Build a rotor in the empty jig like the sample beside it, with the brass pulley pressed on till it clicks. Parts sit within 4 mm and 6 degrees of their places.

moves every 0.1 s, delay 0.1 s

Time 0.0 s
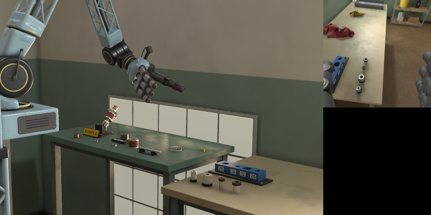C509 R502547706570545444438498421152t500408676i530590678m500590678r470590678e417419693

hold
Ri500503499r500503499
Ri500513494r500513494
Ri500520490r500520490
Ri500528482r500528482
Ri500522485r500522485
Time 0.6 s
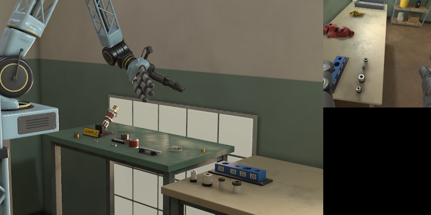C509 R502547706570545444438498421152t500408676i530609669m500590678r470609669e417419693

Ri500515489r500515489
Ri500507494r500507494
hold
hold
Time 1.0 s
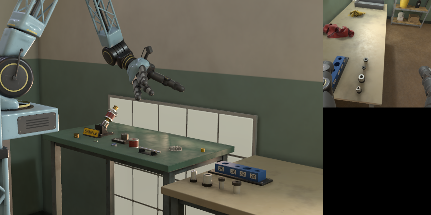C509 R502547706570545444438498421152t500407676i530621660m500590678r470621660e417419693

R500500501501502499500t500504500m500497500
R500501502503504498500t500507500m500493500
R500502504507508496500t500510500m500490500
R500503507511513493500t500511500m500490500
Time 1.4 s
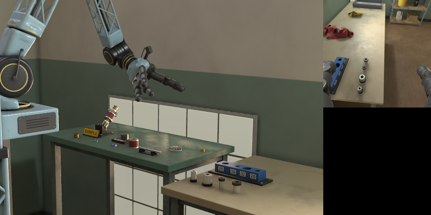C509 R502547707568546442434503425146t500414676i530621661m500583679r470621661e418420694

R500504510516519490500t500510499m500490499
R501505512519524488500t500508499m500490499
R501505513521528487500t500506499m500489499
R501506513522529485500t500506500m500489500
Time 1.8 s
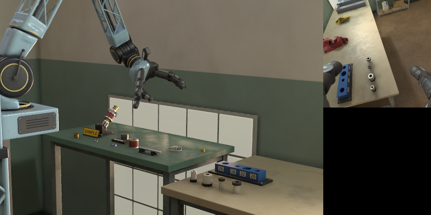C509 R501550712554553434416536460120t500425676i530621661m500568678r470621661e422423698

R501506514521530484500t500507500m500489500
R500506514520531484500t500508500m500489500
R500506514519532484500t500508500m500489500
R501506514517532483500t500509500m500489500
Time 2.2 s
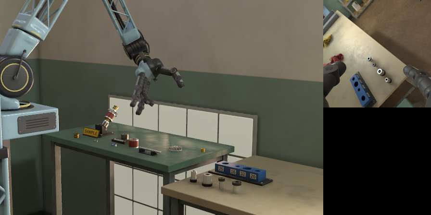C509 R501552717539560430419558505101t500432676i530621661m500557678r470621661e426426702

R501506513516532483500t500509500m500488498
R501506514515533482500t500509500m500488493e512510507
R501506513513534482500t500509500m500488488
R501506513512534483500t500509500m500489485
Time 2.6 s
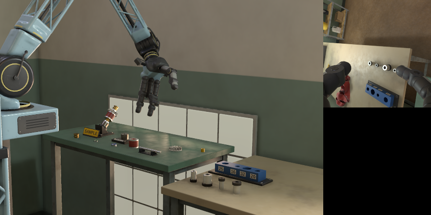C509 R501555723522568430450570551076t500442676i530621661m500541671r470621661e431430705

R501506513511535483500t500509500m500490489
R500506513510535483500t500509496m500490494
R500506513509536483500t500510491m500492498
R500506513507536483500t500511486m500497499
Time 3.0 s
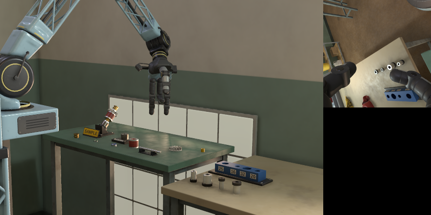C509 R501558729503575434507566575050t500455671i530621661m500528660r470621661e434434709

R501506513506537484500t500511485m500497500
R501507512505538484500t500511489
R501507512504538485500t500509494
R500506512503538485500t500507499
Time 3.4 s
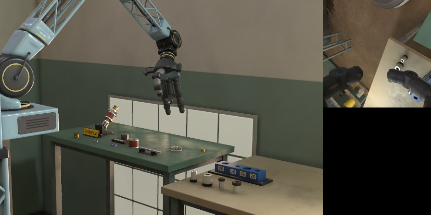C509 R500560734489580441553555564036t500467657i530621661m500526660r470621661e437438713

R500506512502538486500t500498504m500499500
R500506512501538487500t500501502i500502498m500489496r500502498
R500506512500539488500t500503500i500505496m500499500r500505496
R500506513499540488500m500502500
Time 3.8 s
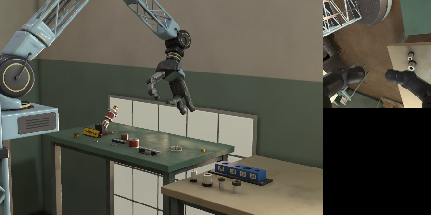C509 R500563740473584453590539519029t500470659i530621660m500521659r470621660e439441716

R500507512497540489500e507507503
R500506512497539490500m500503501
R500507512496540491500
R500506512496540492500
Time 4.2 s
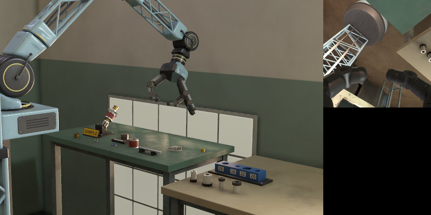C509 R500566745463587467590525464031t500472658i530623658m500526660r470623658e441444718

R499507513495540493500
R500506511495540494500
R500506511494541496500
R500507512493541497500
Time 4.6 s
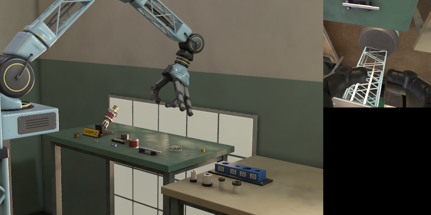C509 R499568750456588481562515423031t500472658i530623658m500526660r470623658e442446720

R499510512493540498500
R499514512493540499500
R499521512492540500500
R500529512492540501500
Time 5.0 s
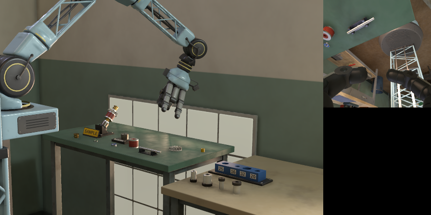C509 R499576756451587500503502400031t500472658i530623658m500526660r470623658e443449722

R499538512492540503500
R499544511492539504500
R499544509493535503500
R499539508495529503500
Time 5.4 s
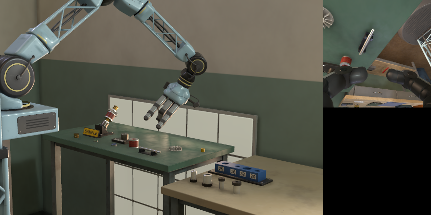C509 R499591760451586515457491410031t500472658i530623658m500526660r470623658e447457727

R499528506496521502500
R500519503497514501500
R500510502499507500500
R499504501500503500500
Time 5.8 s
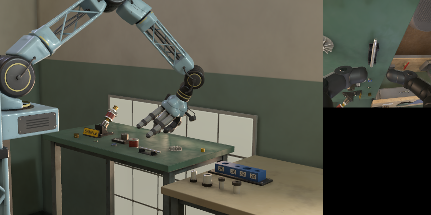C509 R498600763453586522438486423031t500472658i530623658m500526660r470623658e449461729

hold
R500500500
hold
R498502501
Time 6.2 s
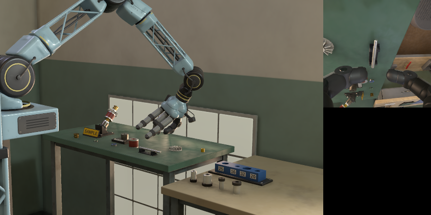C509 R498600763453586522438486423031t500472658i530623658m500526660r470623658e449461729

R494507503
R488514508
R483520511
R480525513500501500500
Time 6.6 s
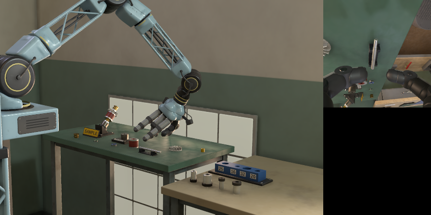C509 R493607766453585522438486423031t500472658i530623658m500526660r470623658e449462731

R479526514
R481525513500501499500
R483524511
R488521508500501500500
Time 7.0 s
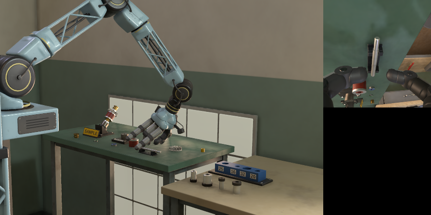C509 R485617771454586523437486424031t500472658i530623658m500526660r470623658e448466735

R494518504
R499514500
R500510500
R500505500
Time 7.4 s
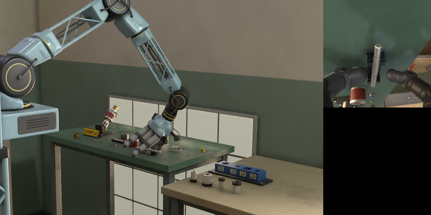C509 R485622772454586523436486424031t500472658i530623658m500526660r470623658e450470737

hold
R500500500
hold
Rt500501500i500501498r500501499
Rt500504500m500496500
R500500500t500505500m500495500
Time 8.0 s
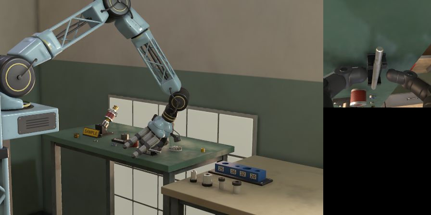C509 R485623772454586523436486424030t500472658i530622659m500526660r470623659e450471737

Rt500505500m500495500r500502498
Rm500495500
Rt500503500m500495500
Rt500503500m500495500
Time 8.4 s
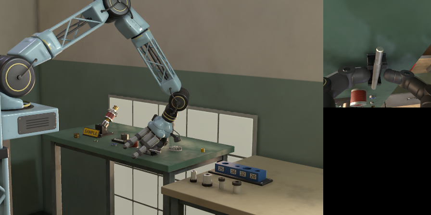C509 R485623772454586523436486424019t500477658i530619662m500520660r470622659e450471737

Rt500504500m500495500
Rt500504500m500495500
Rt500504500m500495500
Rt500504500m500495500
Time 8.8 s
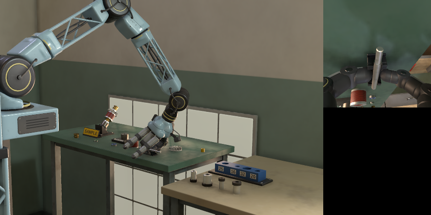C509 R485623772454586523436486424010t500481658i530619662m500514660r470622660e450471737

Rt500501500m500498500
R500500500t500504497i500504497m500493496r500501499
Rt500508494i500500499m500486491r500497502
Rt500511493i500496503m500482488r500494505
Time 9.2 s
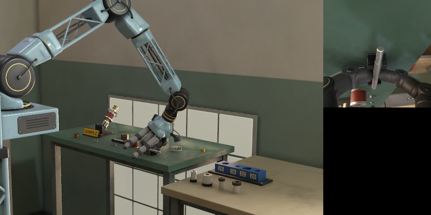C509 R485623772454586523436486424005t500483658i530621661m500511660r470620661e450471737

R500495500t500506496i500492506m500488493r500492506
R500488500t500503498i500492506m500494496r500494505
R499480502501498498500i500492506m500494497r500495503
R498473505501496495500i500492505r500498501
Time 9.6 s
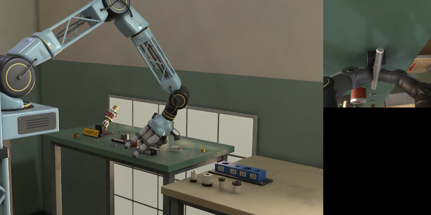C509 R485619772454586523437487424005t500483657i530612667m500511659r470609669e448468736

R495473510503492491500t500504498i500492505m500492496r500498501
R491479515504487487500t500505497i500492505m500491495r500495503
R489486519506484484500t500507497i500492504m500489494r500494503
R488489521506483482500t500508496m500487493r500495503
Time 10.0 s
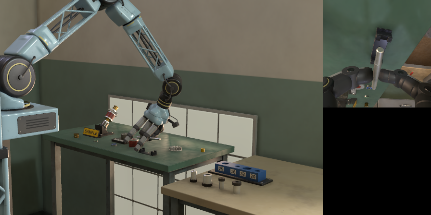C509 R482610778466591522449502414005t500483657i530602673m500511659r470605672e438457735

R488489521506482481500t500509495m500486491r500496502
R487489521506482481500t500510494i500496502m500484490r500495502
R488490521507483481500i500496502r500496502
R487491521507483481500t500511495m500483490r500496502
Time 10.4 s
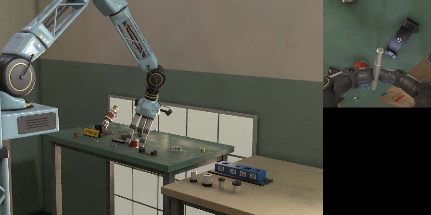C509 R477606788487596526479523405004t500483657i530596676m500510659r470599675e428447734

R488491520507483481500r500496502
R487492521506483481500
R488494520506483481500
R488495520507483482500
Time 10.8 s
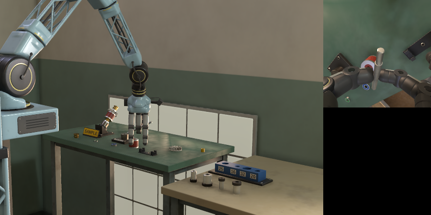C509 R472603797506594534511533406004t500484657i530595676m500511659r470595676e424441729

R490495518506485484500
R492496514505488487500
R492497512504490489500
R493497511504490490500
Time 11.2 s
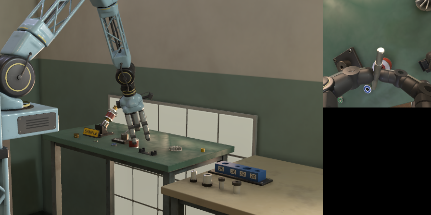C509 R469602802516590541531535411004t500484657i530595676m500511659r470595676e433440720

R492496514505487487500e537511474
R490495519507484484500e539515476
R489494522508483482500e535517482
R488494522508482482500e528518490
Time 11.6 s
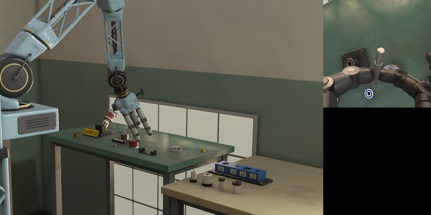C509 R466600810525582551556531423004t500484657i530595676m500511659r470595676e446445712

R488495522508482482500e523519495
R488496521508482482500e520519500
R488496521508483482500e518519503
R488495521508483482500
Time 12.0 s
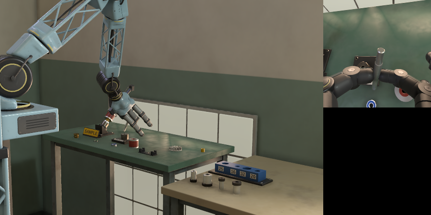C509 R461597819530569566580520443004t500484657i530595676m500511659r470595676e453452712

R489496520507482482500
R490496520507482482500
R491500518507485484500
R493503515506488487500
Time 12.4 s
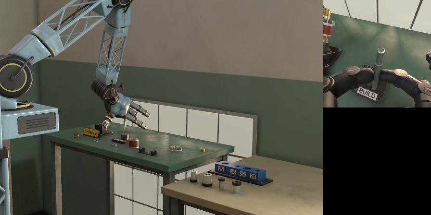C509 R457595827528555579594502466004t500484657i530595676m500511659r470595676e458459716

R496506509503492492500
R498506503502496496500
R499504500
hold
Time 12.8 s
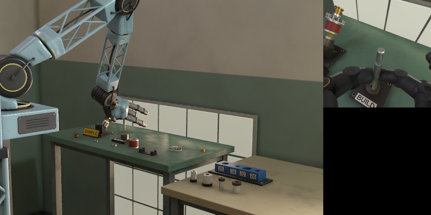C509 R456597830526550583596496473004t500484657i530595676m500511659r470595676e460463718

hold
hold
R500500500498500501500
R499500501496500501500
R499500501494500502500
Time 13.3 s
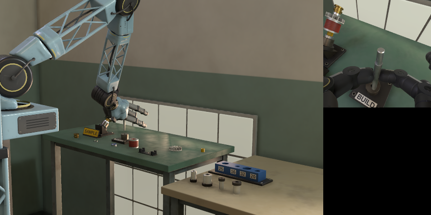C509 R456598830525552582596496473004t500484657i530595676m500511659r470595676e459462718

R499501501492500502500
R500500501492500502500
R500500501494500502500
hold
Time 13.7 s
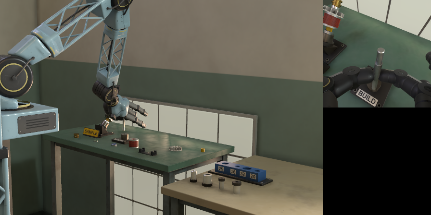C509 R455598830523561576596496473004t500484657i530595676m500511659r470595676e454458719

hold
hold
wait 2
R500501502502500499500
R501503503505500498500
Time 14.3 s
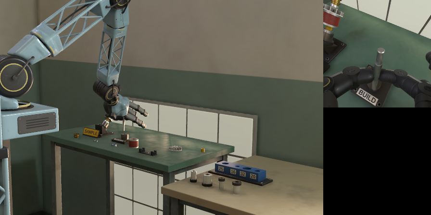C509 R455598830524561576596496473004t500484657i530595676m500511659r470595676e454458720

R501504504506500498500
R502505503506500498500
R501505503505500498500
R501506502504500498500
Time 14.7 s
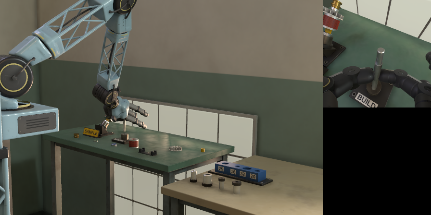C509 R456600832525553581596495473004t500484657i530595676m500511659r470595676e459464720

R500506501
R500505500501500500500
R500505500t500510495m500482489
R500506500
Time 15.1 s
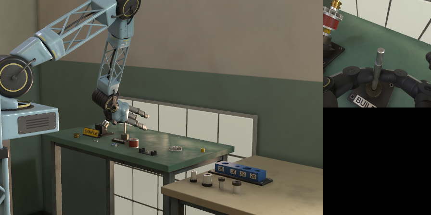C509 R456602833526552582596495473004t500484657i530595676m500511659r470595676e461467721

R500506500
R500506500
R500506500
R500506500
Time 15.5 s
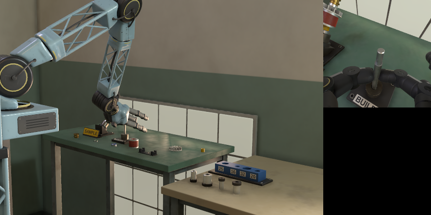C509 R456605833526551582596495473004t500484657i530595676m500511659r470595676e462470722

R500506500
R500506499
R500506499
R500505500
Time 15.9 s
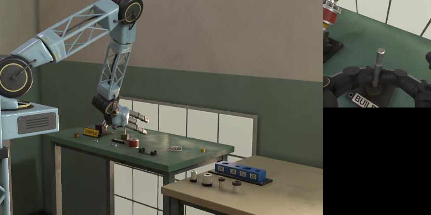C509 R456608833526552582596495473004t500484657i530595676m500511659r470595676e463472723

R499505500
R499505500
R500505500
R500500500
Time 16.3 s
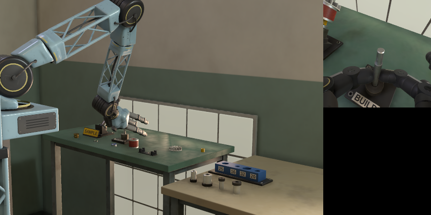C509 R456609833526551582596495473004t500484657i530595676m500511659r470595676e463474724

hold
hold
hold
R500500499
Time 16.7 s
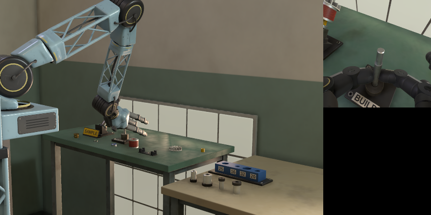C509 R456609833526552582596495473004t500484657i530595676m500511659r470595676e463473724

hold
Rt500506497m500488494
R500499500t500501499m500498499
Rt500499500m500499500
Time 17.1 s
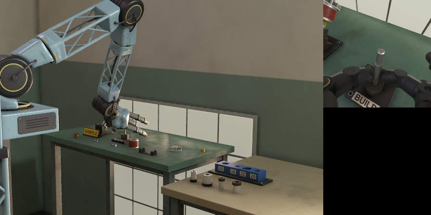C509 R456609833526552582596495473004t500484657i530595676m500511659r470595676e463473723

R500498500m500500499
Rt500499499m500500499
R500498500m500501499
R499497498t500496499m500504499
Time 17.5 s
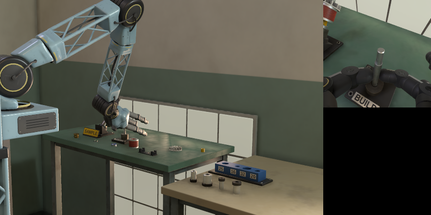C509 R456608833526552582596495473008t500482657i530595676m500513659r470595676e463473723

R498494494t500492500i500513493m500510500r500513493
R496490487t500488501i500517491m500514500r500517491
R494486479499501501500t500488501i500520487m500513501r500519489
R492487476497503503500t500492501i500516489m500509501r500514490
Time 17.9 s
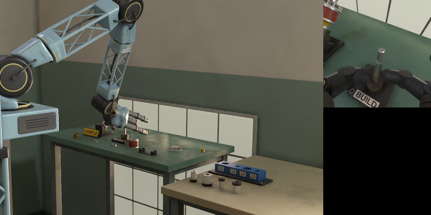C509 R454605828526552581596496472030t500472657i530611668m500525659r470611668e462468720

R492492480494506506500t500496501i500513490
R493499487491509508500i500509493r500505496
R494504492489511509500
R495505494489512510500i500502498r500506495
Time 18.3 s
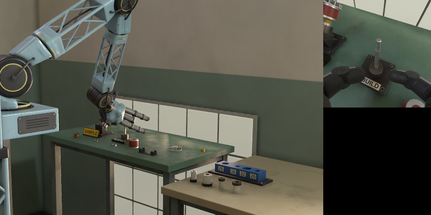C509 R452604821529563572592502462039t500468658i530624658m500529660r470618663e455459720

R495506495488512510500r500505496
R496506495488512510500t500501500r500505496
R495506495487512510500r500505496
R495506494488511510500
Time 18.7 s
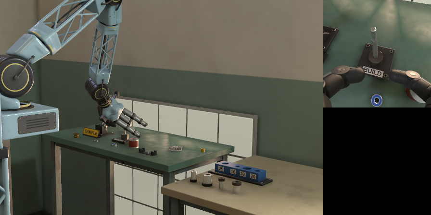C509 R450606819530575559585507448038t500468658i530624657m500529660r470622659e443452726

R495505495489511510500
R497505495489510509500
R497504497491508507500e462490520
R498503498494505504500
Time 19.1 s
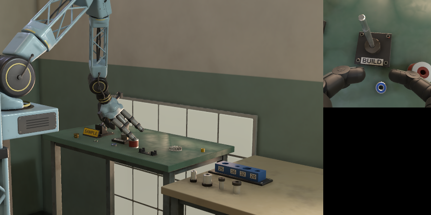C509 R448609816526587542575509435038t500468658i530624657m500530660r470624657e428446733

R499503497496504503500
R499502498496503503500e477497512
R498502498495503503500e480498510
R499502497496504503500
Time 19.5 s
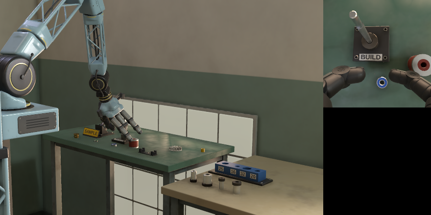C509 R447610816523590536571509430038t500468658i530624657m500530660r470625657e420445737

R499502498497504503500
R499502499496505503500
R498503498495505504500e517505496
R499504496494505505500e523507493
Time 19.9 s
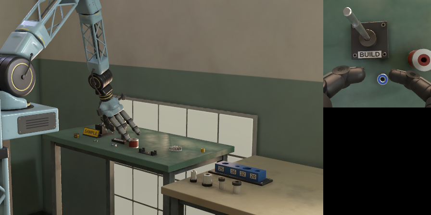C509 R447611815522593530566508425038t500468658i530624657m500530660r470625657e421446738

R497504497495505505500e525508492
R496505496493507507500e533513489
R497506495491509509500e540518489
R497507494489511511500e541523490
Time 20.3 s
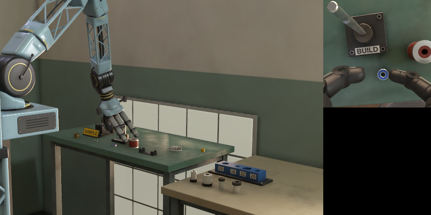C509 R446612813516597519559506419038t500468658i530624657m500530660r470625657e433451734

R497507495489511511500
R496508496490510510500
R497510496491508508500
R498511497494506506500
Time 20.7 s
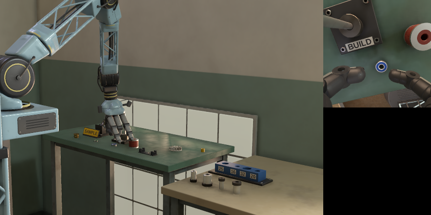C509 R444616811503600502544500410038t500468658i530624657m500530660r470625657e444460733

R499510499
R500506499499501501500
hold
hold
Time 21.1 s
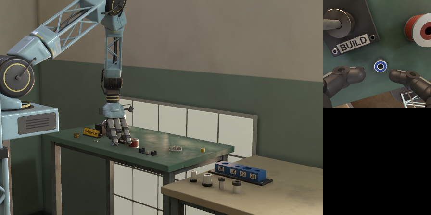C509 R444619810500600499541499409038t500468658i530624657m500530660r470625657e447463734

hold
R500501499
R500503499
R500505499
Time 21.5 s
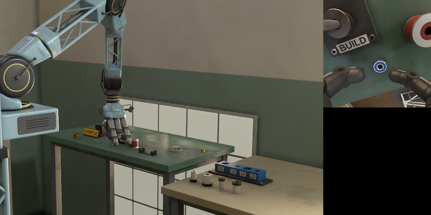C509 R444620810500600499541499409038t500468658i530624657m500530660r470625657e447464734

R501506498
R501506498
R501506498
R500505498
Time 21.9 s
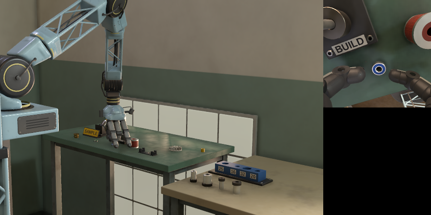C509 R444622809500600499542499409038t500468658i530624657m500530660r470625657e447465735

R500505498
R501505498
R501506498
R501506498
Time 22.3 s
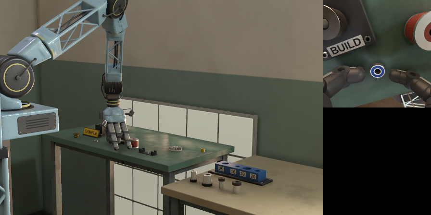C509 R444624809500600499541499409038t500468658i530624657m500530660r470625657e448466735

R500506498
R500500500
hold
hold
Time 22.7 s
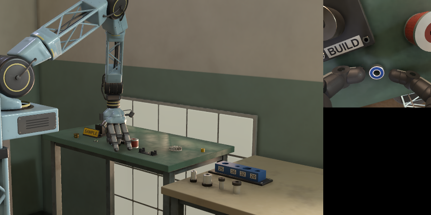C509 R444625809500600499541499409038t500469658i530624657m500530660r470625657e448467735

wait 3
Rt500501500m500499500
R501500500t500504500m500495500
Rt500505500
R501500500m500495500
Rt500503500m500495500
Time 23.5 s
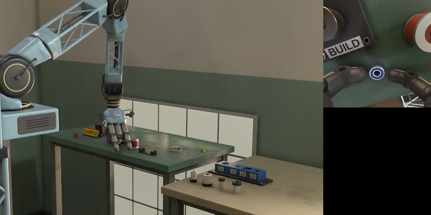C509 R445625809500600499542499409031t500472658i530624657m500526660r470625657e448467735

Rt500503500m500495500
Rm500495500
Rt500503500m500495500
Rt500504500m500495500
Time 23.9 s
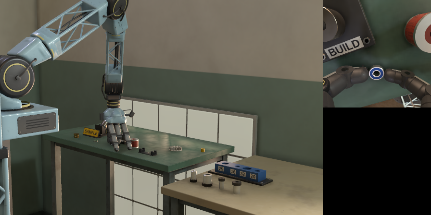C509 R445625809500600499542499409023t500474658i530624657m500520660r470625657e448467735

Rt500499500m500499500
Rt500502498i500498502m500496497r500497502
R500499500i500494505m500496497r500495504
R500494500t500504499i500493506m500495498r500493506
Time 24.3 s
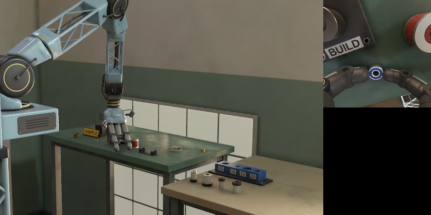C509 R445625809500600499542499409020t500475657i530623659m500518659r470622659e448467735

R500486500500499500500r500494505
R500475500500496500500i500495504r500493505
R500466500500492500500t500504498i500495503m500495498r500495504
R500461500500487500500i500495503m500493498r500494504
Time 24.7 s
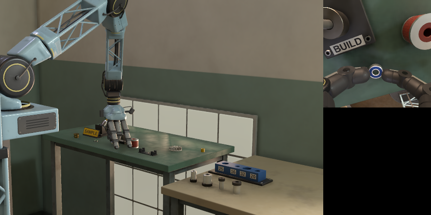C509 R445618809501600499545499411018t500476658i530616664m500517660r470615665e448461731

R500461500500483501500t500505498i500494504m500493497r500493504
R502464503500480501500i500493505m500491497e503486482
R505467507500480501500t500506497i500493505m500490495r500494504e503491486
R507471515500480500500t500507497i500493504r500494504e506499492
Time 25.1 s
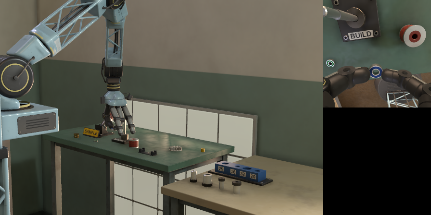C509 R445600810500600500568499427017t500476658i530608670m500517660r470607670e449455723

R511474522500481500500t500508496i500495503m500489494r500494504e509507497
R513477526500480500500i500495503m500488494r500494503e509511502
R514479527500481501500t500509496i500494503r500495502e508513504
R513481526500482500500r500495502e507513506
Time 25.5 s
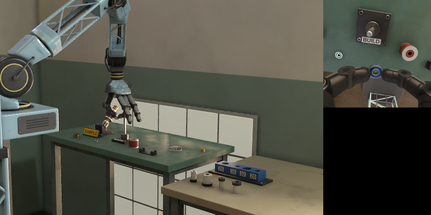C509 R450592818501600499584499446017t500477658i530602673m500517660r470601674e452459723

R512484523500484500500i500496502r500496502e506512507
R508490517500488500500i500496502m500487493r500497502
R505495510500493500500
hold
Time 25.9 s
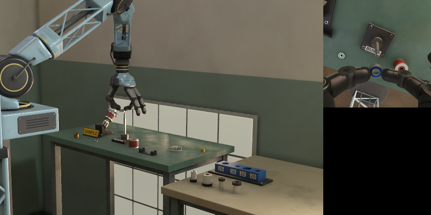C509 R454586827501600499593499464017t500477658i530597676m500517661r470596676e454463725

hold
R500500500
hold
Rt500509495m500485492
R502501502t500511494m500482490
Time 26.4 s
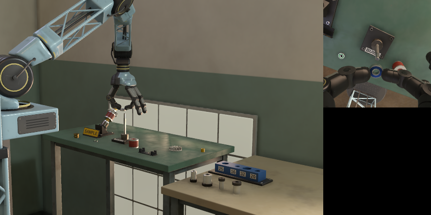C509 R454586828501600499594499465017t500477658i530595676m500517661r470595676e454463725

R503503505t500512494
R504506508i500499500m500481490r500499500
R505507508
R503508505
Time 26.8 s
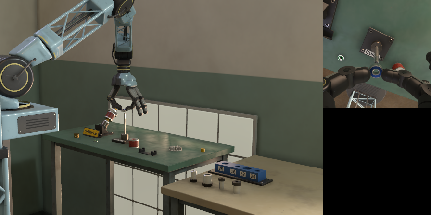C509 R456587830501600499594499465017t500477659i530595676m500517661r470595677e455466728

R501509502
R500510501
R500511500
R500512500
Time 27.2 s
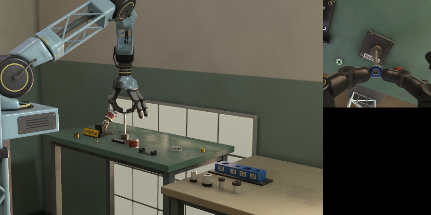C509 R456592831501600499594499465017t500477659i530594676m500517661r470594676e456469729

R500513499
R500511499
R500508500
R500505500
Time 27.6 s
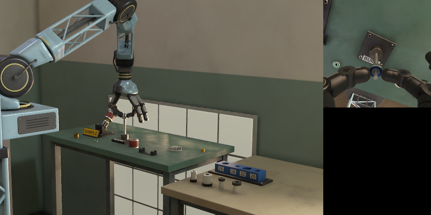C509 R456596831501600499594499465017t500477659i530594676m500517661r470594676e456471730

R500507500
hold
hold
R501504500t500506497m500490495
R501502499t500501500m500499500
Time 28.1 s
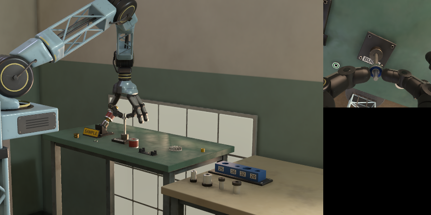C509 R456596831501600500594499465017t500477658i530594676m500517661r470594676e456471730

R500501499t500499500m500501500
R500500500
R500499500t500498500m500502500
R500498500t500498500
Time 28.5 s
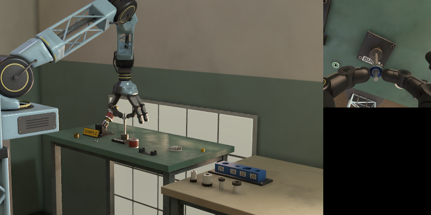C509 R456596831501600499594499465019t500476658i530594676m500518661r470594676e456471730

R499495500t500495500i500502499m500505500r500502499
R498493501t500497500i500515492m500505500r500515492
R498495501t500499500i500517491r500520489
R499498501t500501500i500517490r500520488
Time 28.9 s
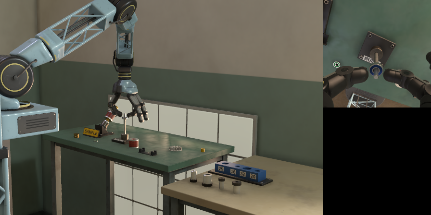C509 R455594831501600499594499465027t500473658i530606671m500523661r470606671e456470730

Ri500515489r500515489
Ri500513490r500511491
Rt500503500i500511492m500498500r500508493
Rt500506500m500494500r500505496
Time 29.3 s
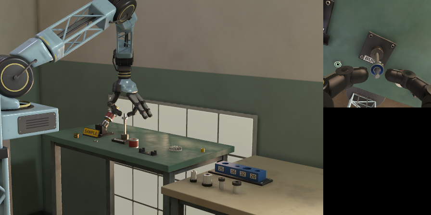C509 R455594831501600499594499465027t500474658i530620660m500523661r470621660e456470730

hold
Rm500494500
Rt500503500
Rt500500499m500499499
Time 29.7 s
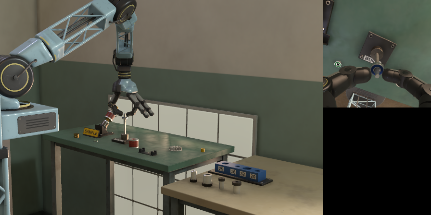C509 R455594831501600499594499465015t500479658i530625657m500517661r470625657e456470730

Rt500501499i500498502m500496498r500498502
Ri500499500m500500499r500500499
Rm500499500r500500499
R500502500t500502500i500501499m500501501r500501499
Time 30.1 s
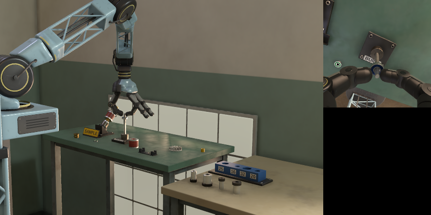C509 R455594831501600499594499465012t500480658i530621660m500515659r470623658e456470730

R500505500i500505496
R500507499i500505496
R500509499
R500513499
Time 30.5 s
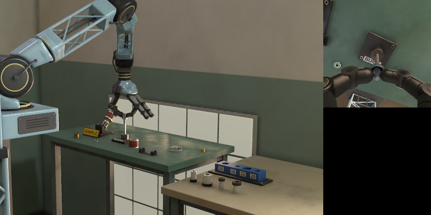C509 R455596831501600500594499465010t500482657i530625657m500515659r470625657e456471730

R500519500m500502501
R500525500t500498502m500502502e500510507
R501528499t500499502i500499500m500498501r500497502
R500529499t500501501i500495504m500496500r500493506
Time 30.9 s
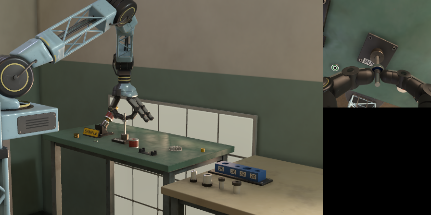C509 R455601831501600500594499465009t500483655i530623659m500515657r470624657e456473732

R501530499i500492507r500493506
R500530499i500492506r500492506
R500529499t500500502i500494504r500492506
R500530498i500495503r500492506
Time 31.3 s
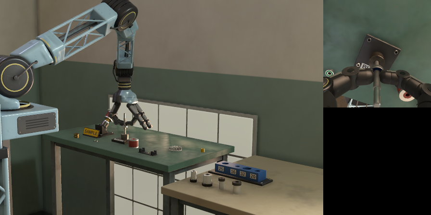C509 R456609831501600500594499465006t500484654i530612668m500513655r470615665e457478734

R500530498i500494504r500492505
R500528499i500493504r500492505
R500525499i500493504r500492505
R500521498r500492505
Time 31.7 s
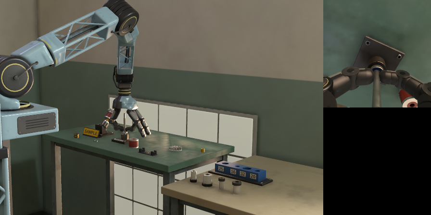C509 R456615831501600500594499465006t500484653i530604672m500513655r470605671e458482736

R500519498i500495502r500492504
hold
Ri500495502r500496502
Ri500495502r500496501
hold
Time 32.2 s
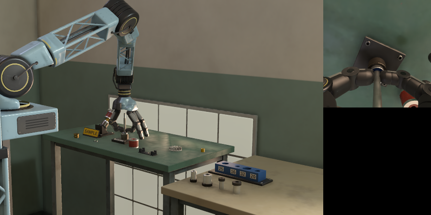C509 R456615831501600500594499465007t500484652i530595676m500514654r470594676e458482736

Rt500500503i500498501r500499501
R500513498t500500501i500501500m500499501r500502500
R500508498t500499500i500503499m500500501r500503499
R500504498m500501500
R500500498t500499501
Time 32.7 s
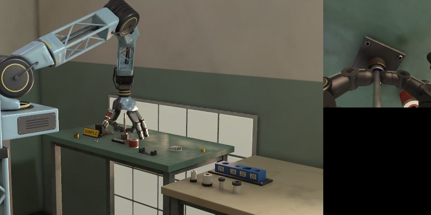C509 R456615831501600500594499465008t500483652i530598675m500514654r470597675e458481736

R500499499t500498501m500502501
R500497500t500496501m500504501
R500492500t500494502m500505501
R500485500i500506496m500505502r500506497e496489497
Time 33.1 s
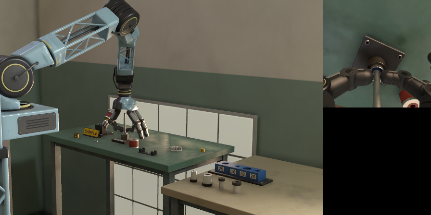C509 R456614831501600499594499465014t500480653i530598675m500517655r470597675e458481735

R500474499t500495503i500516490m500505503r500515491
R499463500t500496503i500519489m500505504r500519488
R500455500t500496503i500518488m500504503r500518488
R500454500i500512491m500503502r500513490
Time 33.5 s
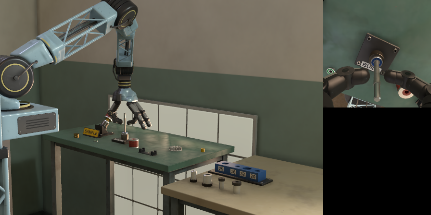C509 R456598831501600500594499465026t500474656i530618663m500523659r470618663e456472731

R502455499r500508493
R504457498500501500500t500499501r500505496e493477487
R513469492501503499500i500505496m500501501
R523485486502504499500i500505496
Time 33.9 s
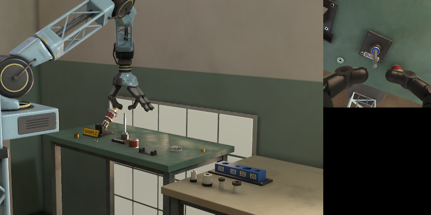C509 R459582829502600501593498462028t500473657i530622659m500524660r470625657e454463725

R536503479502504499500i500503497
R544514475502504499500
R546519473502505499500i500502498
R546519473502505498500e515503480
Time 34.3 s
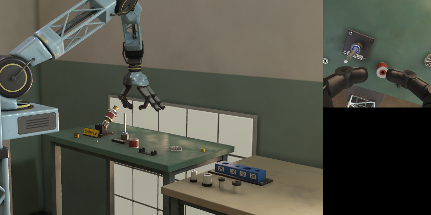C509 R476588819503600504590498457029t500473658i530622660m500525660r470624657e461463717

R546518473502505498500e514503481
R546518473502505498500e514505481
R546519473502505498500e515507481
R547519472503505498500e515508481
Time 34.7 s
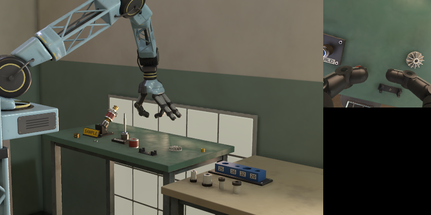C509 R496595808506600506587497450029t500473658i530623659m500525660r470624657e467466709

R546518473503505498500
R545519473502505498500
R546519473502505498500
R546519473502505498500
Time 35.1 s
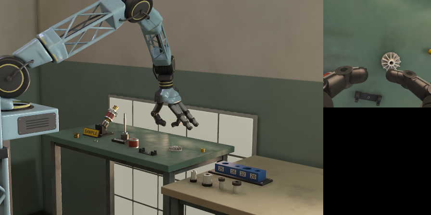C509 R512602798509599508584497445029t500473658i530623659m500525660r470624657e473470701

R546518473503505498500
R546518473503505498500e513513484
R546519473502505498500e513515485
R544518474502505498500e513516486
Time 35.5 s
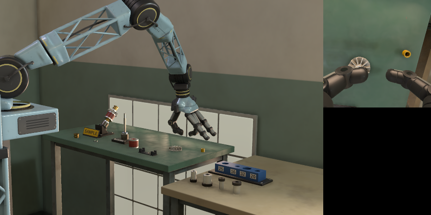C509 R533611786512599511579498439029t500473658i530623659m500525660r470624657e480477694

R538519477502504498500e512517487
R530518482502503498500e509515491
R517514490501502498500e506511496
R507509497
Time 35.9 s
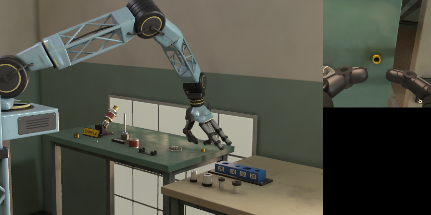C509 R544617780514598513577498436029t500473658i530623659m500525660r470624657e484484690

R501504500
hold
hold
hold
R501500504
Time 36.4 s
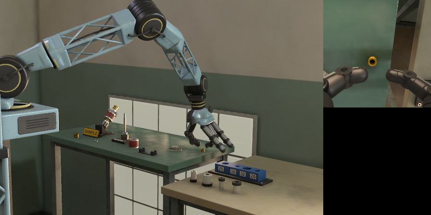C509 R544618780514598513576497436029t500473658i530623659m500525660r470624657e484484690

R502500508
R502500510
R502500509
R502499505
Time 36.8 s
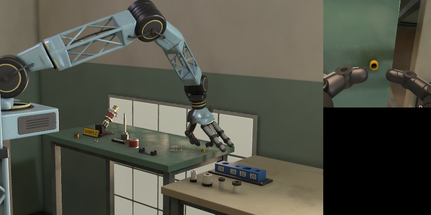C509 R545618783514598513576497436029t500473658i530623659m500525660r470624657e484486692

R501499502
hold
hold
R500504500
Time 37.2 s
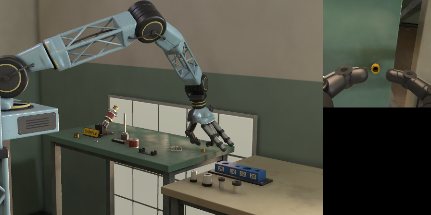C509 R545618784514598513576497436029t500473658i530623659m500525660r470624657e484486693

R499508500
R499512500
R499513500
R500512499
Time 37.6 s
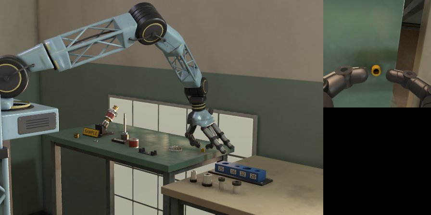C509 R545623784514598513576497436029t500473658i530623659m500525660r470624657e485489693

R500509500
R500504500
hold
hold
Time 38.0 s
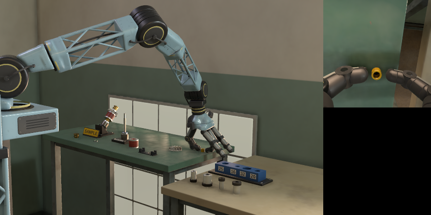C509 R545624784514598513576497436029t500473658i530623659m500525660r470624657e486490694

Rt500503500i500502498m500497500
Rt500505500m500495500
hold
Rt500504500m500495500
Rt500503500m500495500
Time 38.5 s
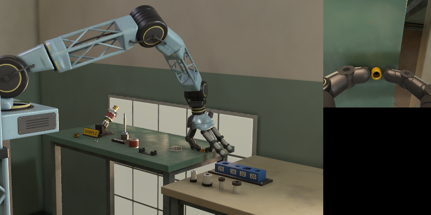C509 R545624784514598513576497436019t500477658i530622659m500520660r470624657e486490694

Rt500503500m500495500
Rt500503500m500495500
Rt500499500m500499500
Rt500501498i500501499m500496497r500499501
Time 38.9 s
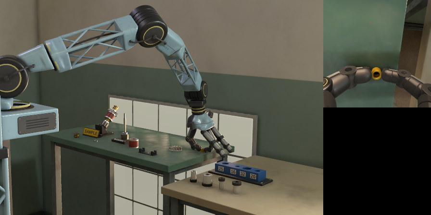C509 R545624784514598513576497436014t500479658i530622659m500516661r470624657e486490694

Rt500504497i500497502m500492495r500495504
Rt500506496i500493505m500489494r500492507
Rt500506497i500492506m500491495r500492506
R500496500t500507498i500495504m500490496r500492506
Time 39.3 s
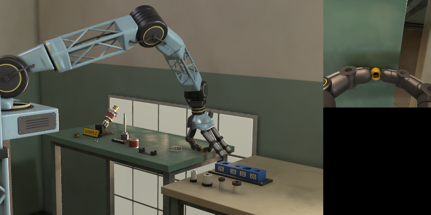C509 R545624784514598513576497436012t500480656i530610669m500514659r470616664e486490694

R500491500i500498501r500492506
R496482503500499500500r500492505
R488474506i500499500r500492505
R477469511500498500500i500495503m500489494r500492505e488473502
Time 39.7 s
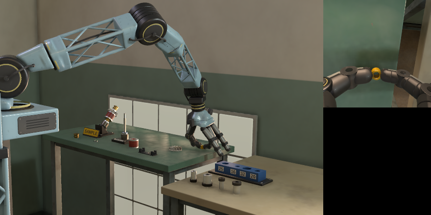C509 R542616785514598513577497436011t500480657i530608670m500515660r470607670e484486693

R467469516500497500500i500493504r500492505e485470506
R460471520500496500500e483470508
R458472521499496501500i500495503r500496502e483473509
R458474521499496501500i500496502
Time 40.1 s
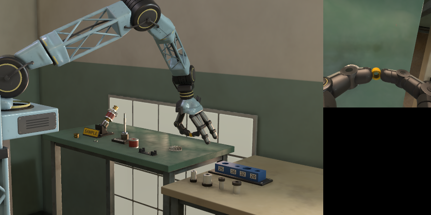C509 R528606792514598514580497440011t500480657i530602673m500515660r470600674e477473696

R457476522500496501500
R454481523500496500500r500498500
R453485523500496500500i500498501r500498501
R452488524500496501500i500498501r500497501e482484517
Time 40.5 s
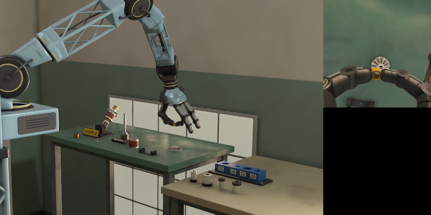C509 R510597802514598515583497444011t500480657i530599675m500515660r470598675e470465700

R453490523500496501500r500497501e482486517
R452489524500496500500
R452490524500496500500
R452489524500496501500
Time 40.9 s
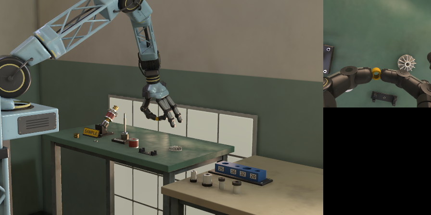C509 R490593811513598515586497449011t500480657i530597676m500515660r470595676e463459708

R452490524500496501500
R452489524500496500500
R452489523499496500500e480491520
R454490523500496500500e480493520
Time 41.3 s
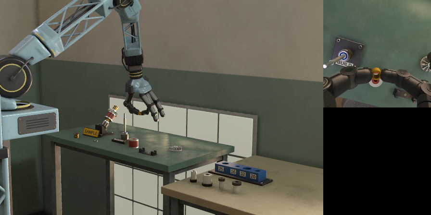C509 R468588822511598515589497455011t500480657i530597676m500515660r470595676e455456715

R457492522500496501500e483495518
R466495517e488498514
R478497511e492499509
R490500505500499500500e497501504
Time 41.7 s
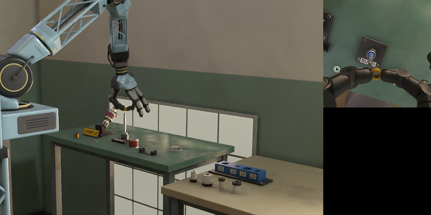C509 R455587828510598516590497457011t500480657i530597676m500515660r470595676e450454721

hold
R500500500
hold
hold
R501502502
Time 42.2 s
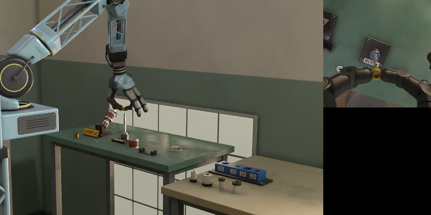C509 R455587829510598516591497458011t500480657i530597676m500515660r470595676e449455721

R502504504
R502507505
R502508504
R501508502
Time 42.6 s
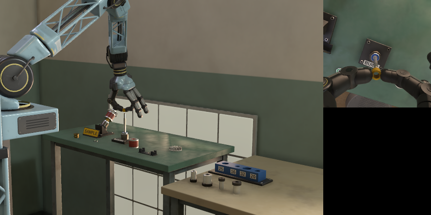C509 R456589831510598516591497458011t500480657i530597676m500515660r470595676e450457723

R501508501
R500510500
R500512500
R500514500
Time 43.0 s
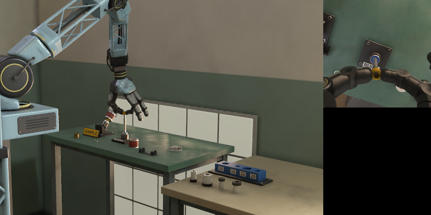C509 R456593831510598516591497458011t500480657i530597676m500515660r470595676e451459725

R500515500
R500519500
R500522500
R500527500
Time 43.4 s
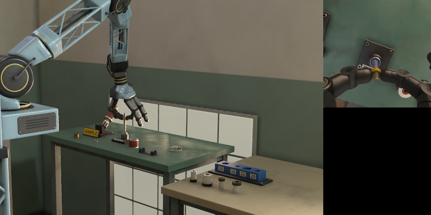C509 R456601831510598516591497458011t500480657i530597676m500515660r470595676e452463728

R500529500
R500527500
R500521500e498509510
R500514500e497505507
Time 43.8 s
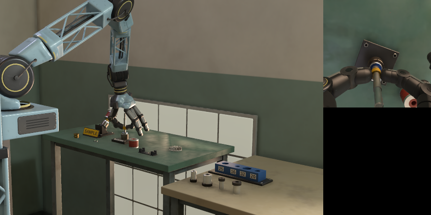C509 R456612831510598516591497458011t500480657i530597676m500515660r470595676e453469732

R500508500e498502504
Re500501502
hold
hold
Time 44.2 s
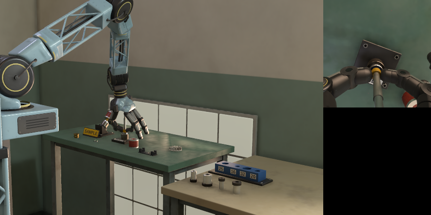C509 R456613831510598516591497458011t500480657i530597676m500515660r470595676e453469733

hold
Rt500503499m500494498
R500500500t500500501m500499500
Rt500499500m500501500
R500499500
Rt500499499m500500499
R500498499t500498500m500501500
R500492499t500495500i500502499m500505500r500502499
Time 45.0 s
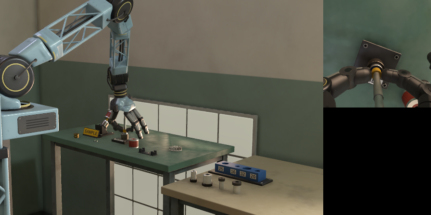C509 R456613831510598516591497458015t500478657i530597676m500517660r470595676e453469733

R500485500t500490502i500514492m500511500r500515492
R500473500t500488501i500517490m500513500r500517491
R500464500t500488501i500516490m500513500r500516490
R500456500t500488505i500513490m500511503r500515490
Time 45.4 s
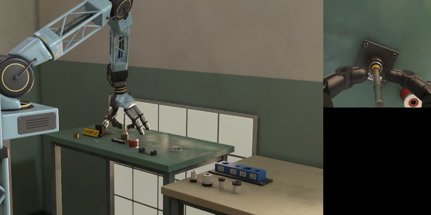C509 R456605831510598516591497458035t500469658i530611668m500527660r470609669e452464729

R500455499500500499500t500490508i500510492m500510507r500513490
R502461496500498497500t500494506i500508493m500507507r500510492
R503470491501496494500i500505495
R506485486505493491500i500503497r500503497
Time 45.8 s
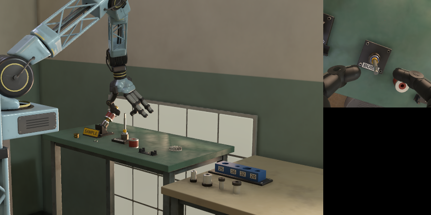C509 R457587829514597517592493460058t500459665i530623659m500539667r470620661e449454722

R508499481508490490500e482473485
R509512478510488492500e484477487
R509516479511488493500r500503497e484481492
R507515484509491496500e485486498
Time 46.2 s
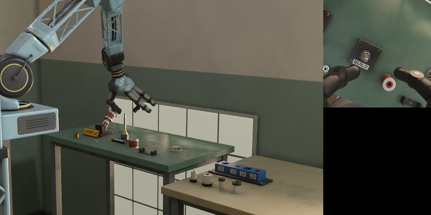C509 R460590822522592533595486473058t500459665i530624657m500540667r470619662e442445717

R503509490506494498500r500503497e484490503
R502506493504496499500r500506494
R503505493504496498500e490495503
R505505493505497498500e496497501
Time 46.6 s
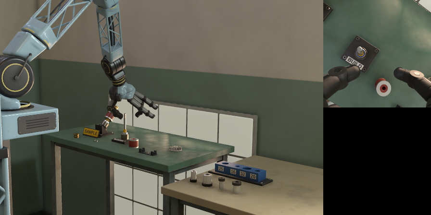C509 R461593819521589540597486479058t500459665i530624657m500540667r470618663e437441718

R504505494505496499500e500499499
R501508493504496500500e509503494
R502508492504496500500e525510484
R503508492505496500500e538515475
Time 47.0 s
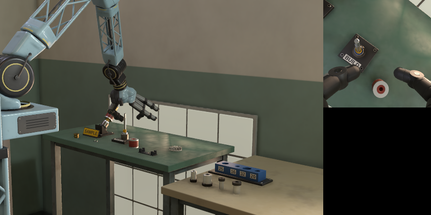C509 R462596816520586547598486484058t500459665i530624657m500540667r470619662e441443716

R505506492506495500500e543518470
R503506493506495500500e542520469
R503506493506495500500e540522470
R504508492507495501500e542527467
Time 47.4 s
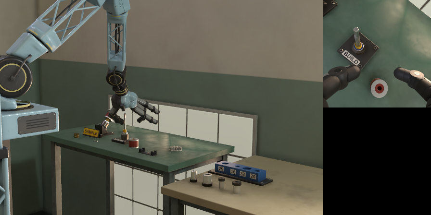C509 R463598813517582554598486489058t500459665i530624657m500540667r470619662e456450704

R505510490508494502500e546534460
R506511489509493502500e548540455
R507511488510493502500e547544452
R506514488511493503500e546551449
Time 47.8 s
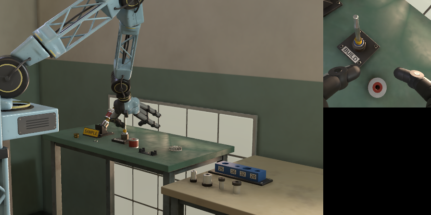C509 R466603809510575565599489498058t500459665i530624657m500540667r470619662e474464688

R505517489512494504500e545560446
R504515492510495504500e534552457
R502511495e519533475
R500507498e508516490
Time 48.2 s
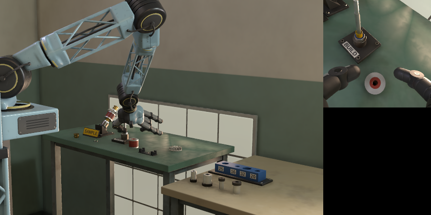C509 R467607805502567574600493503058t500459665i530624657m500540667r470619662e486482673

R500504500501500500500e503507497
Re501502499
hold
hold
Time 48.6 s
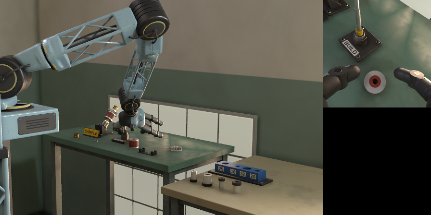C509 R467609805502567575600493503058t500459665i530624657m500540667r470619662e487483672

R500503499
R501507498
R501511498
R501515498
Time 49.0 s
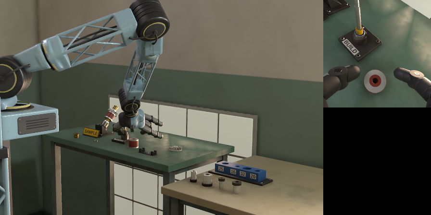C509 R468611805502567575600493503058t500459665i530624657m500540667r470619662e488486672

R500517498
R500517499
R500513500
R499510500
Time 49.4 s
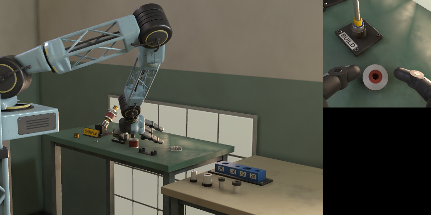C509 R468617804502567575600493503058t500459665i530624657m500540667r470619662e491492672

R500505500
R500502500
hold
hold
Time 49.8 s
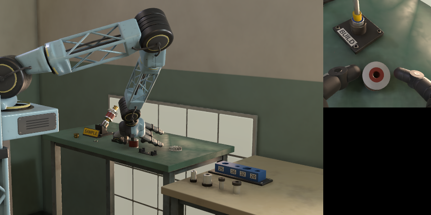C509 R468619804502567575600493503058t500459665i530624657m500540667r470619662e491494672

Rt500500499m500499499
Rt500504494m500496494
R500500499t500505493m500495493
Rm500495494
Rm500496497
Rm500496499
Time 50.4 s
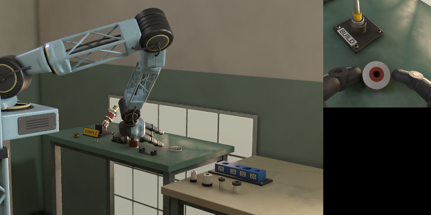C509 R468619804502567575600493503047t500464658i530624657m500534660r470619662e491494672

Rt500501500m500495500
Rt500502501m500495500
Rt500503501m500495500
Rt500499502m500499500
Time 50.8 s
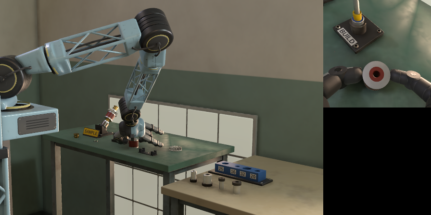C509 R468619804502567575600493503041t500465658i530624657m500529660r470619662e491494672

Rt500503500i500497503m500492497r500504497
Rt500508497i500494505m500485493r500500499
Rt500512496i500493506m500481491r500496503
R499495500i500492506m500483492r500492506
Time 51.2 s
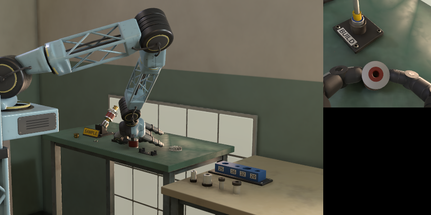C509 R468619804502567575600493503038t500466658i530619662m500527659r470617663e491494672

R499488501t500514495i500492506m500481493r500492506
R499474504500502500500i500492506r500492505
R498460507500505500500i500492505r500492505
R496451511499509500500t500513494i500492505m500481492r500492505e477449514
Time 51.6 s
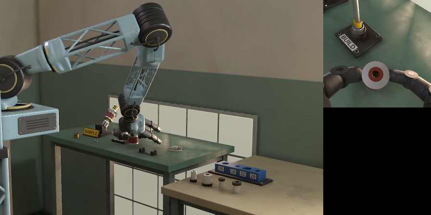C509 R467610806504566575600493500038t500466659i530610668m500527660r470609669e488485673

R495447516499512499500i500492505r500492505e470445522
R493448522500514499500i500492505r500492505e465445530
R493452526500515500500i500492504r500494503
R491462534500515500500i500493504e465463541
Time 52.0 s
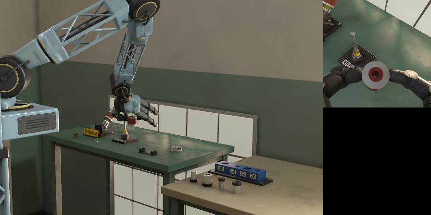C509 R465588815520567572598493479038t500466658i530600674m500527660r470599675e475463684

R490473542500515500500e469478548
R488484547500514500500t500513494i500496502r500497501e472489553
R488489547499513499500e473495554
R490494537499510499500e478500544
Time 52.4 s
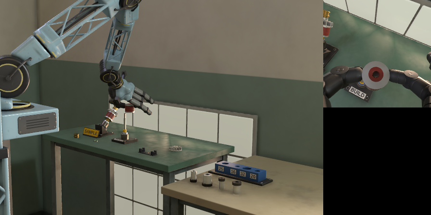C509 R461582832532567567593493463038t500466658i530595676m500527660r470596676e463457703

R494497525500507499500e486502529
R498500511e494503515
R499499503500501500500
R500499500
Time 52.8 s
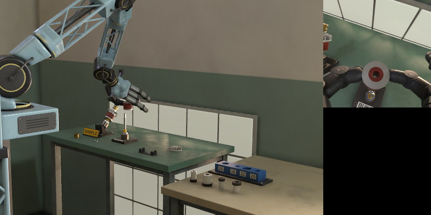C509 R460582839537567565590493457038t500466658i530595677m500527660r470595676e459458711

hold
hold
R499500498
R498500495
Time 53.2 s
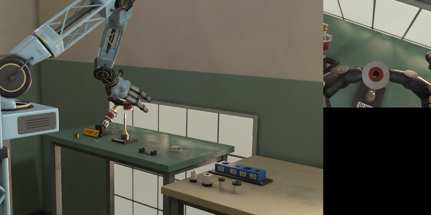C509 R460582838536567565590493457038t500466658i530595677m500527660r470595676e459458711

R496501491
R495502488
R494503487
R495503487
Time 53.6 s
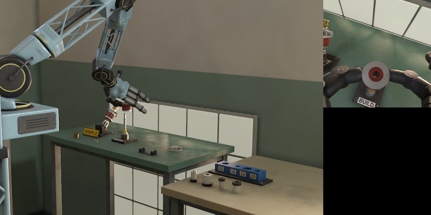C509 R458583834536567565590493457038t500466658i530595677m500527660r470595676e460457710

R495504490
R497505494
R499507497
R500509499t500513493m500481493r500499500
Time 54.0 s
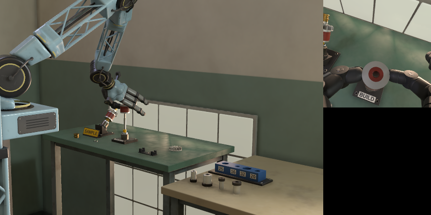C509 R457585832536567565590493457038t500466658i530595677m500527660r470595676e462459709

R500510499
R500512500
R500514500
R500516500
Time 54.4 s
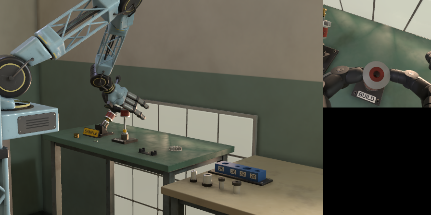C509 R457591832536567565590493457038t500467657i530595677m500528661r470594676e464463711

R500519500
R500523500e512525507
R500525500
R501524500
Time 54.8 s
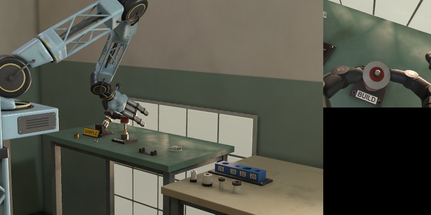C509 R457601832536567565590493457038t500467657i530595677m500528661r470594676e468472714

R501517500
R501510500
R501504500
hold
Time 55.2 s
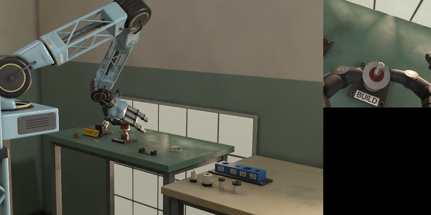C509 R457605832536567565590493457038t500467657i530595677m500528661r470594676e470476715

hold
Rt500509497m500485494
Rt500503499m500495499
R501501500t500499500m500500501
R501500500
R500499500t500499500m500501500
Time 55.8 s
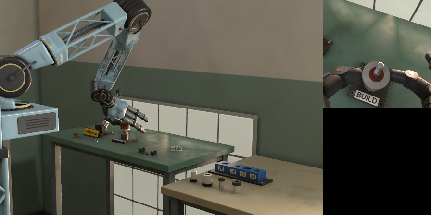C509 R457605832536567565590493457040t500465657i530595677m500528661r470594676e470476715

hold
R500498499t500497501m500503499
R500497499t500493507i500511494m500509502r500511494
R500492500t500489512i500517491m500511506r500517491
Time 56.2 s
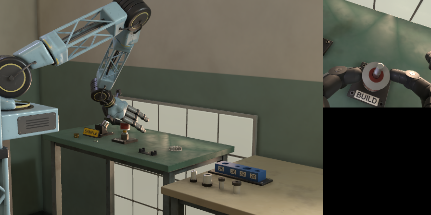C509 R457604832536567565590493457044t500463657i530595676m500530661r470594676e470476715

R500486500t500492510i500520488m500508506r500522487
R500473500t500499504i500516489r500518489
R501462499501500501500t500503499i500513490r500514490
R507458495504501509500t500504497i500510492e488462472
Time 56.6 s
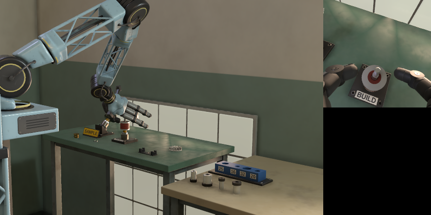C509 R457596832536567565590493457062t500455668i530616664m500540667r470619662e466467712

R514462490507501517500t500504496r500504497e493464460
R527473481506501522500t500501498r500502498e499471453
R535486475503501523500e507483452
R542502472499500522500i500501499r500502498e510494460
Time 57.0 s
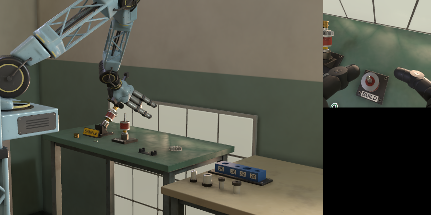C509 R464583827522569569588517455058t500459665i530624658m500540667r470623659e465455695

R544514471497499521500r500503497
R543522470494498518500
R542525471492498514500
R542524472489498509500e480490533
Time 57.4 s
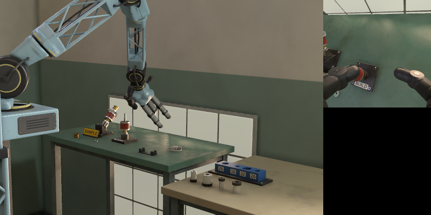C509 R483590814500577564580539455059t500458665i530625657m500540667r470622659e465454691

R542525472485498506500e479494540
R542524471482499502500e479498543
R540524472479499498500e480504545
R539524473477500495500e481508547
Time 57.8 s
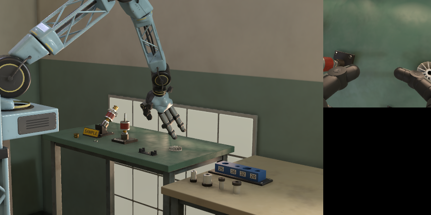C509 R500601801494589545579532448059t500458665i530625657m500540667r470622659e459454706

R538525474476501493500e482513548
R533525479476502489500e479515550
R525523484478502487500e476515550
R514516492485501490500e482512536
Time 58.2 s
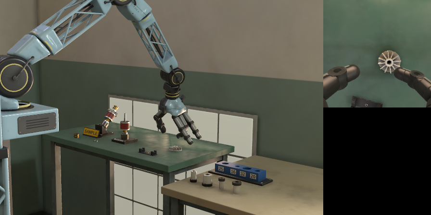C509 R514611791506599516580505441059t500458665i530625657m500540667r470622659e452459724

R505511497e491508519
R502506499
hold
hold
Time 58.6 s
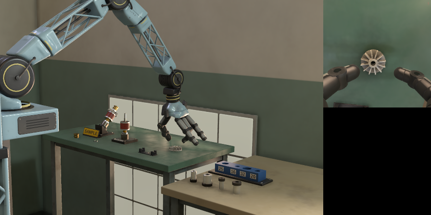C509 R515613790510599510580498440059t500458665i530625657m500540667r470622659e450461728

hold
R500504501500501500500
R499507503500502500500
R499511504500503500500
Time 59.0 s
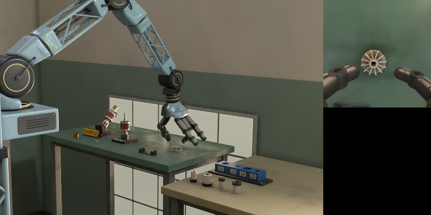C509 R515615791510599510579498439059t500458665i530625657m500540667r470622659e450462729

R499513504500503500500
R500513503
R500513502
R500510500
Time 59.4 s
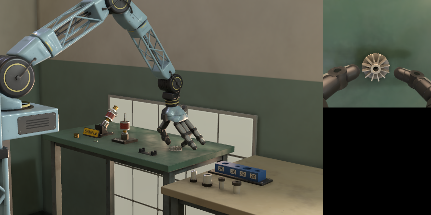C509 R515620792510599509578498437059t500458665i530625657m500540667r470622659e451466732

R500507500
R500503500
hold
hold
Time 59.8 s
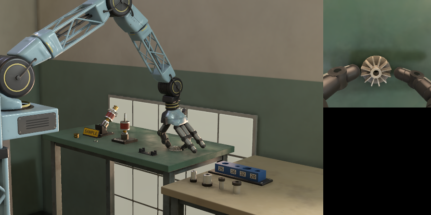C509 R515622792510599509578498437059t500458665i530625657m500540667r470622659e451467733

R500504500t500504495m500496495r500503498
R500507500t500505493m500494493
hold
R500504499t500503497m500496497
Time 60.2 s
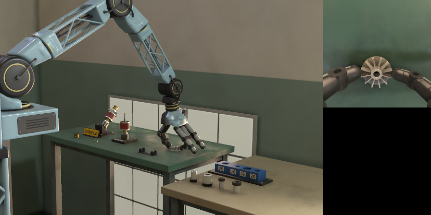C509 R515624792510599509578498437049t500462659i530625657m500535661r470624657e452468733

Rt500501501m500500501
Rt500500505i500497503m500495499r500498502
Rt500503505i500493506m500491498r500493506
Rt500505503i500493506m500488496
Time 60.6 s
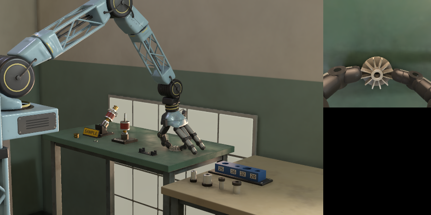C509 R515623792510599509578498437047t500463661i530621660m500533661r470621660e452468733

Rt500506501i500492506r500492506
Rt500509495i500492506m500487495r500492506
Rt500509494i500492506r500492506
R501501500i500492505r500492505
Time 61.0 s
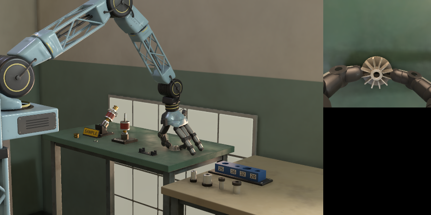C509 R515624792510599509578498437046t500464660i530613667m500532661r470615665e452468733

R500494501i500492505r500492505
R497487502i500492505r500492505
R489477505i500492505r500492505
R480469510t500507497i500493504r500492505
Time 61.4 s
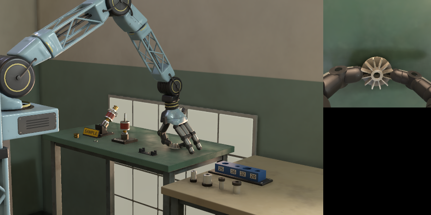C509 R512617793511599509578498437045t500464659i530602673m500532661r470605671e449465733

R468467517r500492505
R459471521r500492504
R454473523
R453473524i500498501
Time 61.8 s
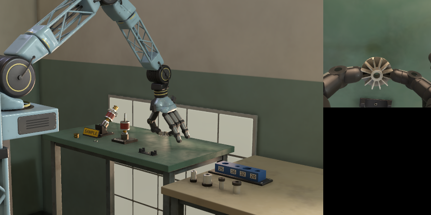C509 R496605802511599510578498437045t500464659i530599675m500532661r470597676e436454735

R454472524r500497501e467480505
R454473524e468481504
R454473523e467482503
R454473523e467484503
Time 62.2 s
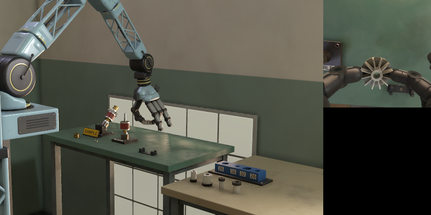C509 R479595810511599510578497437045t500464659i530598675m500532661r470594676e422446737

R454474524
R454477524
R455485523
R458493521
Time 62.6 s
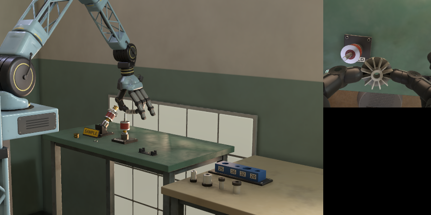C509 R458586821511599509578497437045t500464659i530598676m500532661r470594676e409441738

R469500516
R482503510
R493502504
hold
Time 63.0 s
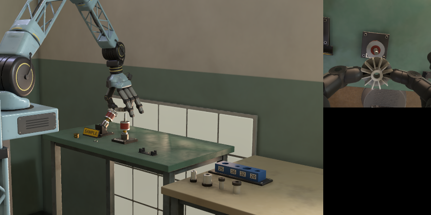C509 R451586825511599509578497437045t500464659i530598676m500532661r470594676e404442741

hold
hold
R502501502t500508497i500499500m500486495
R504502505t500509496
R507503509i500499500m500485494
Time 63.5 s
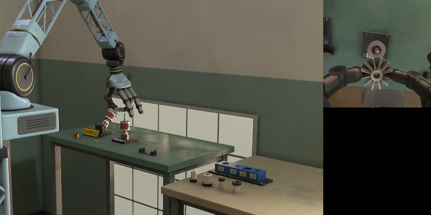C509 R451587825511599509578497437045t500464659i530597676m500532661r470594676e404442742

R510504511i500498501
R510505511
R508505509
R505505506
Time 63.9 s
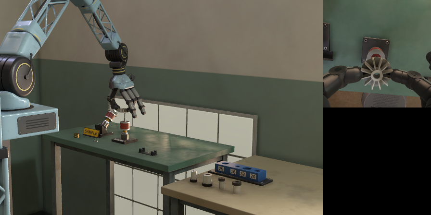C509 R455588829510599509578497437045t500464658i530595676m500532660r470594676e407446745

R502507503
R501510501
R500511500
R500512500
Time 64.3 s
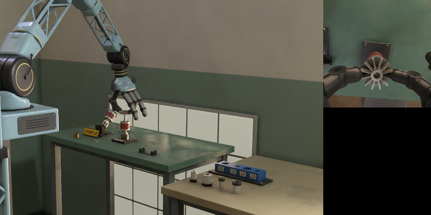C509 R456592831510599509578497437045t500464658i530595677m500532660r470594676e408449747

R500512500
R500511500
R500508500
R500505500
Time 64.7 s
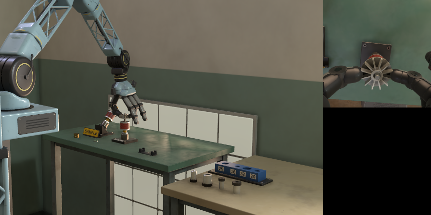C509 R456597831511599509578497437045t500464658i530595677m500532660r470594676e408451748

R500504500
hold
R500503500
hold
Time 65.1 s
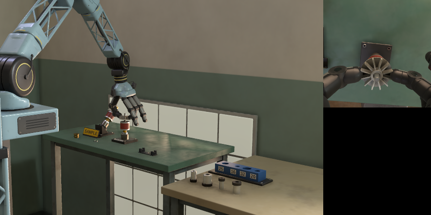C509 R456597831511599509578498437046t500463658i530595677m500533660r470594676e408451749

hold
R500502500t500505499m500492498
R500501500t500500501m500499500
Rt500499501m500501500
R500500500t500499502
R500499500t500499503
R500498500t500498503m500501500
R500495500497500503500t500497505m500502502
R500492499495500506500m500503502e513504499
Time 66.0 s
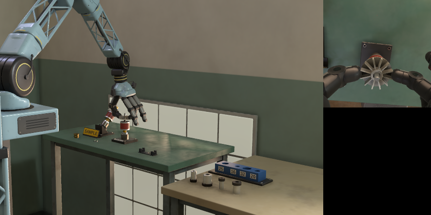C509 R456596831509599508578498437051t500460662i530595677m500535661r470594676e409451749

R501491499493500507500t500500501m500502502e515506499
R501491499493500507500t500502498i500515492m500502503r500514493
Rt500502498i500519490r500520489
R500498500i500518489r500522486
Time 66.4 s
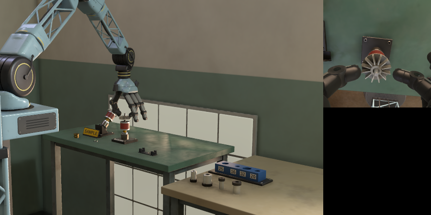C509 R456593831501600500578499437054t500461663i530606671m500538664r470605671e413454749

Rt500500499i500514490r500516489
Ri500510492r500512491
Rt500501497i500510491m500498497r500508494
Rt500505496m500494496
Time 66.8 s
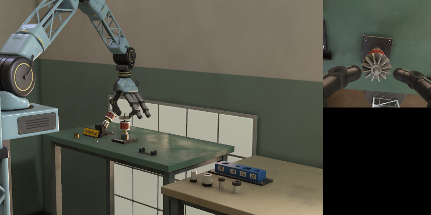C509 R456593831501600500578499437052t500462661i530622659m500537663r470624658e414454749

R500499500t500508496m500491496
Rt500510498m500490498
Rt500508499m500490499
Rm500490500
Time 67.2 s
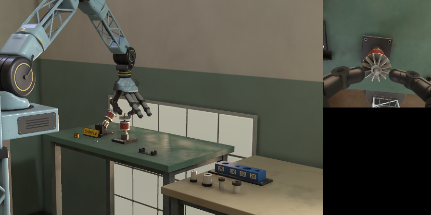C509 R456593831501600500578499437031t500471658i530624657m500525660r470625657e414454749

Rt500505500
Rt500506500m500495500
Rt500509500m500495500
Rt500499499i500500501m500496498r500499501
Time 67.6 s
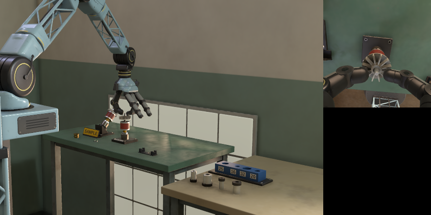C509 R456593831501600500578499437020t500476658i530624656m500519660r470625657e414454749

Rt500498500m500499500r500500499
Rt500501500i500500501m500499500
Rt500504500r500501499
Rt500506500
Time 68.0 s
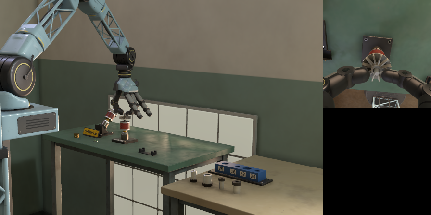C509 R456593831501600500578499437017t500477658i530624658m500517660r470621661e414454749

Rt500502499i500499500m500497499r500503497
Rt500501500i500501498m500499500r500503497
Ri500502498m500499500
R500503500t500501500i500503497m500501500r500505496
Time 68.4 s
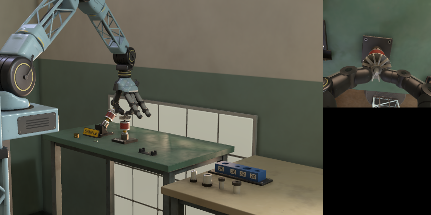C509 R456593831501600500578499437013t500480658i530620661m500516660r470621661e414454749

R500505500i500503497
R500508500i500503497m500501500
R500509500t500501500i500503497r500501499
R500513499i500506494
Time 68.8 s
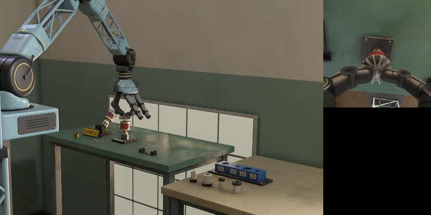C509 R456595831501600500578499437013t500481657i530618663m500517659r470625657e414455749

R500519500i500506495m500499500r500499501
R500521500t500502500i500503497m500496499r500495504
R500521500t500503500i500497502m500494499r500493506
R500519500i500492506r500493506
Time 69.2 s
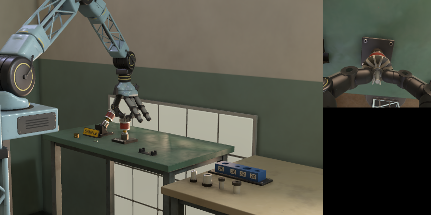C509 R456598831501600500578499437013t500481655i530620661m500518657r470621660e414457751

R500520499i500492506r500492506
Rt500502501i500492506r500492506
Ri500492505r500492506
Ri500492505r500492505
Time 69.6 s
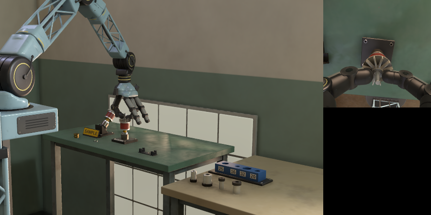C509 R456598831501600500578499437014t500481655i530610668m500518657r470612667e414457751

Ri500492505r500492505
Ri500495503m500495501r500496503
R500514499t500501500i500501499m500498500r500502499
R500509499t500499500i500505497m500500501r500505497
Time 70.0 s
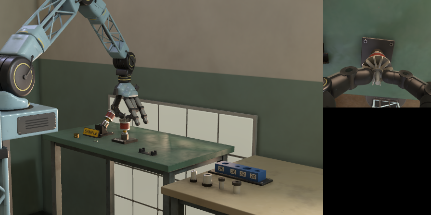C509 R456599831501600500578499437014t500481654i530604672m500518656r470607671e414457751

R500505500m500501500
R500501500t500498501
R500499500m500502501
R500498500t500496501m500504501
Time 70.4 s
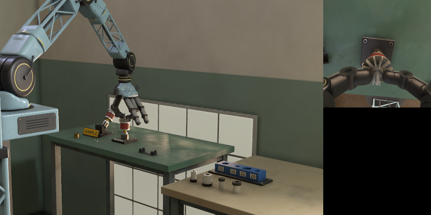C509 R456598831501600500578499437015t500480654i530608670m500518656r470610669e414457751

R500493499t500491502i500505496m500507502r500505496
R499487499t500492502i500511492m500507502r500509493
R497476500t500493503i500513491m500505503r500509492
R494471499500501500500i500511492m500503502r500509493
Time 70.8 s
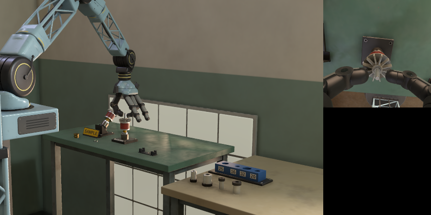C509 R455593831501600500578499437030t500472656i530617663m500525659r470617663e413454749

R484478499500503500500i500506495r500507494
R474495498499504500500i500503497m500501501
R466515498499505500500
R464529497500506500500i500504496r500503497
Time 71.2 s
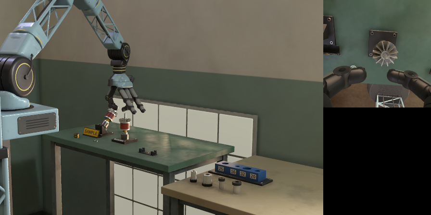C509 R444591830501600499574499432034t500470658i530620661m500527660r470621660e407449748

R463537496500506501500m500501500
R463538496500506500500i500505496
R464538497500507500500i500505496e486512515
R465538497500506500500
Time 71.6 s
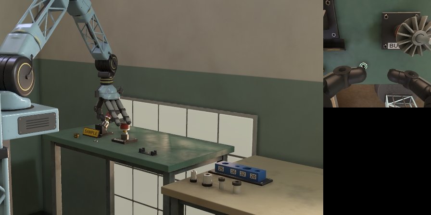C509 R429607829501600499567499426034t500470658i530624657m500528660r470622660e400454754

R471535497500505500500i500501499
R477530498500504500500
R486520499
R494512499
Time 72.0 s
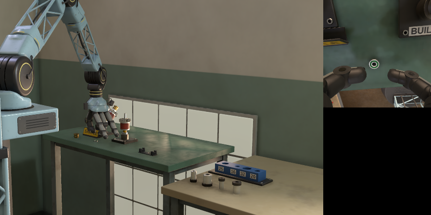C509 R421618828501600499563499423035t500470658i530623658m500528660r470622660e396459759

hold
hold
hold
hold
R501504500
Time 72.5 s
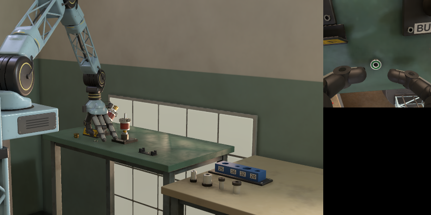C509 R421619828501600499564499423035t500470658i530623658m500528660r470622660e396460760

R501508501
R501511501
R501512501
R500511500
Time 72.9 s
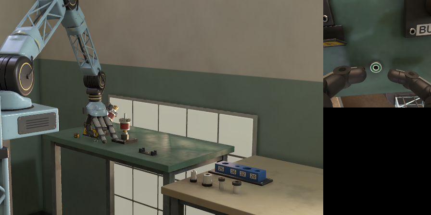C509 R421622828500600499564499423035t500470658i530623658m500528660r470622660e396463761

R500508500
hold
R500501500
hold
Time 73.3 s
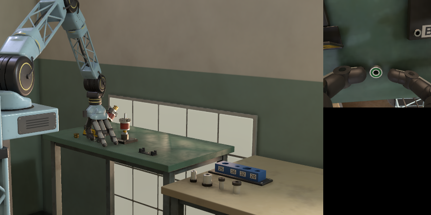C509 R421625829500600499564499423034t500470658i530623658m500528660r470622660e397464762

hold
Rt500502500m500498500r500503497
Rt500505500m500495500
R501500500
Rt500504500m500495500r500503497
Rt500503500m500495500
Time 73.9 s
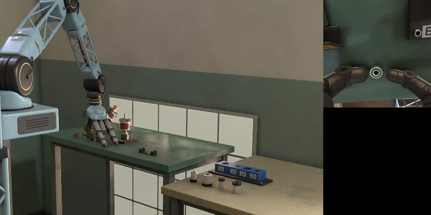C509 R421625829500600499564499423026t500474658i530623658m500524660r470621660e397464762

Rm500495500
Rt500503500m500495500
Rt500503500m500495500
Rt500504500m500495500
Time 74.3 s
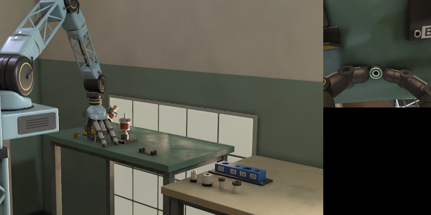C509 R421625829500600499564499423018t500477658i530623658m500518660r470621661e397464762

Rt500500499i500501499m500498499
Rt500502498i500499501m500496497r500502498
Ri500497502r500499500
R500499500t500504499i500496503m500495498r500499501
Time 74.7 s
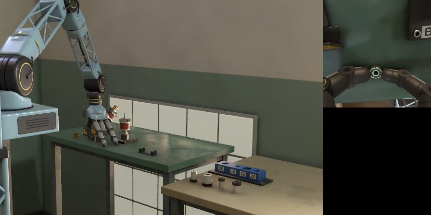C509 R421625829500600499564499423016t500477658i530622659m500516660r470620661e397464762

R500494500r500499500
R501487500i500494505
R505475500i500493505m500495498r500499500
R509464500t500504498i500493505m500494497r500493505
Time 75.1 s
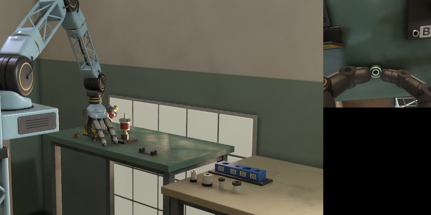C509 R422621829501600499564499423014t500478658i530617663m500515660r470617663e396461760

R516458500t500505498i500495503m500493497r500493505
R522456500i500494504m500492497r500492505e509478480
R528459500t500506497i500493504m500491496r500492505
R533462500t500507497i500492504m500490496r500493504
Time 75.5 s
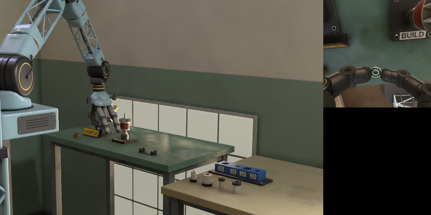C509 R429604829501600499563499423014t500478658i530609669m500515660r470609668e399452752

R538467500t500508496i500493504m500489495r500494504
R541470500i500494503r500493504
R541475500t500509496i500494503m500487494r500493504
R536479500
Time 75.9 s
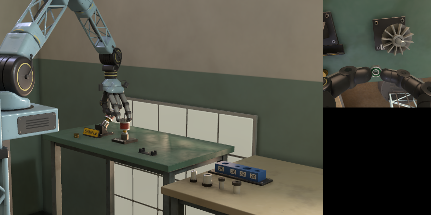C509 R446590829500600499564499423013t500479658i530600674m500515661r470600674e405449748

R526487500i500496502m500487493r500495502
R515494500
R506499500
Rt500508495i500498501r500499501
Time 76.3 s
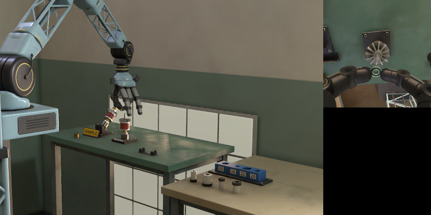C509 R454586829500600499563499423013t500479659i530596675m500515661r470596676e409449747

hold
hold
R502502501t500511494m500483490
R504504503t500511493m500482489
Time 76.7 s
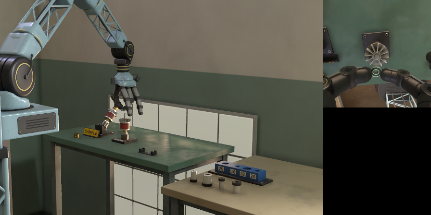C509 R454586829500600499563499423013t500479659i530595676m500515661r470595676e409450747

R506506503t500512493m500481489
R506508503
R504508502
R501507501
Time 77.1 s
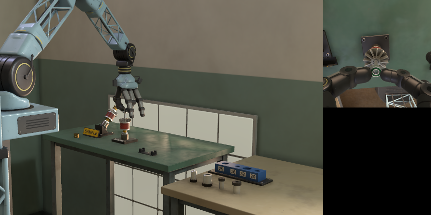C509 R456589830500600499564499423013t500479659i530595676m500515661r470595676e410452749

R500507500
R499507499
R500509499
R500510500
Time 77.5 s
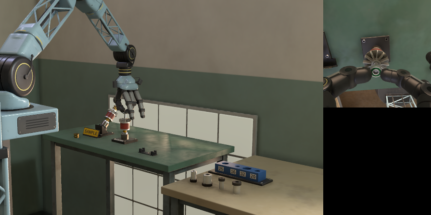C509 R456591831501600500564499423014t500479658i530595676m500515660r470595676e410453749

hold
hold
R500506499t500506497m500490495
R500503499t500500501m500499500
R500502499t500499500m500500501
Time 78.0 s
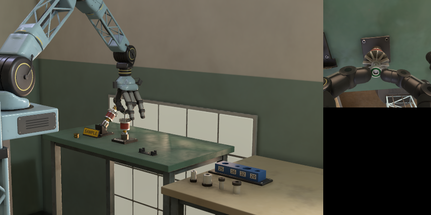C509 R456591831501600499564499423014t500478658i530595676m500515660r470595676e411453749

R499500499m500501500
Rt500498500m500502500
R500499500t500498500
R500496501t500496500i500504498m500505500r500504498
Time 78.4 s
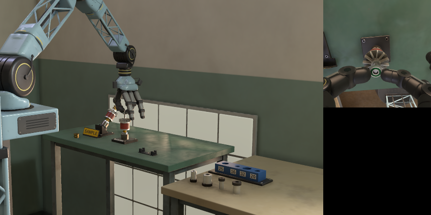C509 R456590831500600499564499423017t500477658i530595676m500517660r470595676e410453749

R499493501t500498500i500515492m500505500r500516491
Rt500500499i500520489r500517491
Rt500501500i500519488r500516490
R500500500t500501500i500514490r500514490
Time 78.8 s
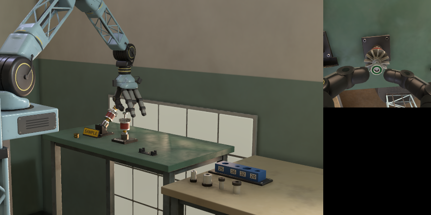C509 R456589831501600499563499423023t500475658i530613666m500521660r470612667e410452749

Ri500510492
Rt500503500i500508494m500498500r500510492
Rt500505500m500495500
Rt500505500m500495500
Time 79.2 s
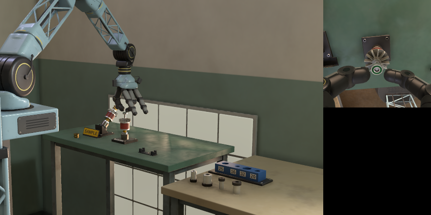C509 R456589831500600499563499423017t500479658i530625657m500519660r470623659e410452749

Rt500504500m500495500
Rt500503500m500496500
Rt500503500
Rt500500499i500498501m500497499r500500499
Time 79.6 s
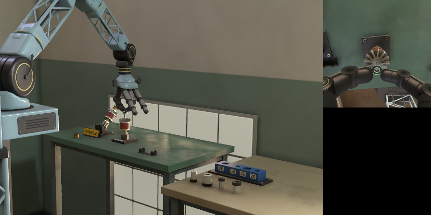C509 R456589831500600499563499423009t500482658i530625657m500514660r470623658e410452749

Rt500500499i500499500m500499500r500501498
Rm500499499
R500502500t500502499i500499502m500497498r500502498
R500504500t500500501i500501499m500501500r500505495
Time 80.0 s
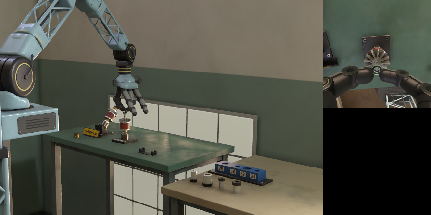C509 R455589831500600499563499423007t500482657i530623658m500512659r470619662e410452749

R500507500t500501500i500499501m500498500r500504496
R500509500t500501501i500501499m500502502r500505496
R500512499m500501501
R500517499m500502502
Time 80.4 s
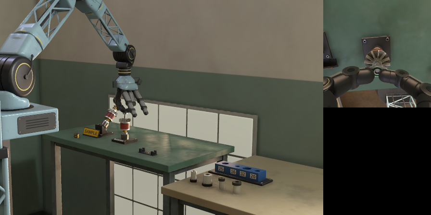C509 R456590831501600500564499423006t500484656i530624657m500513658r470621661e410453750

R500523499t500499501m500499501
R499527499t500500501i500495504m500496500r500499501
R499527499t500500502i500493506r500494505
R499525499i500492506r500491507
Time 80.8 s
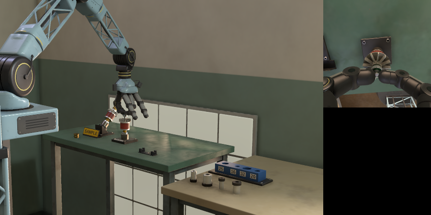C509 R456595831501600500564499423004t500485654i530621660m500512656r470621660e411455751

R499523499i500492506r500491507
R499522499i500492506r500492506
Ri500492505r500492505
Ri500492505r500493504
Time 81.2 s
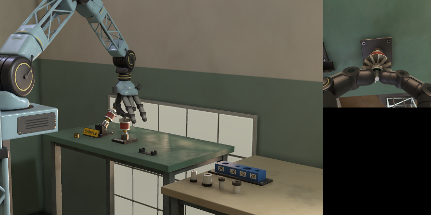C509 R456596831501600500564500423004t500485653i530610668m500512654r470609670e411456752

Ri500492505r500495503
Ri500492504r500493504
Rt500500502i500495503m500497502r500495503
R500514499t500500501i500502499m500499501r500499500
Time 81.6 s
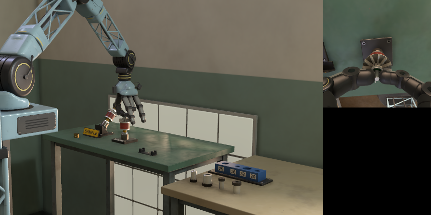C509 R456596831501600500564500423004t500485653i530602672m500512654r470602673e411456752

R500508499t500499500i500505497m500500501r500504498e504502500
R499504499i500505497m500501501
R499500499t500499501
R499499499t500498501m500502501
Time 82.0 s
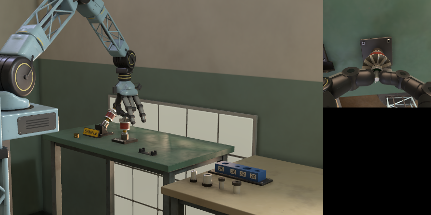C509 R455596831501600499563499423006t500484652i530607669m500513654r470607671e412456751

R500498499t500496501m500504501
R501492499t500490504i500506497m500510502r500506496
R500486500t500487505i500510493m500514504r500510493
R494479502501500498500t500487505i500511492m500512504r500511492
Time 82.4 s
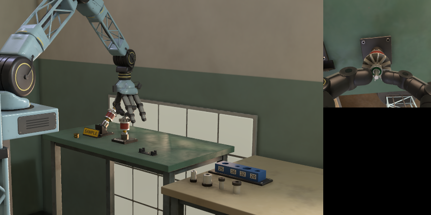C509 R455593831500600499563499423022t500476655i530612666m500522656r470611668e411454750

R485477504503500496500i500510492m500508503r500510492
R470485508505499493500i500507494m500504502r500509492
R459497511507498490500i500505496r500507494
R455507513508498488500t500499500i500503498e457488501
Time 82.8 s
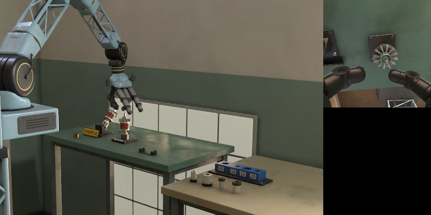C509 R445588834509599506564499424038t500468658i530622658m500529660r470622659e399447748

R457509512508498488500m500501500
R461510510507498489500
R464511510506498490500
R467513509506498490500
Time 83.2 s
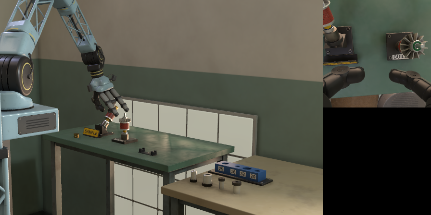C509 R429592839524596516566496425040t500468658i530624657m500530660r470624657e381445750

R470514508506499491500
R471515507506499491500
R472517507506499491500
R473518507506498491500
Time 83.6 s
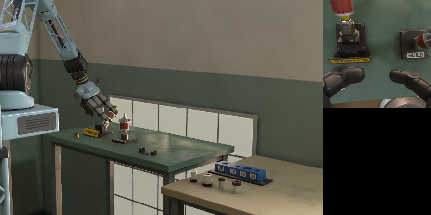C509 R416599843536590526567494426040t500468658i530624657m500530660r470624657e360450754

R473519507506498491500
R473519507505499491500
R473519508505499491500
R473519508506499491500
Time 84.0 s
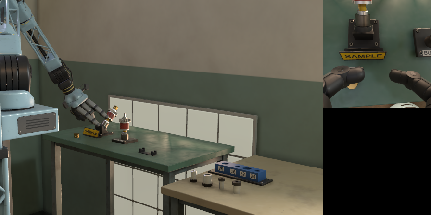C509 R405606846546583533568492427040t500468658i530624657m500530660r470624657e335462757

R473522507506498491500
R472524507506498491500
R479522505505499492500
R489515503
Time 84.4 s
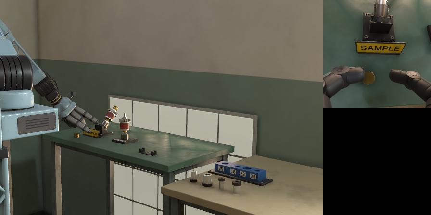C509 R396615849554575539568489428040t500468658i530624657m500530660r470624657e310481756

R498507501
hold
hold
hold
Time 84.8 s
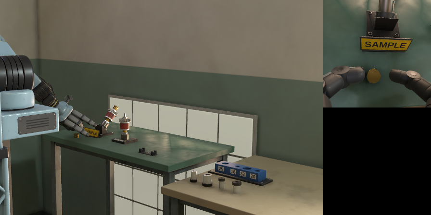C509 R395616849554574540568489428040t500468658i530624657m500530660r470624657e307484756

R500504500
R501508500
R500513501
R500514501e493517503
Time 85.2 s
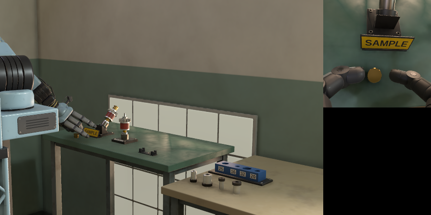C509 R395619850554574540568489428040t500468658i530624657m500530660r470624657e307487757

R500513500e493516502
R500509499e495511501
R501504499e498505501
R501501500e500501501
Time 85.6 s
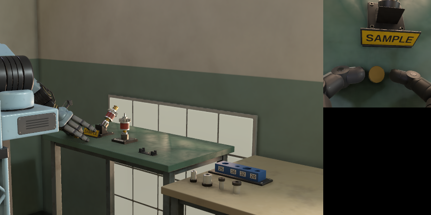C509 R396623849554574540568489428040t500468658i530624657m500530660r470624657e305491757

Re500500500
hold
hold
hold
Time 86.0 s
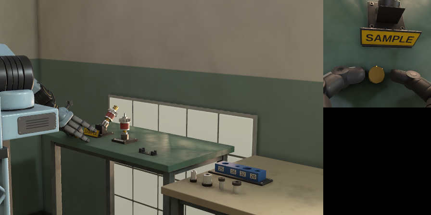C509 R396623850554574540568489428040t500468658i530624657m500530660r470624657e305492757

hold
Rt500504500m500497500
Rt500506500m500495500
hold
R501500500m500495500
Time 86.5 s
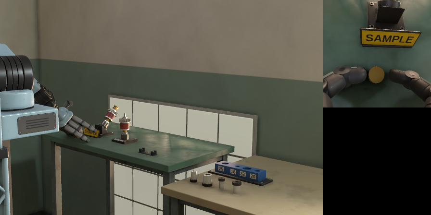C509 R396623850554574540568489428030t500473658i530624657m500526660r470624657e305492757

Rt500503500m500495500
Rm500495500
Rt500503500m500495500
Rt500500499m500500501
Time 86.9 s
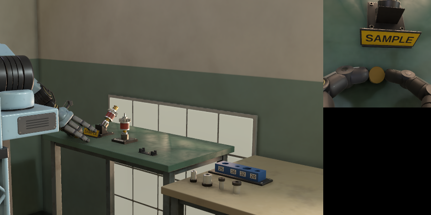C509 R396623850554574540568489428025t500474658i530624657m500522660r470624657e305492757

Rt500502498i500498501m500496498r500498502
Rt500505497i500494505m500490495r500494505
Rt500508496i500493506m500486492r500493506
Ri500492506m500487494r500492506
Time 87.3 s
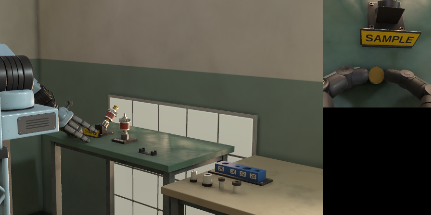C509 R396623850554574540568489428022t500475657i530620661m500520659r470621660e305492757

R500496500t500509497i500492506m500487494r500492506
R500491500501500500500i500492506r500492506
R504482499501499500500i500492505r500492506
R510471497500498500500i500492505r500492505
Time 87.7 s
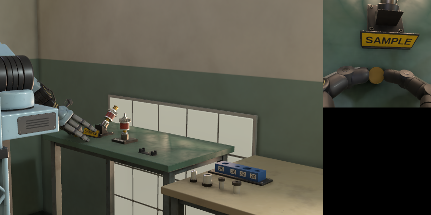C509 R397618849554574541569489428021t500476657i530608669m500520659r470611667e305489756

R519463495500496500500i500492505r500492505
R527460494500495500500i500492505r500492505
R532461493500494500500i500492504r500492505
R535461493500494500500r500493504
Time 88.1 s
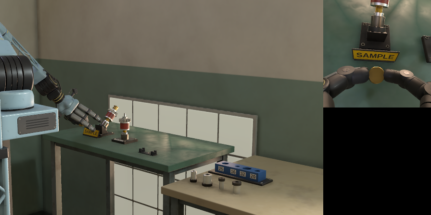C509 R407602847551574544574489434021t500476657i530599675m500520659r470602673e316472754

R536460492500493500500
R536460492500493501500i500497501
R536462492500493501500
R538466492500494500500r500498501e548463487
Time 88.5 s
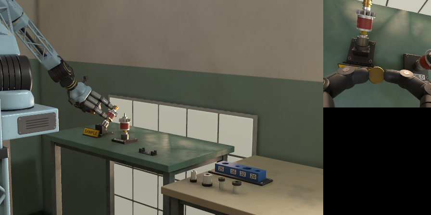C509 R420588845546574549580490440021t500476657i530596676m500520659r470599675e336453750

R540475492500494500500e548471490
R544486491500493500500e552479495
R548496490500493501500e552487500
R548503489500493501500e552493502
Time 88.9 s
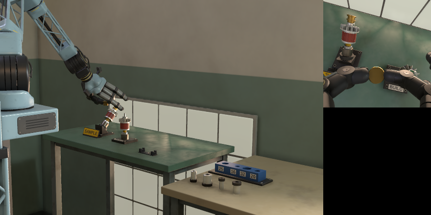C509 R441581841541574553585489449021t500476657i530595676m500520659r470597676e355444748

R545506490500494501500e553496502
R545507490500494500500e552498501
R539506492500495500500e545499500
R526505494e532501500
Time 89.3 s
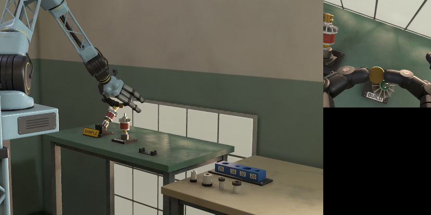C509 R456584837537574556589489455021t500476657i530595676m500520659r470597676e375444749

R513503497501498500500e517501500
Re507501500
R502501499
hold
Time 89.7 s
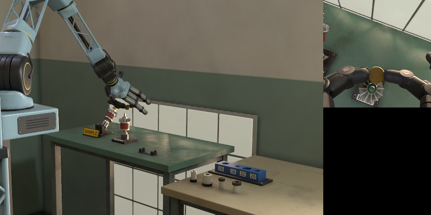C509 R459585837536574557590490457021t500476657i530595676m500520659r470597676e380444749

hold
R498500497t500510495i500501500m500483492r500500499
R496502494t500516491i500502499m500474485r500501499
R494504490t500519490i500501500m500471482r500499500
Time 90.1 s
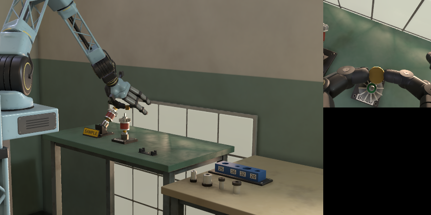C509 R459585836536574557590490457020t500476657i530596676m500519659r470597675e379444749

R493505488t500520489i500499500m500470481
R494506491r500498501e490503503
R496507495e493505505
R499509498499500500500r500498501e496506506
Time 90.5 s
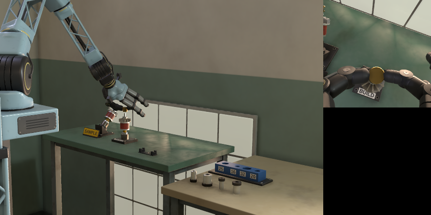C509 R456588832536574557590490457020t500477657i530595676m500519659r470596676e376445750

R500509499
R500510499
R500510500
R500510500
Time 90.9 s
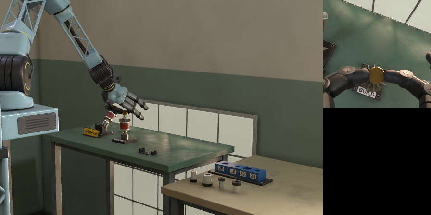C509 R456592832536574557590489457020t500477657i530595676m500519659r470595676e375448753

R500510500
R500510499
R500510499
hold
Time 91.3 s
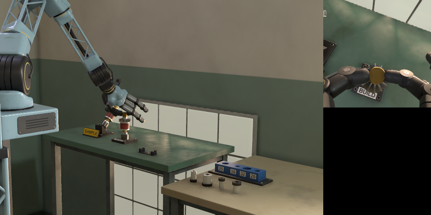C509 R456594832536574557590490457019t500477656i530595676m500520658r470595676e375449754

hold
R501506499
R501503499
R501500500
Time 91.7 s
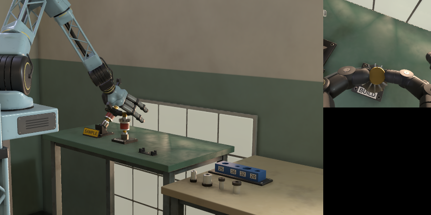C509 R456593832536574557590490457019t500477656i530595676m500520658r470595676e376449753

R501498500
R501498500
hold
hold
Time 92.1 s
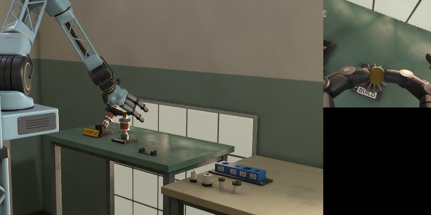C509 R456593832536574557590490457019t500477657i530595676m500520659r470595676e376448753

R500498500t500515493m500476487
R500497499t500505498m500491497
Rt500499500m500499500
R500497500m500500499
Rt500499499
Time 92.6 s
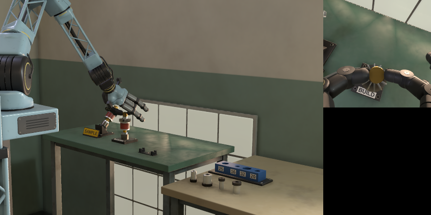C509 R457592832536574557590489457023t500475657i530595676m500521661r470595676e376448753

R500497500m500500498
Rt500498499m500501499
R500497499t500494500i500510495m500507499r500510495
R499493499t500488502i500516491m500512500r500517491
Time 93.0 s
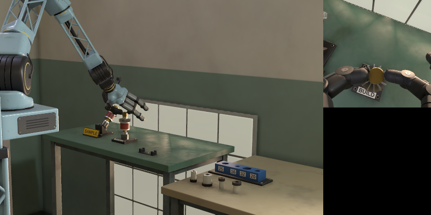C509 R456591832536574557590489457027t500473657i530597675m500523659r470596676e376447752

R499487497501500500500t500488503i500517490m500513502r500520488
R495480490502500500500t500493502i500515490m500508502r500516489e494485486
R491475482504500501500i500511492m500504502r500513490e490480480
R485474471506500501500i500509494r500510492e486476475
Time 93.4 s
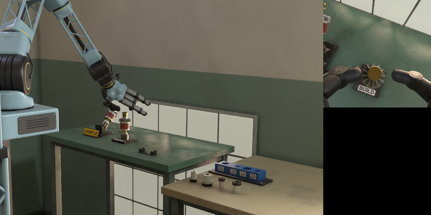C509 R454584829536572559590491457049t500463659i530616663m500535661r470618663e374441746

R482476462507500502500i500506496e486476473
R480479459508500502500i500505496
R480481461508499501500i500503497
R485486470506499501500r500501499
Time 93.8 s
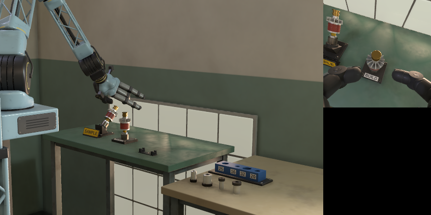C509 R446575813534566567590498456050t500462659i530623658m500535662r470624658e368432735

R491491480504500501500
R496496491
hold
hold
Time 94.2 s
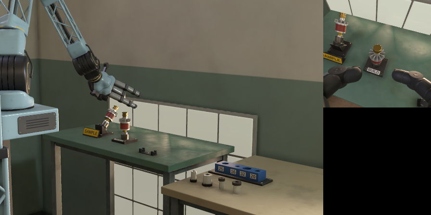C509 R444572808534564569590500456050t500463659i530624657m500535662r470624657e368429731

hold
hold
hold
hold
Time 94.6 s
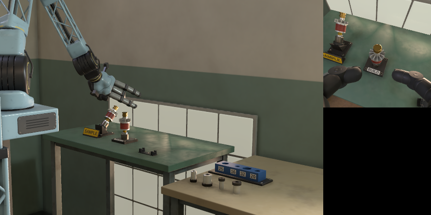C509 R444572808534564569590500456050t500463659i530624657m500535662r470624657e368429731

hold
hold
hold
hold
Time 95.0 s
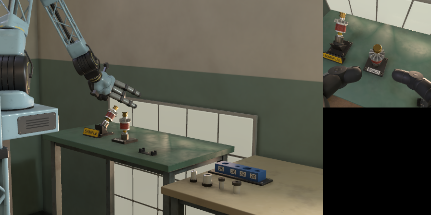C509 R444572808533564569590500456050t500463659i530624657m500535662r470624657e368429731

done
